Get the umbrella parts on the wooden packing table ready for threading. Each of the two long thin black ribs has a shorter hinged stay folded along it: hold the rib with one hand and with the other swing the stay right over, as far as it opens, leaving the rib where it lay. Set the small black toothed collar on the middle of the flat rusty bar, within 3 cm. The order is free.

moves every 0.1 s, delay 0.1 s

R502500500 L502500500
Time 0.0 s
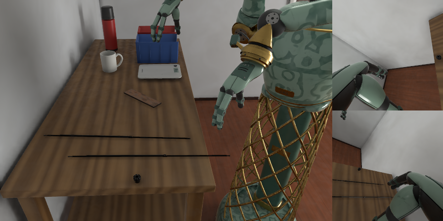C533 R507563454500600500432500427081t513490603i518589604m503590605e569510452 L540581370500600500568500573081t513510603i518411604m503411605e611526379

R502503500 L502503500
R502509500e498510499 L502510500e498511499
R501517500e498519499 L502518500e498520500
R501521500e498523499 L502522500e498524500
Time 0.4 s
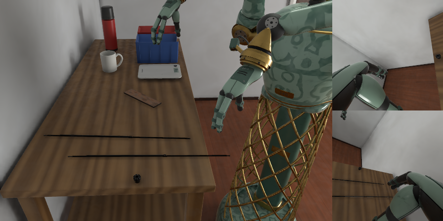C533 R507566454500600500432500427081t513490603i518589604m503590605e569512452 L540584370500600500568500573081t513510603i518411604m503411605e611528379

R502521500e498522499 L502520500e498523499
R502516500e499520499 L502516501e499521499
R502508500e499512499 L502508501
hold
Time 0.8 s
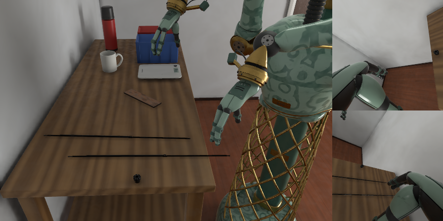C533 R507574454500600500432500427081t513490603i518589604m503590605e569521452 L540592370500600500568500573081t513510603i518411604m503411605e611537379

L502500500
hold
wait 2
Lm500503500
Li498500500m500520498
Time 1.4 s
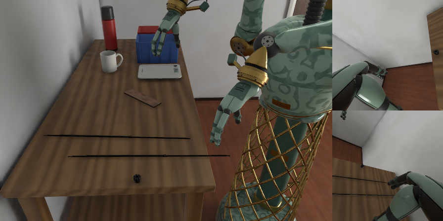C533 R507575454500600500432500427081t513490603i518589604m503590605e569522452 L540592370500600500568500573081t513510603i518411604m503411605e611537379

Li496500500m500543483
Li496500500m501547463
Li497500500m502530463
Lm501511477
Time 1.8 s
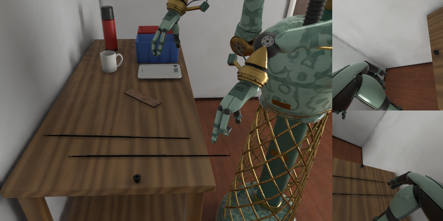C533 R507575454500600500432500427081t513490603i518589604m503590605e569522452 L540592370500600500568500573063t513510603i514411604m504458580e611537379

hold
Lm500501495
hold
Rm500497500
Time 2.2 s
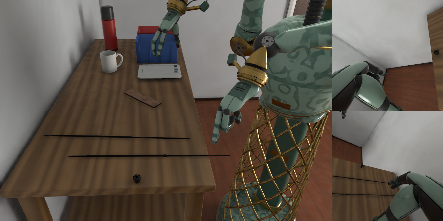C533 R507575454500600500432500427081t513490603i518589604m503590605e569522452 L540592370500600500568500573061t513511603i513411604m505463564e611537379

Ri498500500m500480498
Ri496500500m501457483
Ri495500500m502453463
Rm501470463
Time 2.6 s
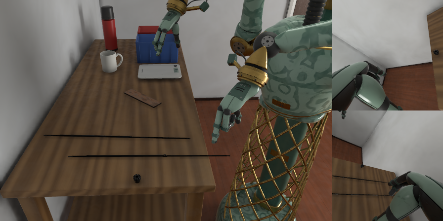C533 R507575454500600500432500427071t513490603i515589604m504557597e569522452 L540592370500600500568500573061t513511603i513411604m505463562e611537379

Rm501489477
hold
Rm500499495
Rt500502501i500497501 Lt500498501i500502501
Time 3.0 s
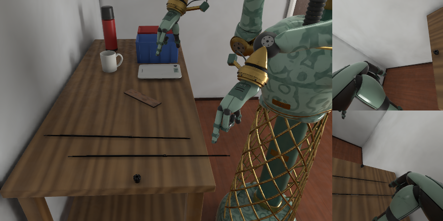C533 R507575454500600500432500427060t513490603i513587604m505537566e569522452 L540592370500600500568500573061t513511603i513411604m505463562e611537379

R497506499501498502500t500508501i500491498 L498502502498504501500t500492501i499509500
R490513497501496504500t500511496i500488492 L493506505496509502500t500488496i500511496
R485519495502495505500t500512494i500489489 L489509507495514503500t500488494i500512491
R482523493502494506500i500491488 L487510508494516504500i500511487
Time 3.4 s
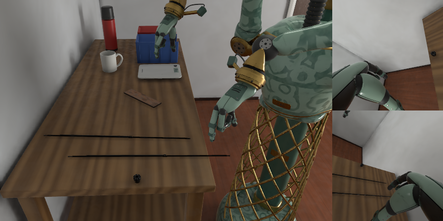C533 R503578453496600501435499424046t512497603i513575601m505537563e567522452 L537594371498600497575504566047t512502603i513422603m505463562e610538379

R481524492502493506500t501503494i501490493 L486511510493517504500t501497493i500510491
R481524493503492507500t496496492i501490497 L487511511493518504500i501510495
R481524493503492507500i501490499 L488510512493518504500i501510499
R481524493502493507500t499499488i502488500 L489510513493517504500t499501488i501508500
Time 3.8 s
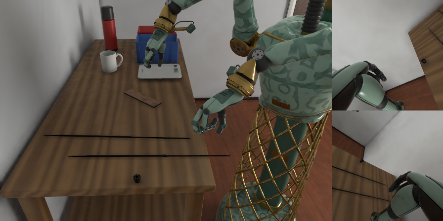C533 R494589450487599504444497417029t514508601i514563592m505537562e558524453 L530598375490599488589514544030t514492601i513436592m505463562e608540379

R481524492502493507500t500509492i501495500 L489511514493517504500t500492492
R481524492503493507500t501511495i501495500 L490511515493517504500t501490495i501504500
R481524492503493507500t501510497 L490511516493518504500t500490498
R481523492502492507500t501510499 L491511516493518504500t501491499i500501499
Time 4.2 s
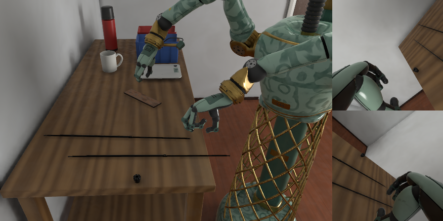C533 R484600447478597507453495412018t514515591i515555592m505537562e548528453 L524603381481596481596523517020t514485591i514443592m505463562e605543380

R481523492502492508500t501509500 L492512517493517504500t499498499i500504498m500500499
R481524491502493508500t500501500i500496499 L493512518493517504500t500502500i500501500m501500500
R481524491503493507500t500497500i500499500 L494512519493517504500t500498500
R481524491503492507500t500502500 L495512519494517504500m500500501
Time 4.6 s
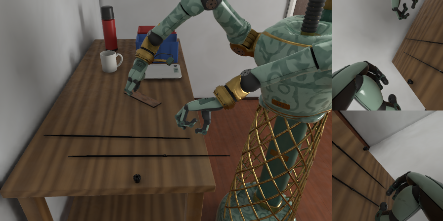C533 R475611443467594507464494407009t514522591i515552591m505537562e538535454 L519608389470592477595528489015t514482590i515445591m505463562e602548379

R481524491502492507500 L497512519494518504500t501496500
R482523491502492507500 L497512520493518504500t501495498i501505498m500500499
R482523491502492508500t500503498i500496498 L498513520493517504500t501500500i500499500m500499500
R481524491502493508500t500500499i499501500 L499514520493517504500t500499500i499499500m500499500
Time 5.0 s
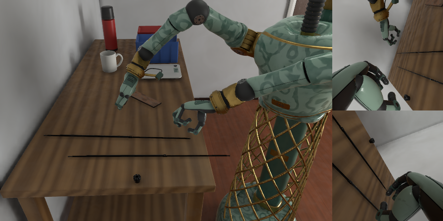C533 R466622439458590506476496403007t514525591i515552592m505537562e530545453 L516613397458588477587531461009t514476590i515447591m505463562e599554377

R481524491503493507500t500501500 L500514521493518504500t500501501m500500501
R482523490503492507500 L501514521493518503500
R482523490502492507500 L503515520493517503500
R482524490502492507500 L503515520493517504500
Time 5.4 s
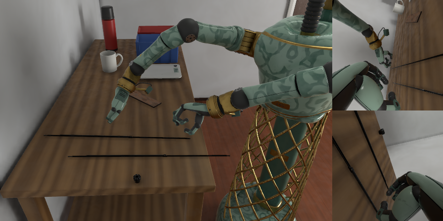C533 R456632435448586505487498401007t514526590i515553592m505537562e523559453 L515620406448583480572529437011t515477591i514445591m505463563e597562377

R486519492502493507500 L504515521493517504500
R492513494502495505500 L505516520493517504500
R498506497 L506516519493518504500
R502501499 L508516519493518503500
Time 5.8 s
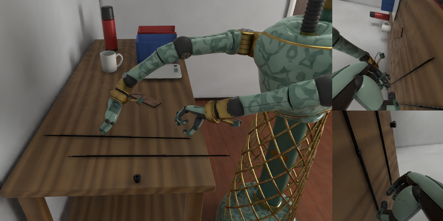C533 R449640432442581503496500400006t514526591i515553592m505537562e520573454 L516626415439578486551525418011t515477591i514444591m505463563e596570377

R503499499 L509517519493517503500
L509518519493517504500
L509518518493517504500
L510518516493517503500
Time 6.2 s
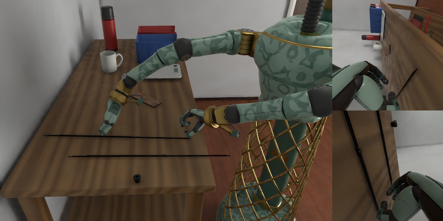C533 R449640432442581502496500400006t514526591i515553592m505537562e520575455 L519634424432573495526518405011t515477591i514444591m505463563e594578378

L509515513494514502500
L507510510496510502500
L505506506498506501500
hold
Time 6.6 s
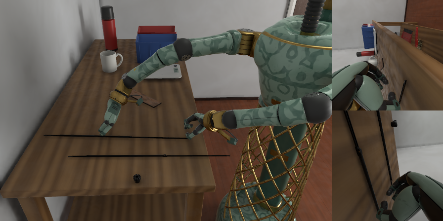C533 R449640432442581502496500400006t514526591i515553592m505537562e520575455 L521640429429570502507511401011t515477591i514444591m505463563e594584380

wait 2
L502499500
hold
R505498501 L503499500
R506498502 L504498500
R506498501
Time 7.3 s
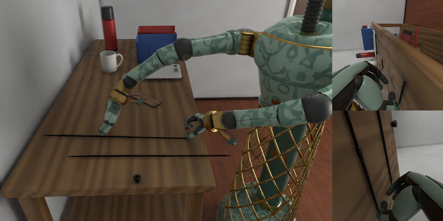C533 R449640432442581502496500400006t514526591i515553592m505537562e520574455 L522640429429571503506510401011t515477591i514444591m505463563e594584380

hold
hold
R503500501 L501501500
R502507501 L501508501
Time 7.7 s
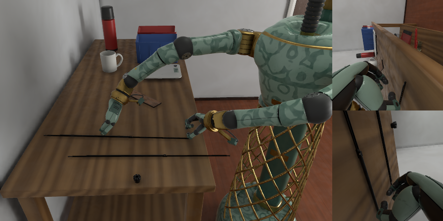C533 R450640432442581502496500400006t514526591i515553592m505537562e520573454 L522640429429571503506510401011t515477591i514444591m505463563e594584380

R502513500 L502514501
R503513500 L502514501
R503510500 L502510501
R504507500 L502507501
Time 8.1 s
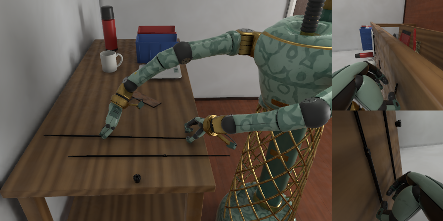C533 R450645432442581502496500400006t514526591i515553592m505537562e520578455 L522645430429571503506510401011t515477591i514444591m505463563e594589381

R504504501 L502504501
L502502501
R503501501
Ri500499500
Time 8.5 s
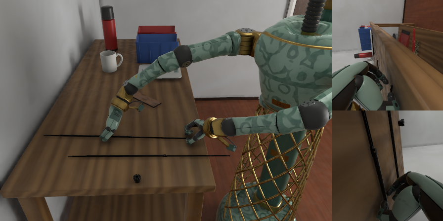C533 R450647432442581502496500400006t514526590i515553592m505537562e520581456 L522647430429570503506510401010t513477590i514444591m505463563e594590382

hold
Rt501500500 Lt503500500
hold
R503500500t501503500i501496500 Lt503496500i501504500
Rt501504500i501495500 Lt502496501
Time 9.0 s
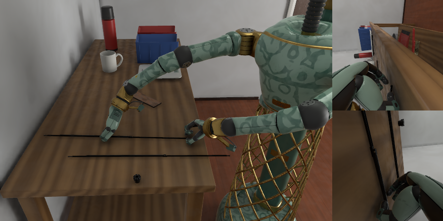C533 R450647431442581502496500400006t514526590i515553591m505537562e520582456 L522647430429571503506510401010t513477590i514445591m505463563e594590383

Rt500504500 Li501505500
Rt500503500i500495500 Li500505500
Ri500496500 Lt502498500i500505500
Rt500503500i500496500 Li500505500
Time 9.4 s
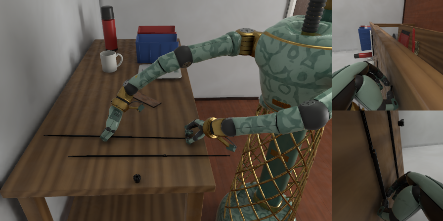C533 R450647431442581502496500400000t515530590i515548591m505537562e520581456 L522647430429571503506510401004t513473590i515451592m505463563e594590383

Rt500503500i500496500 Lt502503500i501505500
Rt500504500i500496500
Rt500499500i500500501 Lt501501501i500501500
Rt501503498i501497498m500500499 Lt501495499i501503498m500500499
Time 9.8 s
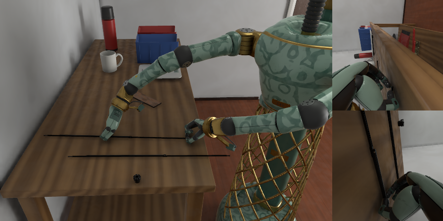C533 R450647431442581502496500400000t514533591i516545592m505537562e520581456 L522647430429571503506510401003t514475590i516454592m505463563e594590383

R503501501t501507495i501493495m500500497 Lt501491497i501507495m500500497
Rt502510494i502491494 Lt502489495i502510494
R503499501500500501500m500500497 Lt502491496m500500497
R503495501500500502500i502491495m500500497 Lm500500497
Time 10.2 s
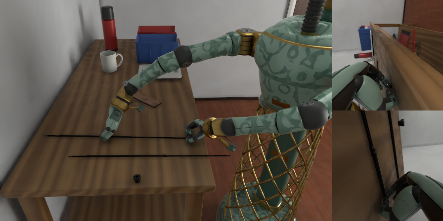C533 R450647431442581502496500400000t515533590i516545591m505537560e520581456 L522647430429571503506510401000t514470589i516457590m505463560e594591383

R504490501500500504500 Lt502491496i502508496
R505485500500500506500t501506497i501494497m500500497 Lm500500497
R507482500500500507500t501504498i501497498
R510480500500500508500m500500498
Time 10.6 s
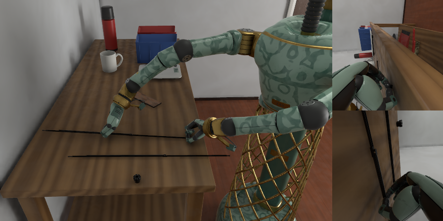C533 R450642431436577502496500400000t515533590i516544591m505537556e520576454 L522647430429571503506510401000t514470589i516458590m506463557e594590382

R513477500501499510500m500500498 Lm500500498
R517476499501499511500i501496498m500500498
R520477499501500512500t501505498i501495498m500501498
R524480499501500513500t501506497i501494497 Lm500499498
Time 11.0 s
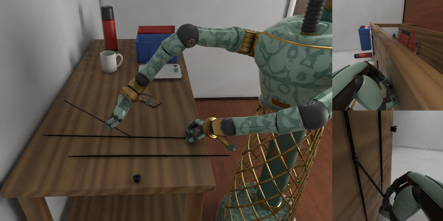C533 R455632431425566502497499400000t515533590i517544591m505537554e523563451 L522647430429571503506510401000t514470589i516458590m506463555e594590382

R528482499501500514500t501507496i500493496
R530486500501500514500t501508496
R532491499500500513500i501492494
R532496498500500513500t502509495i502491494
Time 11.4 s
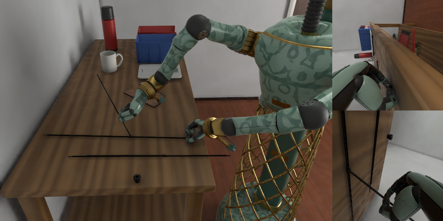C533 R467624431413549503496500400000t514534590i516544591m505538553e530554444 L522647430429571503506510401000t514470589i516458590m506462553e594590383

R532500499501500513500
R531505499501500513500
R529509499501500512500
R524511500500500510500t501508496i501492495
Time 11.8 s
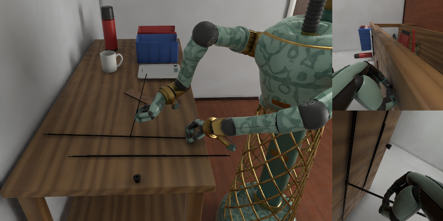C533 R480624430405531504496500400000t515533590i516544591m505538553e534557437 L522647430429571503506510401000t514470589i516458590m506462553e594590383

R520511500500500509500t501507496i501493495
R512507500t501503498i500496497
hold
Rt501504498i497498499
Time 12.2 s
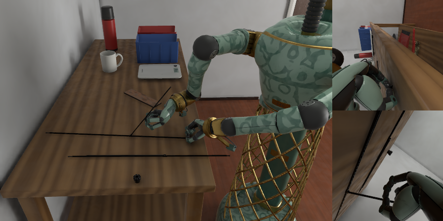C533 R486628430402521504496500400000t515534589i519542590m505538553e534566433 L522647430429571503506510401000t514470589i516458590m506462553e594590383

Rt501505498i499496499
Rt501506498i500495498
Rt501507497i501494497
R500500500t502509495i502493495
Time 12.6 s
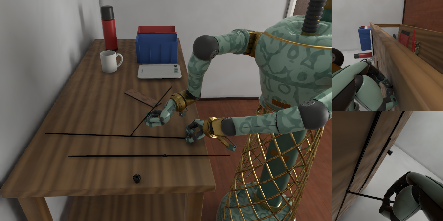C533 R486628430402522504496500400000t514534590i516542591m505538553e534566433 L522647430429571503506510401000t514470589i516458590m506462553e594590383

Rt502511494i502491494
R500500499t502510495i502492495m500500499
Rt501504498i501496498m500501498
R501500500t501501499i501499499m500500499
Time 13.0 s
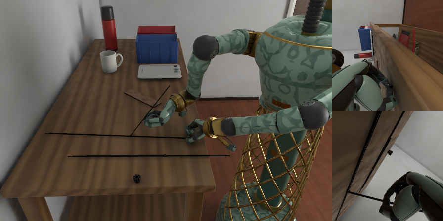C533 R486628430403522504496500400000t514535590i516542591m505538552e534566433 L522647430429571503506510401000t514470589i516458590m506462553e594590383

Rm500500502
Ri500500499m500499504 L502500500
Rm500499504
Rm500499503
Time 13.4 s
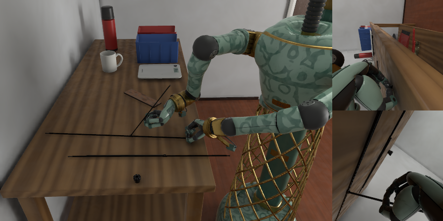C533 R486628430403522504496500400000t514534590i517543591m505537554e534566433 L522647430429571503506510401000t514470590i516458590m506462553e594590383

Rt500501499
Rm500500501
hold
R502500500t501499500i500501500m500500502
R503501499500500501500t500493501i499507501m500500504
R503502499t500489501i498512501m500500505
R503502500t500490501i498511501m500500504
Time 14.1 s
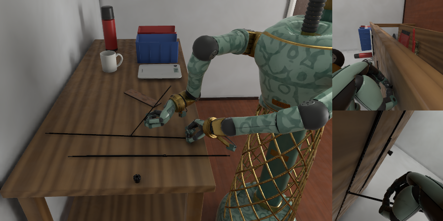C533 R486628430402521504496500400000t515532590i516545591m505537558e534566433 L522647430429571503506510401000t514470590i516458590m506462553e594590383

R504502501 L501500500
R505502501
R507502501500497500500
R510502502500494498500
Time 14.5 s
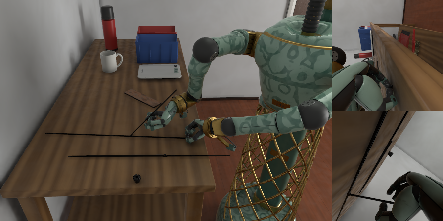C533 R487629430402521504496500400011t514523591i514556592m505537562e535568433 L522647430429571503506510401000t514470590i516458590m506462553e594590383

R511506504500490495500i500499500
R509511505501487493500
R508513507502485491500t500501500
R507514508502485489500
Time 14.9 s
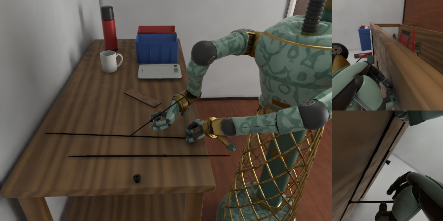C533 R491632431404527490510500401011t514522591i514556592m505537562e533571434 L522647430429571503506510401000t514470590i516458590m506462553e594590383

R506513509502485489500
R504511509503485489500 Lt501492496i501507496
R503507511504485489500 Lt501497498i501503498
R503504513505486489500e489499514 L502499500t500501500i500499500
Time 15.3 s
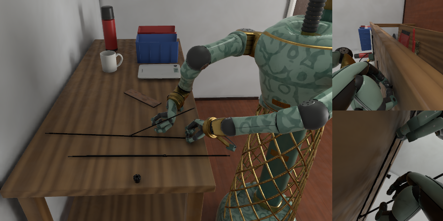C533 R493639434415543470533500406010t515523591i514556592m505537562e530575437 L522647430429571503506510401000t514470590i516458590m506462553e594590383

R500501517505490488500e487490519 Lt500502500i499498500
R497497521506496487500e488486520 Lt500504500i499497500
R493493516506502489500e494484512 L502499500t499508501i498489501m500501503
R488490506504507491500e500486502 Lt500508502i498489501m500500505
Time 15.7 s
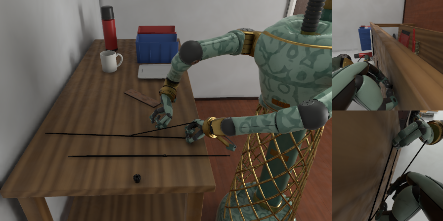C533 R493640441429560463546499411010t515523591i514556592m505537562e525572444 L522647430429571503506510401000t514471589i516456590m506462553e594590382

R485489499503510493500e503485498 L506499499t500506501i498491501m500500505
R484489498503511493500e504487497 L512500498t500501500i499496500m500500505
R484489498502511493500 L517500498t501499500i500498500m500501504
R483489498502511494500 L520499499m500501504
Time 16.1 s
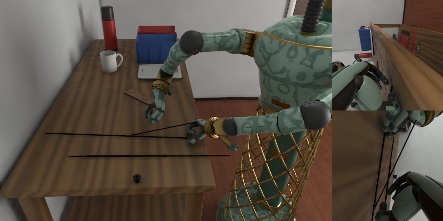C533 R487636443434571475535499406010t515523591i514556592m505537562e526565444 L524646430429571503506510401012t513478590i514445591m506463559e595590380

R484489499502510494500 L521499500
R485489500502510494500 L522499500t501500500
R490492500502507496500 L521499500
L520499500
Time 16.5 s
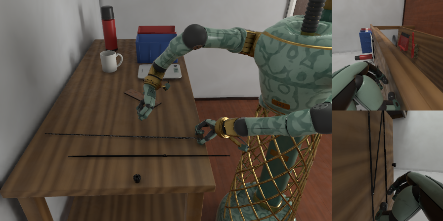C533 R479632443438578487520499402010t515523591i514556592m505537562e528560443 L532646429429570503507510401011t515477590i515444591m506464562e599588375

R501499500 L514499500
hold
hold
L501500500
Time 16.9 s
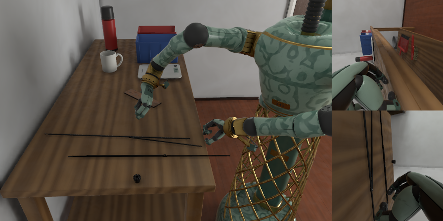C533 R478631442439579489517500402010t515523591i514556592m505537562e528560443 L538646429429571503507510401011t515477590i515444591m506464562e601587372

hold
L501500500500500501500
L501500500
R502500500
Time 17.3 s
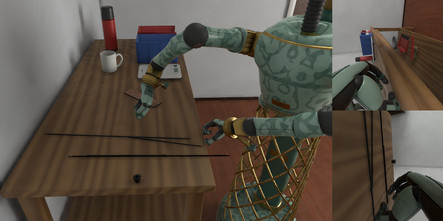C533 R478631443439579489517500402010t515523591i514556592m505537562e528560443 L538646429429570503506510401011t515477590i515444591m506464562e601587372

hold
hold
R502503484500502498500t500502500i500497500 L504488496
R501507467500505496500t500501499i500497499 L508477490
R501508454500506495500t500505498i501494498m500500498 L516480478500501500500
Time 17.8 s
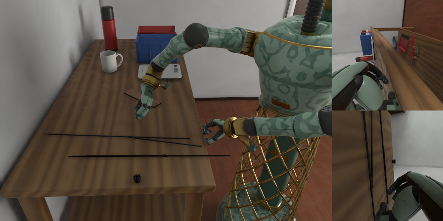C533 R478632440440579490516500401010t515524591i514555592m505537562e529560442 L538644429429570503506510401011t515477590i515444591m506464562e601585371

R502508448501507495500t500500499i500498499m500500501 L522489468500503500500
R502510446501507495500t500504498i501495498m500500499 L525498464500504500500
R501511449500507495500t500499500i500501500m500500501 L525505464500503500500
R501511461499505496500t500500501i500502501 L520508472500502500500
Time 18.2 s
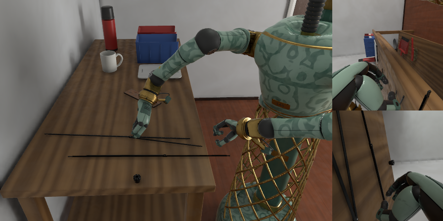C533 R478636419446584497506500400005t515526589i515551591m505536562e536562433 L546638416429570505503510401011t515477590i515444591m506464562e612581361

R501511475499503497500 L514507481500502499500
R501507489 L507504491
hold
R501500501500500500500
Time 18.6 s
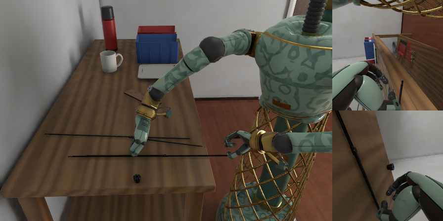C533 R478641406450587500501500400006t515526590i515553591m505536562e538566430 L552641407429570508500511401011t515477590i515444591m506464562e621584357

L502500500
L502500500
R502500500 L501501501
R501506501 L501506502
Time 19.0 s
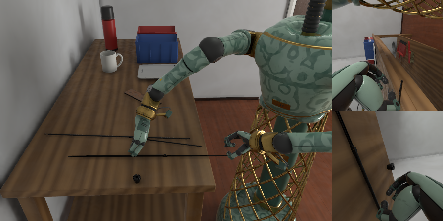C533 R478641406450587500501500400006t515526590i515553592m505536562e538566430 L552641407429570507500511401011t515477590i515444591m506464562e621584357

R501512502 L502511502
R501513502 L501512502
R501510501 L501510502
R502507500 L501507502
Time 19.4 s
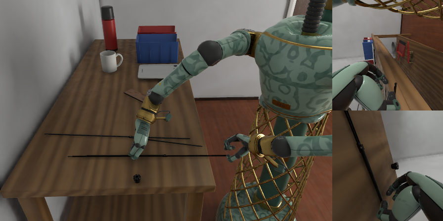C533 R478645406450587500501500400006t515526590i515553592m505536562e537569430 L552645408429570507500511401011t515477590i515444591m506464562e621587358

R502505501 L501504501
L502502501
hold
hold
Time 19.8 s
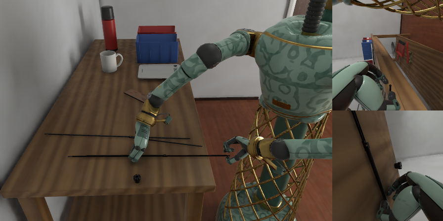C533 R477647406450587500501500400005t515527590i515553591m505536562e536571431 L552647408429570507500511401011t515477590i515444591m506464562e621589358

Rt500499501i499500501 L500500500
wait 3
R501501500t500503500i500496500 Lt500496500i500504500
Rt500504500 Lt500495500
Ri500495500 Li501505500
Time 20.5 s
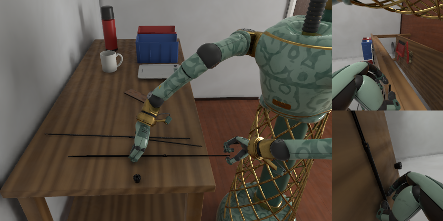C533 R478647406450587500501500400005t514526591i515552592m505536562e536571431 L552647408429570507500511401010t515476590i515445591m506464562e621589358

R502501502t501503500i501495500 Li501505500
Rt500503500 Li501505500
Rt500503500i500496500 Li500505500
Rt500503500i500496500 Lt499498500i500505500
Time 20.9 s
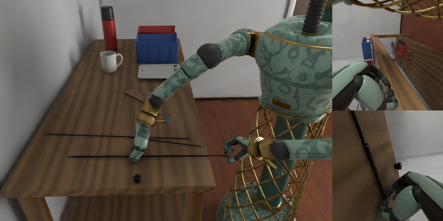C533 R478647406450587500501500400000t514531590i516546591m505536562e536571431 L552647408429570507500511401002t515472590i516451592m506464562e621589358

Rt501501500i500500501 Lt499497500i500505500
Rt501503498i501497499 Lt500496500
Rt501507496i501494496m500500498 Lt500496500
Rt502510494i502491494m500500497 Lt501498499i501502499
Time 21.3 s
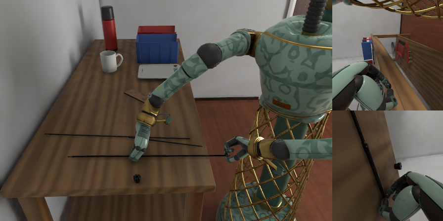C533 R478647406450587500501500400000t514532591i516545592m505536562e536571431 L552647408429570507500511401000t514470591i516456592m506464562e621589358

Lt501495497i501506496m500500498
Ri502491495m500500497 Lt501491494i502510493m500500497
hold
Rm500500497 Lt501489494i502511493m500500497
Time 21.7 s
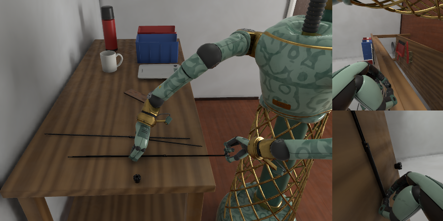C533 R478647406450587500501500400000t514533590i516545591m505537559e536571431 L552647408429570507500511401000t515469590i516456592m506464561e621589358

Re493497507 L501500501i502511493m500500497
Re484491516
Rm500500498e482490520 Lm500500497
Re481491524
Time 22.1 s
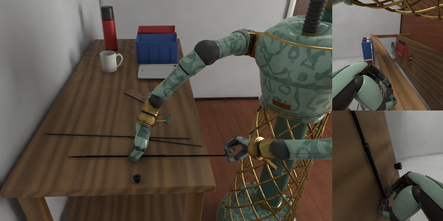C533 R478647406450587500501500400000t514533590i516545591m505537556e534568434 L552647408429570507500511401000t514469590i516457592m506464557e621589358

Re481494526
Rm500501498e483498526 Lm500500498
Re485502524
Re486505524
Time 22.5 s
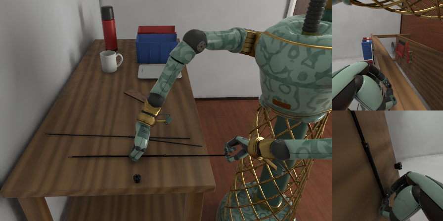C533 R478647406450587500500500400000t515533590i516545591m505537554e526564444 L552647408429570507500511401000t514469590i516457592m506463555e621589358

Re487507525 Lm500499499
Re489509522
Re492509517
Re494509514
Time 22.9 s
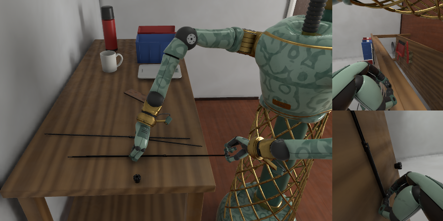C533 R477647406450587500500500400000t515533590i516545591m505538553e521566454 L552647408429570507500511401000t514469590i516457592m506463553e621589358

R502500501
R503496500500500502500e499501502 L501498500t502491495i502509493m500500499
R504490500500500504500e502492498 L501497500t502495497i501506495
R505484500500499506500e506485489 Lt503496498i501505496
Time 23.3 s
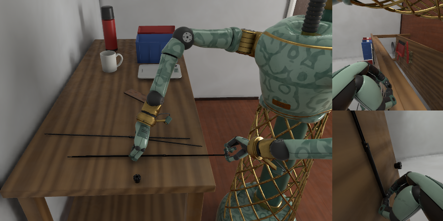C533 R477647406449586500500500400000t514533590i516544591m505538553e520566458 L552647408430571507500511401000t513468590i516457592m506463553e621589358

R507480500500499508500t501509495e510480484 Li501504498
R511477500500500510500t501508496i502493496e514477481
R514474500500500512500t502509495i502492495 Lt501494498i501505498
R518473500500500513500t502509494i501491494 Lt500493497i501507496
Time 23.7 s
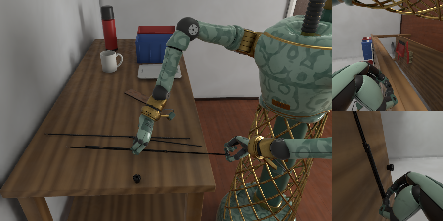C533 R479639406440580499501500400000t514533590i517544591m505538553e524557453 L552647408430571507500511401000t515469590i517458591m506463552e621589358

R522474500500500514500i499492495 Lt500495498i500505497
R526477501500500516500t502507497i501493496 Lt500497499i500504498
R530480501500501516500t502504499i501496498m500500501 Lt500496499
R534484500500501516500t502502500i500497499m500500503 Lt500496498
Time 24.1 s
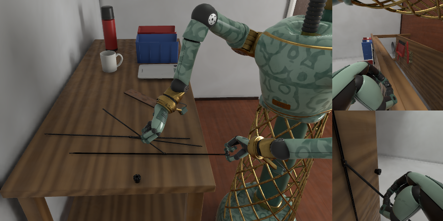C533 R487627406424565499501500400000t514534589i517543591m505538553e535546443 L552647408429571507500511401000t515468590i516458591m506463552e621589358

R536489500500500516500t501503499i499497498
R536495501500500515500t501504498i500496497e522509477
R536501501500500515500t501505497i501495496e511515482
R534506501500500514500t501506497i501494496e503523484
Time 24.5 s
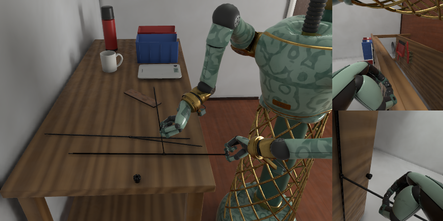C533 R502621406411546499500500400000t514533590i516544592m505537556e547546432 L552647408429570507500511401000t515468590i516458591m506463552e621589358

R531509501500500514500e498529485
R526512501500500513500t502507496i502493495e496533487
R521512501500500510500m500500499e497532490
R513507501500500506500t501504498i501495497m500500498e498520495
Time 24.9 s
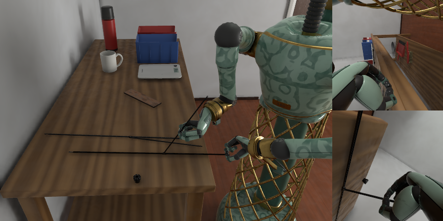C533 R515624406404526500500500400000t514533590i516544592m505537556e548557426 L552647408429570507500511401000t515468590i516458591m506463552e621589358

Rt501505498m500500498e499508499
Rt501506497i502494496m500500498
R500500501t501507496i502493495
Rt501506497
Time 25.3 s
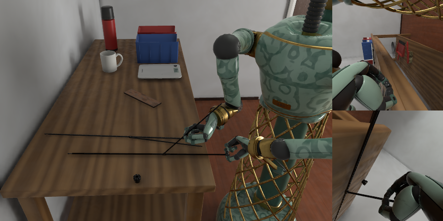C533 R518626406402521500500500400000t515533591i517544592m506538554e547562424 L552647408429570507500511401000t515468590i516458591m506463552e621589358

Rt500507496i498493495
R500500501t501505497i497497499 L500500502
R499500502t501506497
Rt502507496i499495497
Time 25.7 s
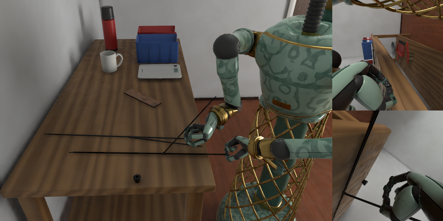C533 R518626406402521500500500400000t514535590i519542590m506538553e547562425 L552647408429570507500511401000t515468590i516458591m506463552e621589358

Rt502508496i500492496
Rt503510495i502491495
Rt503510494i502491494
R501501502t503509495i501493495m500500501
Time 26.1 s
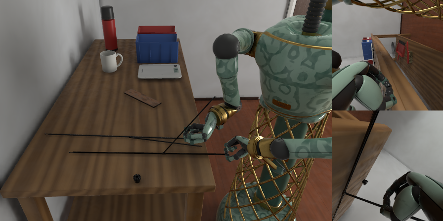C533 R517626407402521500500500400000t513535590i516542591m506538553e547562425 L552647408429570507500511401000t515468590i516458591m506463552e621589358

R502502505t502500498i500502498m500498503
R504502508t501491500i498511500m500499507
R504503508t501487501i499515501m500501507
R503503507500500501500t500489502i498512502m500500503
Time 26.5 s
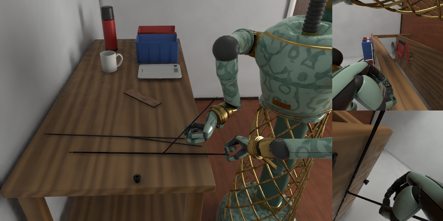C533 R518627409402521500500500400000t514531589i516548591m506536558e547563424 L552647408429570507500511401000t514468590i516458591m506463552e621589358

R503503505t500494501i499506501m500500504
R503502502t500498500
Ri500499500
R501500501
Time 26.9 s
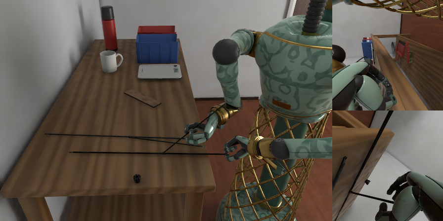C533 R519628410402520500500500400011t514523591i514557592m506536562e547566424 L552647408429570507500511401000t514468590i516458591m506463552e621589358

hold
Rt500501500
R501502500500500496500
R503506498500500490500
R505510496500500485500
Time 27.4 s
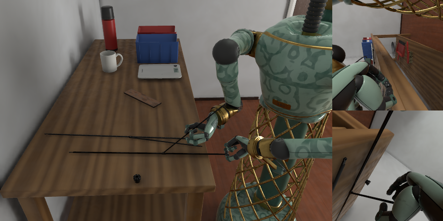C533 R519628410403523500500500400010t514523591i514555592m506536563e547565424 L552647408429570507500511401000t514468590i516458591m506463552e621589358

R505512497500500484500
R506512498500499484500
R506512500500497485500
R505511503500493489500
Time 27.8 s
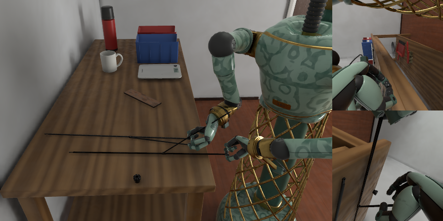C533 R521634408410544499501500400010t514523591i515555592m506536563e544561427 L552647408429570507500511401000t514468590i516458591m506463552e621589358

R504511506500488495500
R504509509500484499500
R503507511500482500500
R502505513500482499500
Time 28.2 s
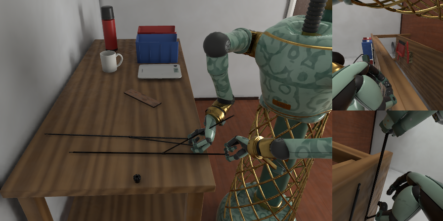C533 R523639409416553485517500402010t514523591i515555592m506536563e541563429 L552647408429570507500511401000t514468590i516458591m506463552e621589358

R501503516500483498500
R499500521502485496500 Lt500498500i500502499
R497498526504486492500 L501499501t499500500i500501500
R493495522505492490500 Lt500502500i500499500
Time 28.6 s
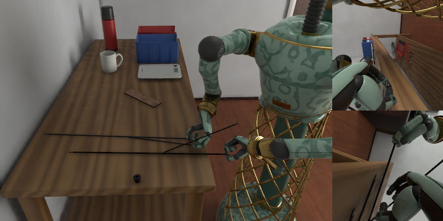C533 R524640416425556465542500409010t514523591i515555592m506536563e537565431 L552647408429570507500511401000t514468590i516458591m506463552e621589358

R488492510504502491500 L501499501t501503500i500497500
R484490501503508492500 Lt501504500i500496500
R483489498503510493500 Lt500508500i499489500m500501502
R483489497503511494500 L504499500t499507501i498489500m500501506
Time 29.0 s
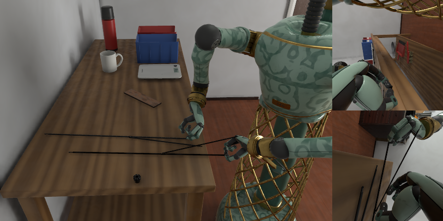C533 R519637421434568467543499410010t514523591i515555592m506536563e536557435 L552646408429571507500511401000t515471590i516455592m506463552e621588358

R483489498503511494500 L510500500t500504500m500502506
R483489498502510493500 L516500500i499496500m500501506
R484489498502510493500 L520500501m499499505
R488492499502508495500 L521499501
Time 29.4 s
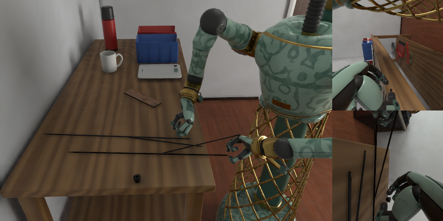C533 R511633421437576481529499404010t514523591i515555592m506536563e539548437 L555646408429570507500511401010t514477591i514445592m506465559e623588357

R495496500501504498500 L521499500
R499499500 L521499500m500500501
L520499501
L515500501
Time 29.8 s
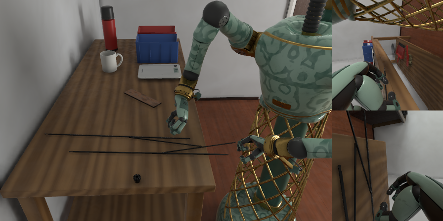C533 R507631421440579487521500402010t514523591i515555592m506536563e540544439 L564646408429570507500511401011t515477590i514444592m505463562e630587355

L507500501
hold
hold
hold
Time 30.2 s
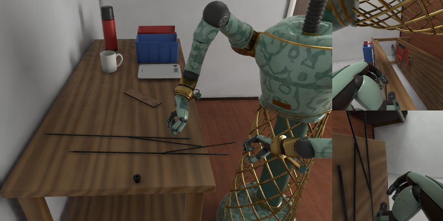C533 R507631420440579487522500402010t514523591i515555592m506536563e540544439 L568646408429570507500511401011t515477590i514444592m505464562e633587354

Rt500499501i500502502
Rt501494507i499508508m499501509
Rt500483513i500520513m498508526
Rt501472512i501527510m498532539
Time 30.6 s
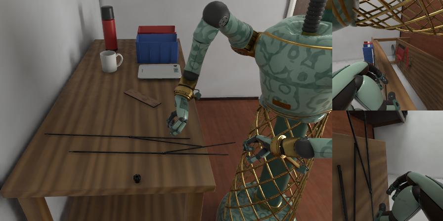C533 R507631420440579487522500402016t515520595i514561598m505536568e540544439 L568646408429570507500511401011t515477590i514444592m505464562e633587354

Rt500473506i503523504m499550532
Rt498482500i504512500m500545516
Ri503505499m500523502
Rm500510499
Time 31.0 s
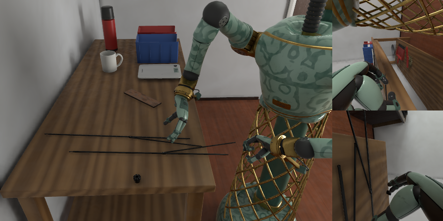C533 R507631420440579487522500402081t514491604i517588605m504584606e540544439 L568646408429570507500511401011t515477590i514444592m505464562e633587354

Rm500504500
hold
R498501501501502498500
R491502501503505494500
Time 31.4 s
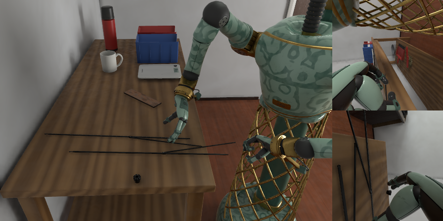C533 R507631420440579487521500402081t513490603i518589604m503590605e540544439 L568646408429570507500511401011t515477590i514444592m505464562e633587354

R485503501505507490500 L502501507
R482504502506509488500 L504502518
R481504502506510488500 L504503528
R481504502506510488500 L502503535
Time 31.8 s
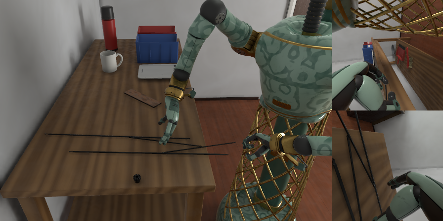C533 R501633421452588500510505401081t513490603i518589604m503590605e539543442 L569647413429570507500511401011t515477590i514444592m505464562e631587355

R481505502506510488500 L497502531e475507510
R482506501506510488500 L491501519
R484509501505508491500 L486501508
R489512502503506495500e490516500 L482500500500500501500
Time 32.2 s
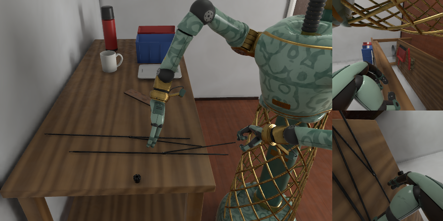C533 R492636422470594513498513401081t513490603i518589604m503590605e532545449 L566648424430571507501510401011t515477590i514444592m505464562e621589358

R496512501 L486499498
R501510500 L494499499
R503507501500500500500 L500500497
L502500493
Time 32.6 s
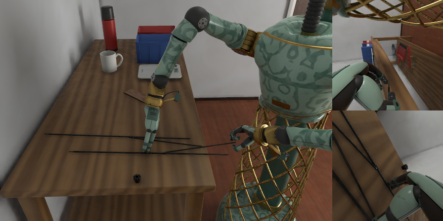C533 R490641422473595516494515401081t513490603i518589604m503590605e529550449 L561648423429570507500510401011t515477590i514444592m505464562e617589360

L502500490
L502500489
L502500489
L502500490
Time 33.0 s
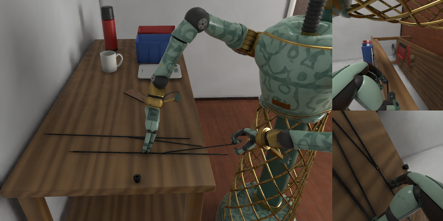C533 R490641422474595516494516401081t513490603i518589604m503590605e529550449 L561648419429570507500511401011t515477590i514444592m505464562e620589359

L502500492
L501500494
L501500496
hold
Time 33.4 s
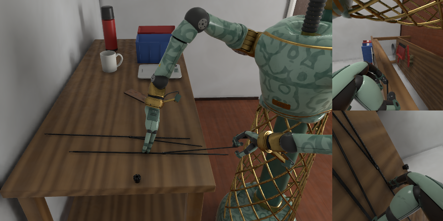C533 R490641422474595516494516401081t513490603i518589604m503590605e529550449 L561648415429570507500511401011t515477590i514444592m505464562e623589357

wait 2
R502500500
hold
L502499500
hold
Ri500501500
hold
L501500500
hold
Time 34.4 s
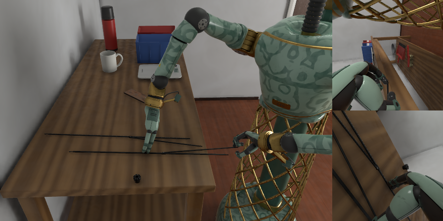C533 R490641422474595516494516401081t513490603i518589604m503590605e529550449 L561648415429570507500510401011t515477590i514444592m505464562e623588357

L503500502
R502499501 L507500505
R502494501 L516500504
R502488499t500504501i500493501m500496500 L524499501t499504500i499496500
R502482488499501500500t500511501i500485501m500488500 L524492491t499511501i499488499
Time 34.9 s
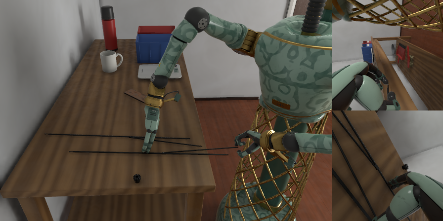C533 R490641422474595516494516401081t513490603i518589604m503590605e529550449 L564648416429570507500510401011t515477590i514444592m505464562e625588357

R501479474498502500500t500513501i500486501m500488500 L519485480t498516506i498480508
R498484461496505500500t500513500i500488500m500488500 L513480470t499516511i499478513
R495491451493508500500t500511500i500488500m500488500 L509477464t499520512i500478510
R494495447492509500500t500511500i500496500m500488500 L504475461t503518507
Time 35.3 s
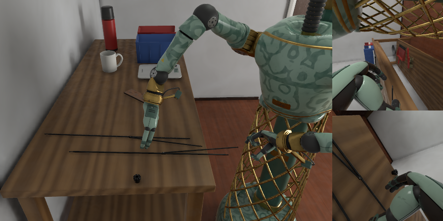C533 R489633412474596515491513401060t513503605i518574606m504577605e535548442 L573642408429570507500510401036t513492596i512424600m505464562e637583353

R495497448492508500500t500506500i500495500m500495500 L500475462t500513502
R496498459493506500500t500504500m500495500 L498480470
R498498472494504500500t500501500i500498500m500499500 L498486480
R499499487t500508499i500494499m500496499 L499493491
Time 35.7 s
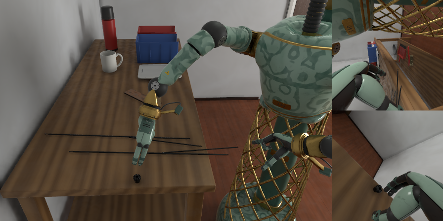C533 R487631390477597508479503402042t513512605i518566606m504567605e539557432 L573632393429570507500511401060t514510604i513411604m505464562e647576353

Rt500502500i500497500m500499500 L500497498
Rt500509499i500493499m500496499
Rt500498500i500502500m500500501
Ri500503500
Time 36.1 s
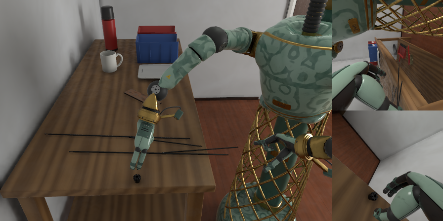C533 R486631386477597506478500403034t513516604i518561605m504564605e539559431 L573630390429570507500511401061t513510603i513411604m505464562e649575353

Rm500501500
L500501502
R502500503 L499501502
hold
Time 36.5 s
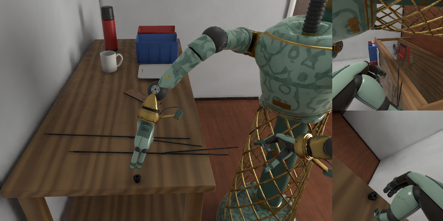C533 R486631386477597505478500403037t513515604i518564605m504564605e539559431 L573630390429570507500511401061t513510603i513411604m505464562e648575353

hold
R502500503500501500500
hold
R500505498
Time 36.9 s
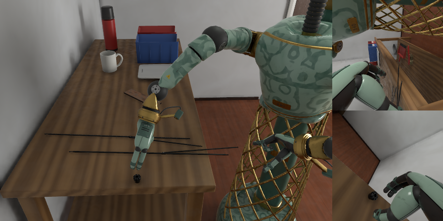C533 R486631386476597506477500403037t513514604i518564605m504564605e539559431 L573630390429570507500511401061t513510603i513411604m505464562e648575353

R498514489
R498520487
R499521492
R500518498
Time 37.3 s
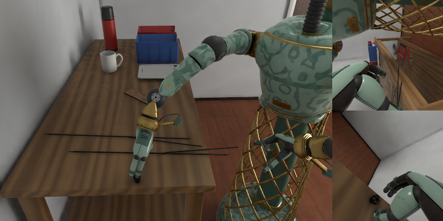C533 R486636382477597506477501403037t513514604i518564605m504564605e539567429 L573630390429570507500511401061t513510603i513411604m505464562e648575353

R501512501
R502507503
hold
hold
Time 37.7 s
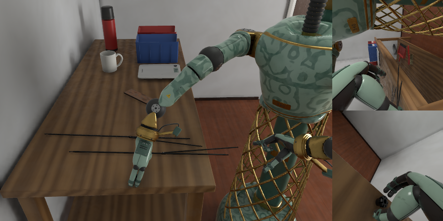C533 R485642381477597506477500403037t513514604i518564605m504564605e538573429 L573630390429570507500511401061t513510603i513411604m505464562e648575353

hold
Rt500505500i500495500m500496500
hold
Rt500505500m500496500
Rt500504500i500496500m500496500
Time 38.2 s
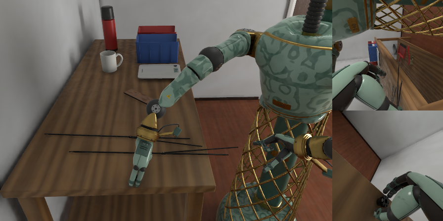C533 R485643381477597506477500403031t513517604i518561605m504561605e538573429 L573630390429570507500511401061t513510603i513411604m505464562e648575353

Rt500503500i500496500m500496500
Rt500503500i500496500m500496500
Rt500504500i500496500m500496500
Ri500496500m500496500
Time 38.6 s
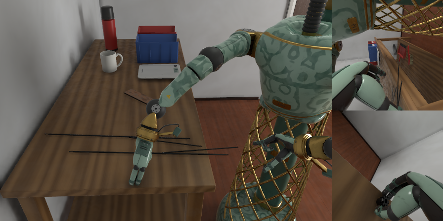C533 R485643381477597506477500403023t513521604i518556605m504557605e538573429 L573630390429570507500511401061t513510603i513411604m505464562e648575353

Rt499504500i500496500m500496500
Rt499504500i500495500m500496500
Rt500499500i500497500m500501500
Rt501507498i500496499m500498499
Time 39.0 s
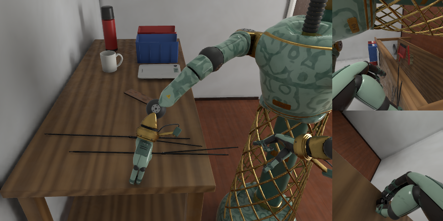C533 R485643381477597506477500403017t513524605i518552605m504553605e538573429 L573630390429570507500511401061t513510603i513411604m505464562e648575353

Rt502515495i499493497m500496498
Rt502518494i499491496m500495498
Rt501513496i500493497
Ri500492497m500494498
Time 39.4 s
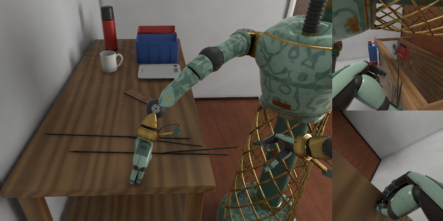C533 R485643381477597506477500403014t513526604i517551605m503553605e538573429 L573630390429570507500511401061t513510603i513411604m505464562e648575353

hold
hold
hold
Rt501513496
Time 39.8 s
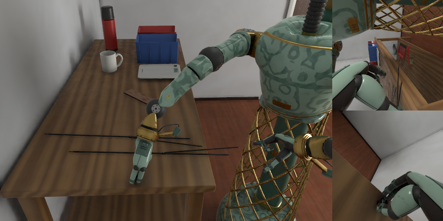C533 R485643381477597506477500403013t513526604i518551605m503553605e538573429 L573630390429570507500511401061t513510603i513411604m505464562e648575353

hold
Rt501514496i499491497
R503499503
Rt501515495m501494498
hold
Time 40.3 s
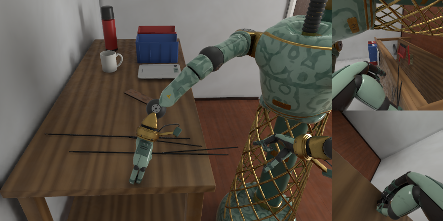C533 R485642381477597506477500403013t513526604i517551605m503553605e538573429 L573630390429570507500511401061t513510603i513411604m505464562e648575353

R501498504t501516495i500490497
R501492507m500493497
R501485513
R500484527t501517494i499490496
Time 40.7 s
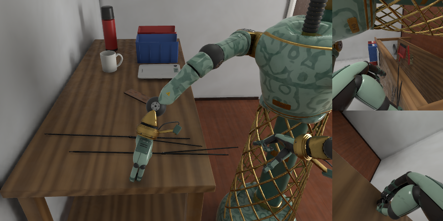C533 R485640382476597506477500403012t513527604i518549605m503553605e538571429 L573630390429570507500511401061t513510603i513411604m505464562e648575353

R500487541t501518493i499490496m501491496e487467521
R500493548e483471528
R500498550m501490496
R499500550i499493497
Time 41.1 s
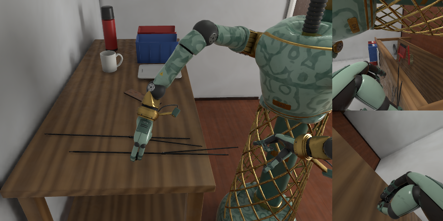C533 R485635399476597505477500403000t514534601i518543603m504549604e533557438 L573630390429570507500511401061t513510603i513411604m505464562e648575353

R500501549t501509497i499494498m500498500
R500501549t500492504i500503502m500503503
R500501549t500494504i500502502m500501503
R500501549t500497503i500500502m500499502
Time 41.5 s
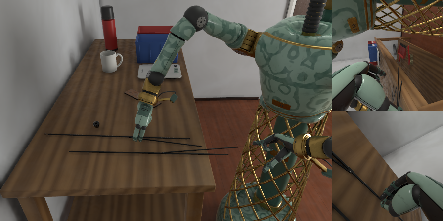C533 R484635419476597505477499403000t513535602i517545604m504546604e528550451 L572630390429570507500511401061t513510603i513411604m505464562e648575353

R500500541t500502501i500498501m500497501
R500500522t500504500i500495500m500496500
Ri500497500m499500500
Rt501509497i500493497m500497498
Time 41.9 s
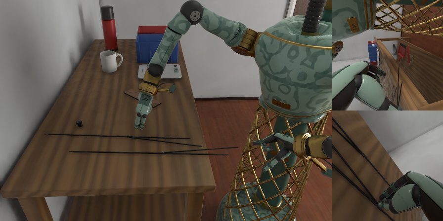C533 R483635433476597505477499403000t512534604i518544606m504543605e526548460 L572630390429570507500510401061t513510603i513411604m505464562e648575353

R502500500500500500500t502516493i499488494m500495497
Rt502518492i498487494m500493497
Rt503516493i499491496m500497498
Rt502501500i498506502m501493491
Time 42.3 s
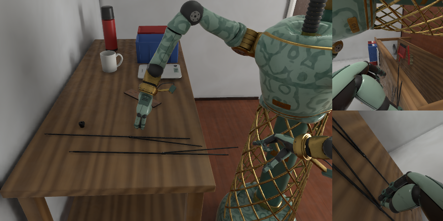C533 R483636433477597505477500403000t512540602i521538604m503541604e526548460 L572630390429570507500511401061t513510603i513411604m505464562e648575353

Rt499475505i496530505m502489477
Rt500453503i496543501m502493466
Rt497456502i496537499m501498469
Rt500470498i496525496m500505480
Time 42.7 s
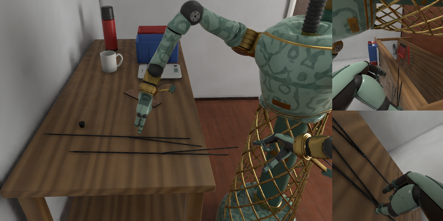C533 R483636433477597505477500403026t512513607i517571608m505532576e526548460 L572630390429570507500511401061t513510603i513411604m505464562e648575353

Rt501484497i497512497
Rm500501497
Ri499502499m500500499
Rt500501500i499499500
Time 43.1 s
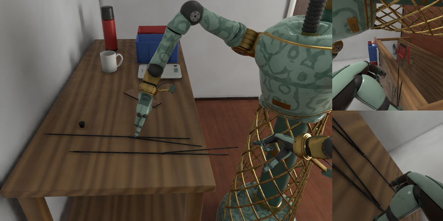C533 R483636433477597505477500403059t513491604i513588604m505536563e526548460 L572630390429570507500511401061t513510603i513411604m505464562e648575353

R497493501501500502500t500510501i499491501
R489484503501501504500t500515501i500488501
R479480505502503507500t500513501i500490500
R469482507504504512500t500511500
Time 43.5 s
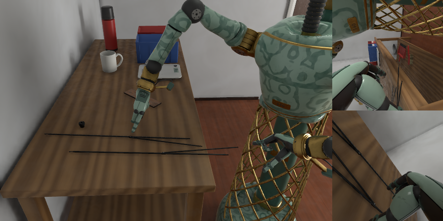C533 R479631433473596507476500403042t513501605i513576607m505536562e527546460 L572630390429570507500511401061t513510603i513411604m505464562e648575353

R462484508505505515500t500511500i500494499
R460486509506505515500t500509500i500491500
R459485509506505515500t500503500i500491500
R460483510506505516500t500502500i500496500
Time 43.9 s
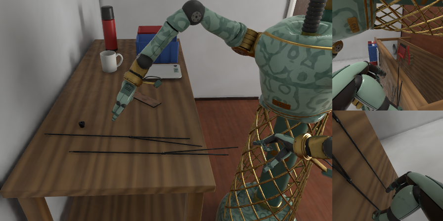C533 R462624437455588516469502405026t513513605i513567606m505536562e527547458 L572630390429570507500511401061t513510603i513411604m505464562e648575353

R461481511505505517500t500499500i500498500
R462480511505505516500t500505499i500494499m500500499
R463478510506505516500t500502500i500499500m500501500
R464477510506505516500m500500501
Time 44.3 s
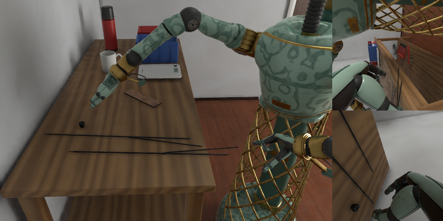C533 R444616442438574527462502408022t513515605i513562605m505536562e524552458 L572630390429570507500511401061t513510603i513411604m505464562e648575353

R470480509505505514500m500500501
R478485507504504511500
R488490504502502507500
hold
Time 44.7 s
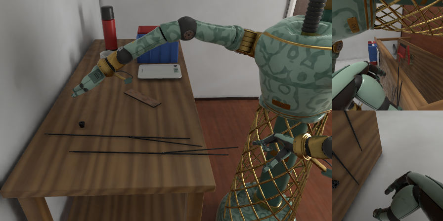C533 R431608445428560536456501410022t513515605i513564606m505536563e522559457 L572630390429570507500511401061t513510603i513411604m505464562e648575353

hold
hold
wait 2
R504500500
R505501500
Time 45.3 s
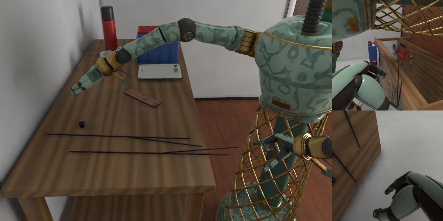C533 R430607445428559536456500410022t513515605i513564606m505536563e522560457 L572630390429570507500511401061t513510603i513411604m505464562e648575353

hold
R505500500
hold
hold
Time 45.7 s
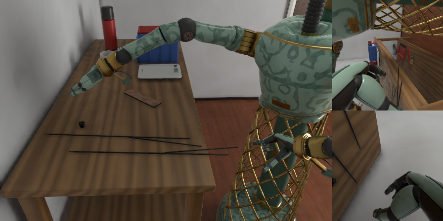C533 R430607445428559536456500410022t513515605i513564606m505536563e522560457 L572630390429570507500511401061t513510603i513411604m505464562e648575353

R504501501 L501501500
R504505501e499508500 L501506500e498507500
R504513501e499516500 L502513501e498514500
R504520501e500522499 L502520501e499521500
R504525501e499526499 L501524500e498525500
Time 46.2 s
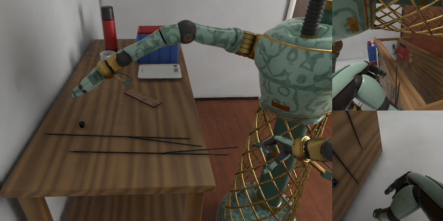C533 R430610445428559536456500410022t513515605i513564606m505536563e522562457 L572633390429570507500511401061t513510603i513411604m505464562e648578353

R504527500e499528499 L501527500e497527500
R503525500e499527499 L501525500e498526500
R503521501e499524499 L502521500e498522500
R504518501e500521499 L502519501e498519500
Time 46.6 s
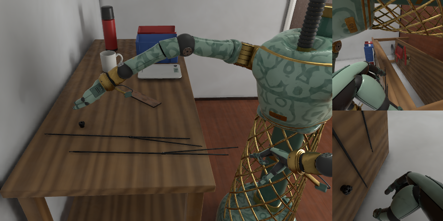C533 R430622445428559536456500410022t513515605i513564606m505536563e521573457 L572645390429570507500511401061t513510603i513411604m505464562e648589353

R505519501e500522499 L502520501e498521500
R504521500e500523499 L501521500e498523500
R504519500e500522499 L501519500e498520500
R504515501e501519499 L501515500e499517500
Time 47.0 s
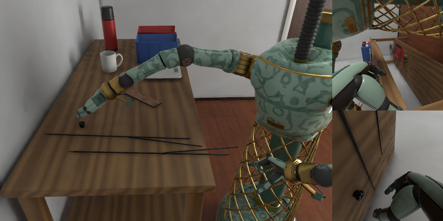C533 R430631445428559536456500410022t513515605i513564606m505536563e521582457 L572654390429570507500510401061t513510603i513411604m505464562e648598353

R504508501e501513499 L501508500e500511500
hold
hold
R503500501 L502500501
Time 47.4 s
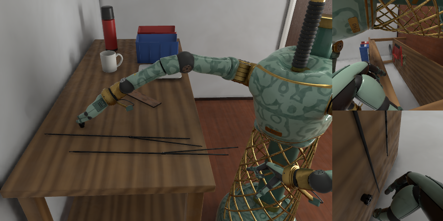C533 R430635445427559536456500410022t513515605i513564606m505536563e522587457 L572657390429570507500511401061t513510603i513411604m505464562e648602353

hold
hold
R501505503
R498513506
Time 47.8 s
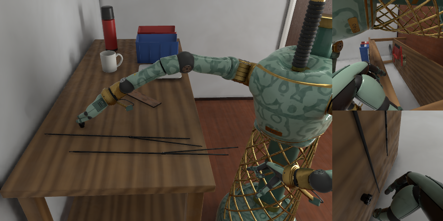C533 R430635445428559536456500410022t513515605i513564606m505536563e522587457 L572657390429570507500511401061t513510603i513411604m505464562e648602353

R497517506
R498516503
R500512502
R503507501
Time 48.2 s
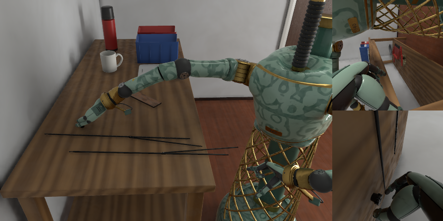C533 R428641447428559536456500410022t513515605i513564606m505536563e520594459 L572657390429570507500511401061t513510603i513411604m505464562e648602353

R504503501
hold
hold
hold
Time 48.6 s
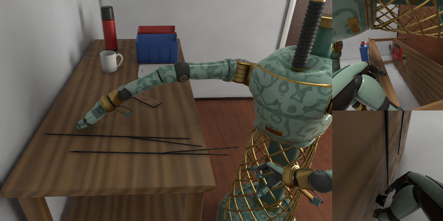C533 R428643447428559536456500410022t513515605i513564606m505536563e519596459 L572657390429570507500511401061t513510603i513411604m505464562e648602353

R504499500
R504498500t500505500i500495500
Rt500506500i500494500
Rt500506500i500493500
Rt500506500i500493500
Rt500505500i500493500
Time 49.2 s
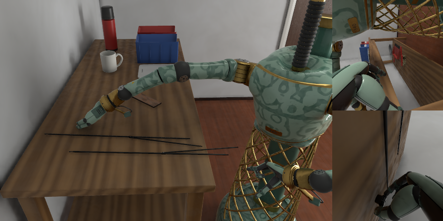C533 R428643447428559536456500410015t513520605i513558606m505536563e519596459 L572657390429570507500511401061t513510603i513411604m505464562e648602353

Rt500505500i500493500
Rt500502499i500497499
Rt500506498i501493498m500500499
Rt500508497i501492497m500500497
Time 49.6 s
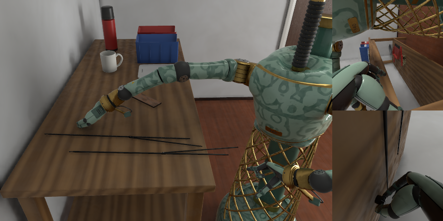C533 R428643447428559536456500410009t513523605i513554606m505536563e519596459 L572657390429570507500511401061t513510603i513411604m505464562e648602353

Rt500509498
Ri501492498m500500497
Rm500500497
Rt501508498
hold
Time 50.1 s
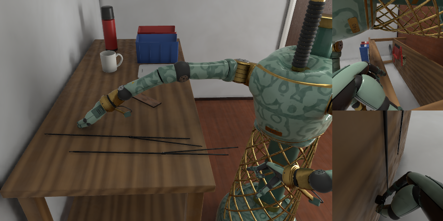C533 R428643447428559536456500410008t512524605i513553606m505537559e519596459 L572658390429570507500511401061t513510603i513411604m505464562e648602353

Rm500500497
R504499500
R505498500
hold
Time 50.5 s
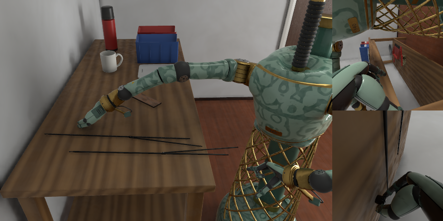C533 R428643447428559536456500410008t513524604i513553606m505537556e519596459 L572658390429570507500511401061t513510603i513411604m505464562e648602353

R504499501
hold
hold
R507495504
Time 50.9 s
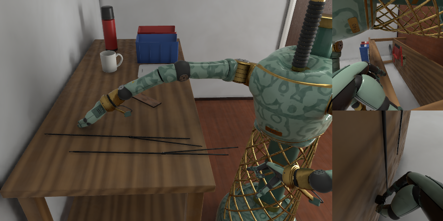C533 R428642447428559536456500410008t513524604i513553606m505537555e519595459 L572658390429570507500511401061t513510603i513411604m505464562e648602353

R512490508
R520490515
R526491522501500500500
R529494527
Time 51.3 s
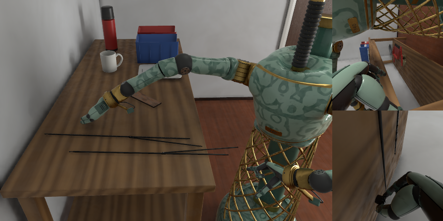C533 R432640450427559535456500410008t513524604i513553606m505537555e521587458 L572658390429570507500511401061t513510603i513411604m505464562e648602353

R530497529
R529499529
R529500528
R529501527
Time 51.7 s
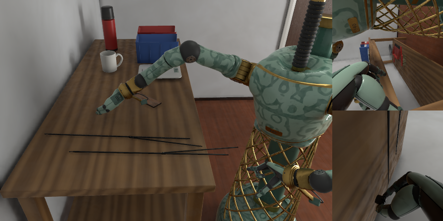C533 R444638462427558536456500410008t513524604i513553606m505537555e526577458 L573658390429570507500511401061t513510603i513411604m505464562e648602353

R529501527 L501500500
R529500528
R529500528
R528500527
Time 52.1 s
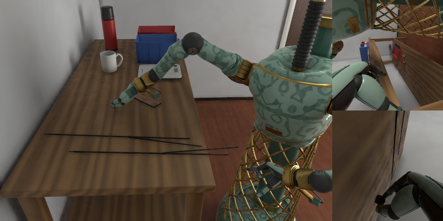C533 R456638474427558536456500410008t513524604i513553606m505537555e528571461 L572658390429570507500511401061t513510603i513411604m505464562e648602353

R528501527
R529501528
R529501527
R528501527
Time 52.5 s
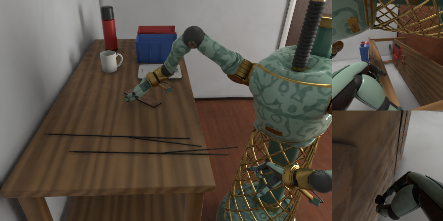C533 R468638486427558536456500410008t513524604i513553606m505537555e529568467 L572658390429570507500511401061t513510603i513411604m505464562e648602353

R527502526
R522502521
R515502515
R508501508
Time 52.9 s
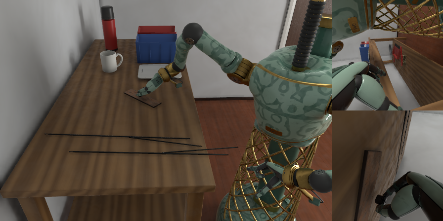C533 R478638497427558536456500410008t513524604i513553606m505537555e529568473 L572657390429570507500511401061t513510603i513411604m505464562e648602353

R504500502
hold
hold
hold
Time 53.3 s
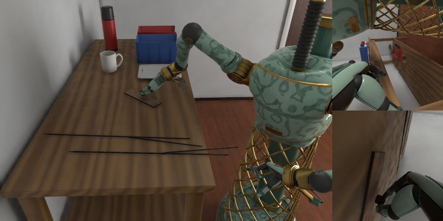C533 R480639499428559536456501410008t513524604i513553606m505537555e529568475 L572658390429570507500511401061t513510603i513411604m505464562e648602353

hold
R500500500
R498500500
hold
hold
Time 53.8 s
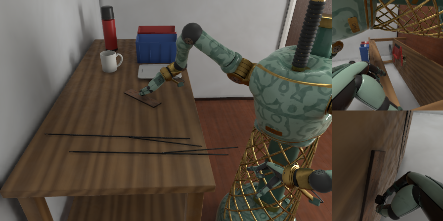C533 R479639499428559536456501410008t513524604i513553606m505537555e528568475 L572658390429570507500511401061t513510603i513411604m505464562e648602353

hold
R502503499
R502506499
R502506500
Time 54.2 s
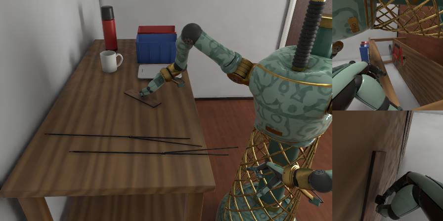C533 R480640499428559536456501410008t513524604i513553606m505537555e528568475 L572658390429570507500511401061t513510603i513411604m505464562e648602353

R501504500
R501502500
hold
hold
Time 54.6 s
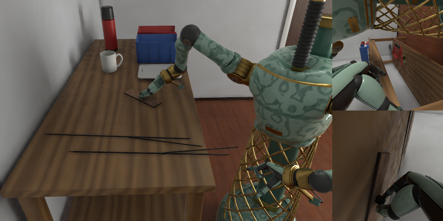C533 R480641499428559536456501410008t513524604i513553606m505537555e527570475 L572658390429570507500511401061t513510603i513411604m505464562e648602353

Rt500504499i500496499
Rt500499500i500499500
Rt500498500i500502500
Rt500497500i500503500
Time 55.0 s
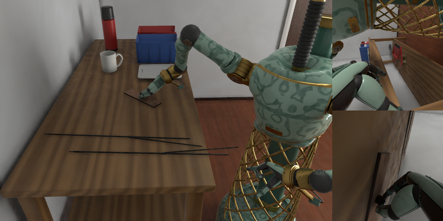C533 R480641499428559536456501410010t513523605i513554606m505537555e527570475 L572658390429570507500511401061t513510603i513411604m505464562e648602353

Rt500497500i500504500
Rt500493500i500509500m500500502
Rt500495500
Ri500505499
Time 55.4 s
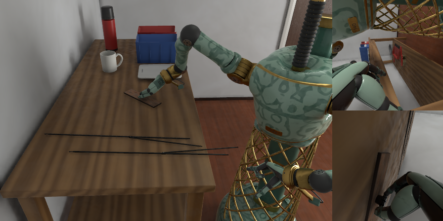C533 R480641499428559536456501410018t512518605i513560606m505537556e527570475 L572658390429570507500511401061t513510603i513411604m505464562e648602353

Ri500501499m500500505
hold
R502497500m500500504
R503491499m500500502
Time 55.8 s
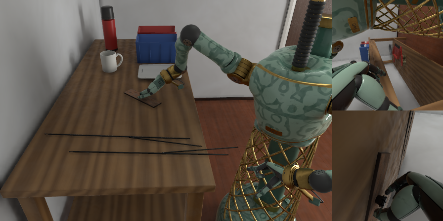C533 R480641499428559536456501410021t512516605i513563605m505537561e527570475 L572658390429570507500511401061t513510603i513411604m505464562e648602353

R505483497t500492500i500508500
R505475495t500483500i500517500
R503468491t501479500i500520500
R499462487t500481498i500516499
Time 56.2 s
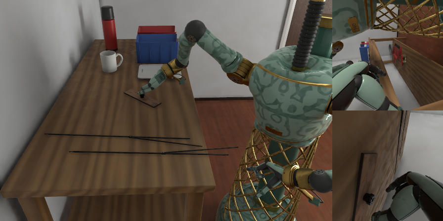C533 R481633497428559536456501410037t512505605i513574606m505536562e531565472 L572658390429570507500511401061t513510603i513411604m505464562e648602353

R496465486t500488498i500511498
R496474488
R497484493
hold
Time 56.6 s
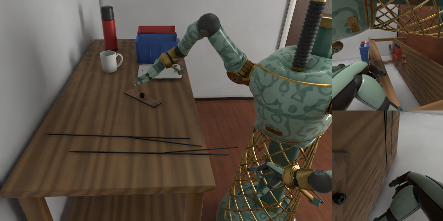C533 R479620491428559536456501410060t512490603i512588604m505536562e540558463 L573658390429570507500511401061t513510603i513411604m505464562e648602353

hold
hold
hold
hold
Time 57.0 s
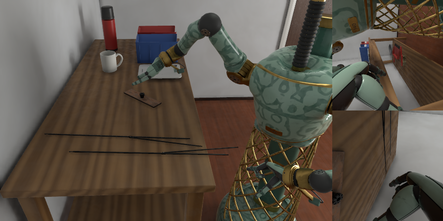C533 R479619491428559536456501410061t512490603i512589604m505536562e541557462 L572658390429570507500511401061t513510603i513411604m505464562e648602353

hold
R501499500
hold
hold
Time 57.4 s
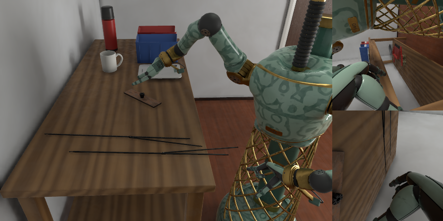C533 R479619491428559536456501410061t512490603i512589604m505536562e541557462 L572658390429570507500511401061t513510603i513411604m505464562e648602353

hold
hold
hold
hold
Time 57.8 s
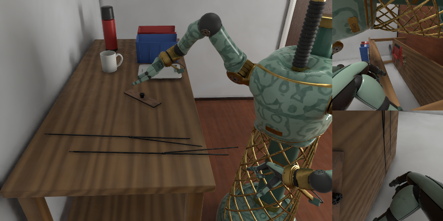C533 R479619491428559536456501410061t512490603i512589604m505536562e541557462 L572658390429570507500511401061t513510603i513411604m505464562e648602353

done
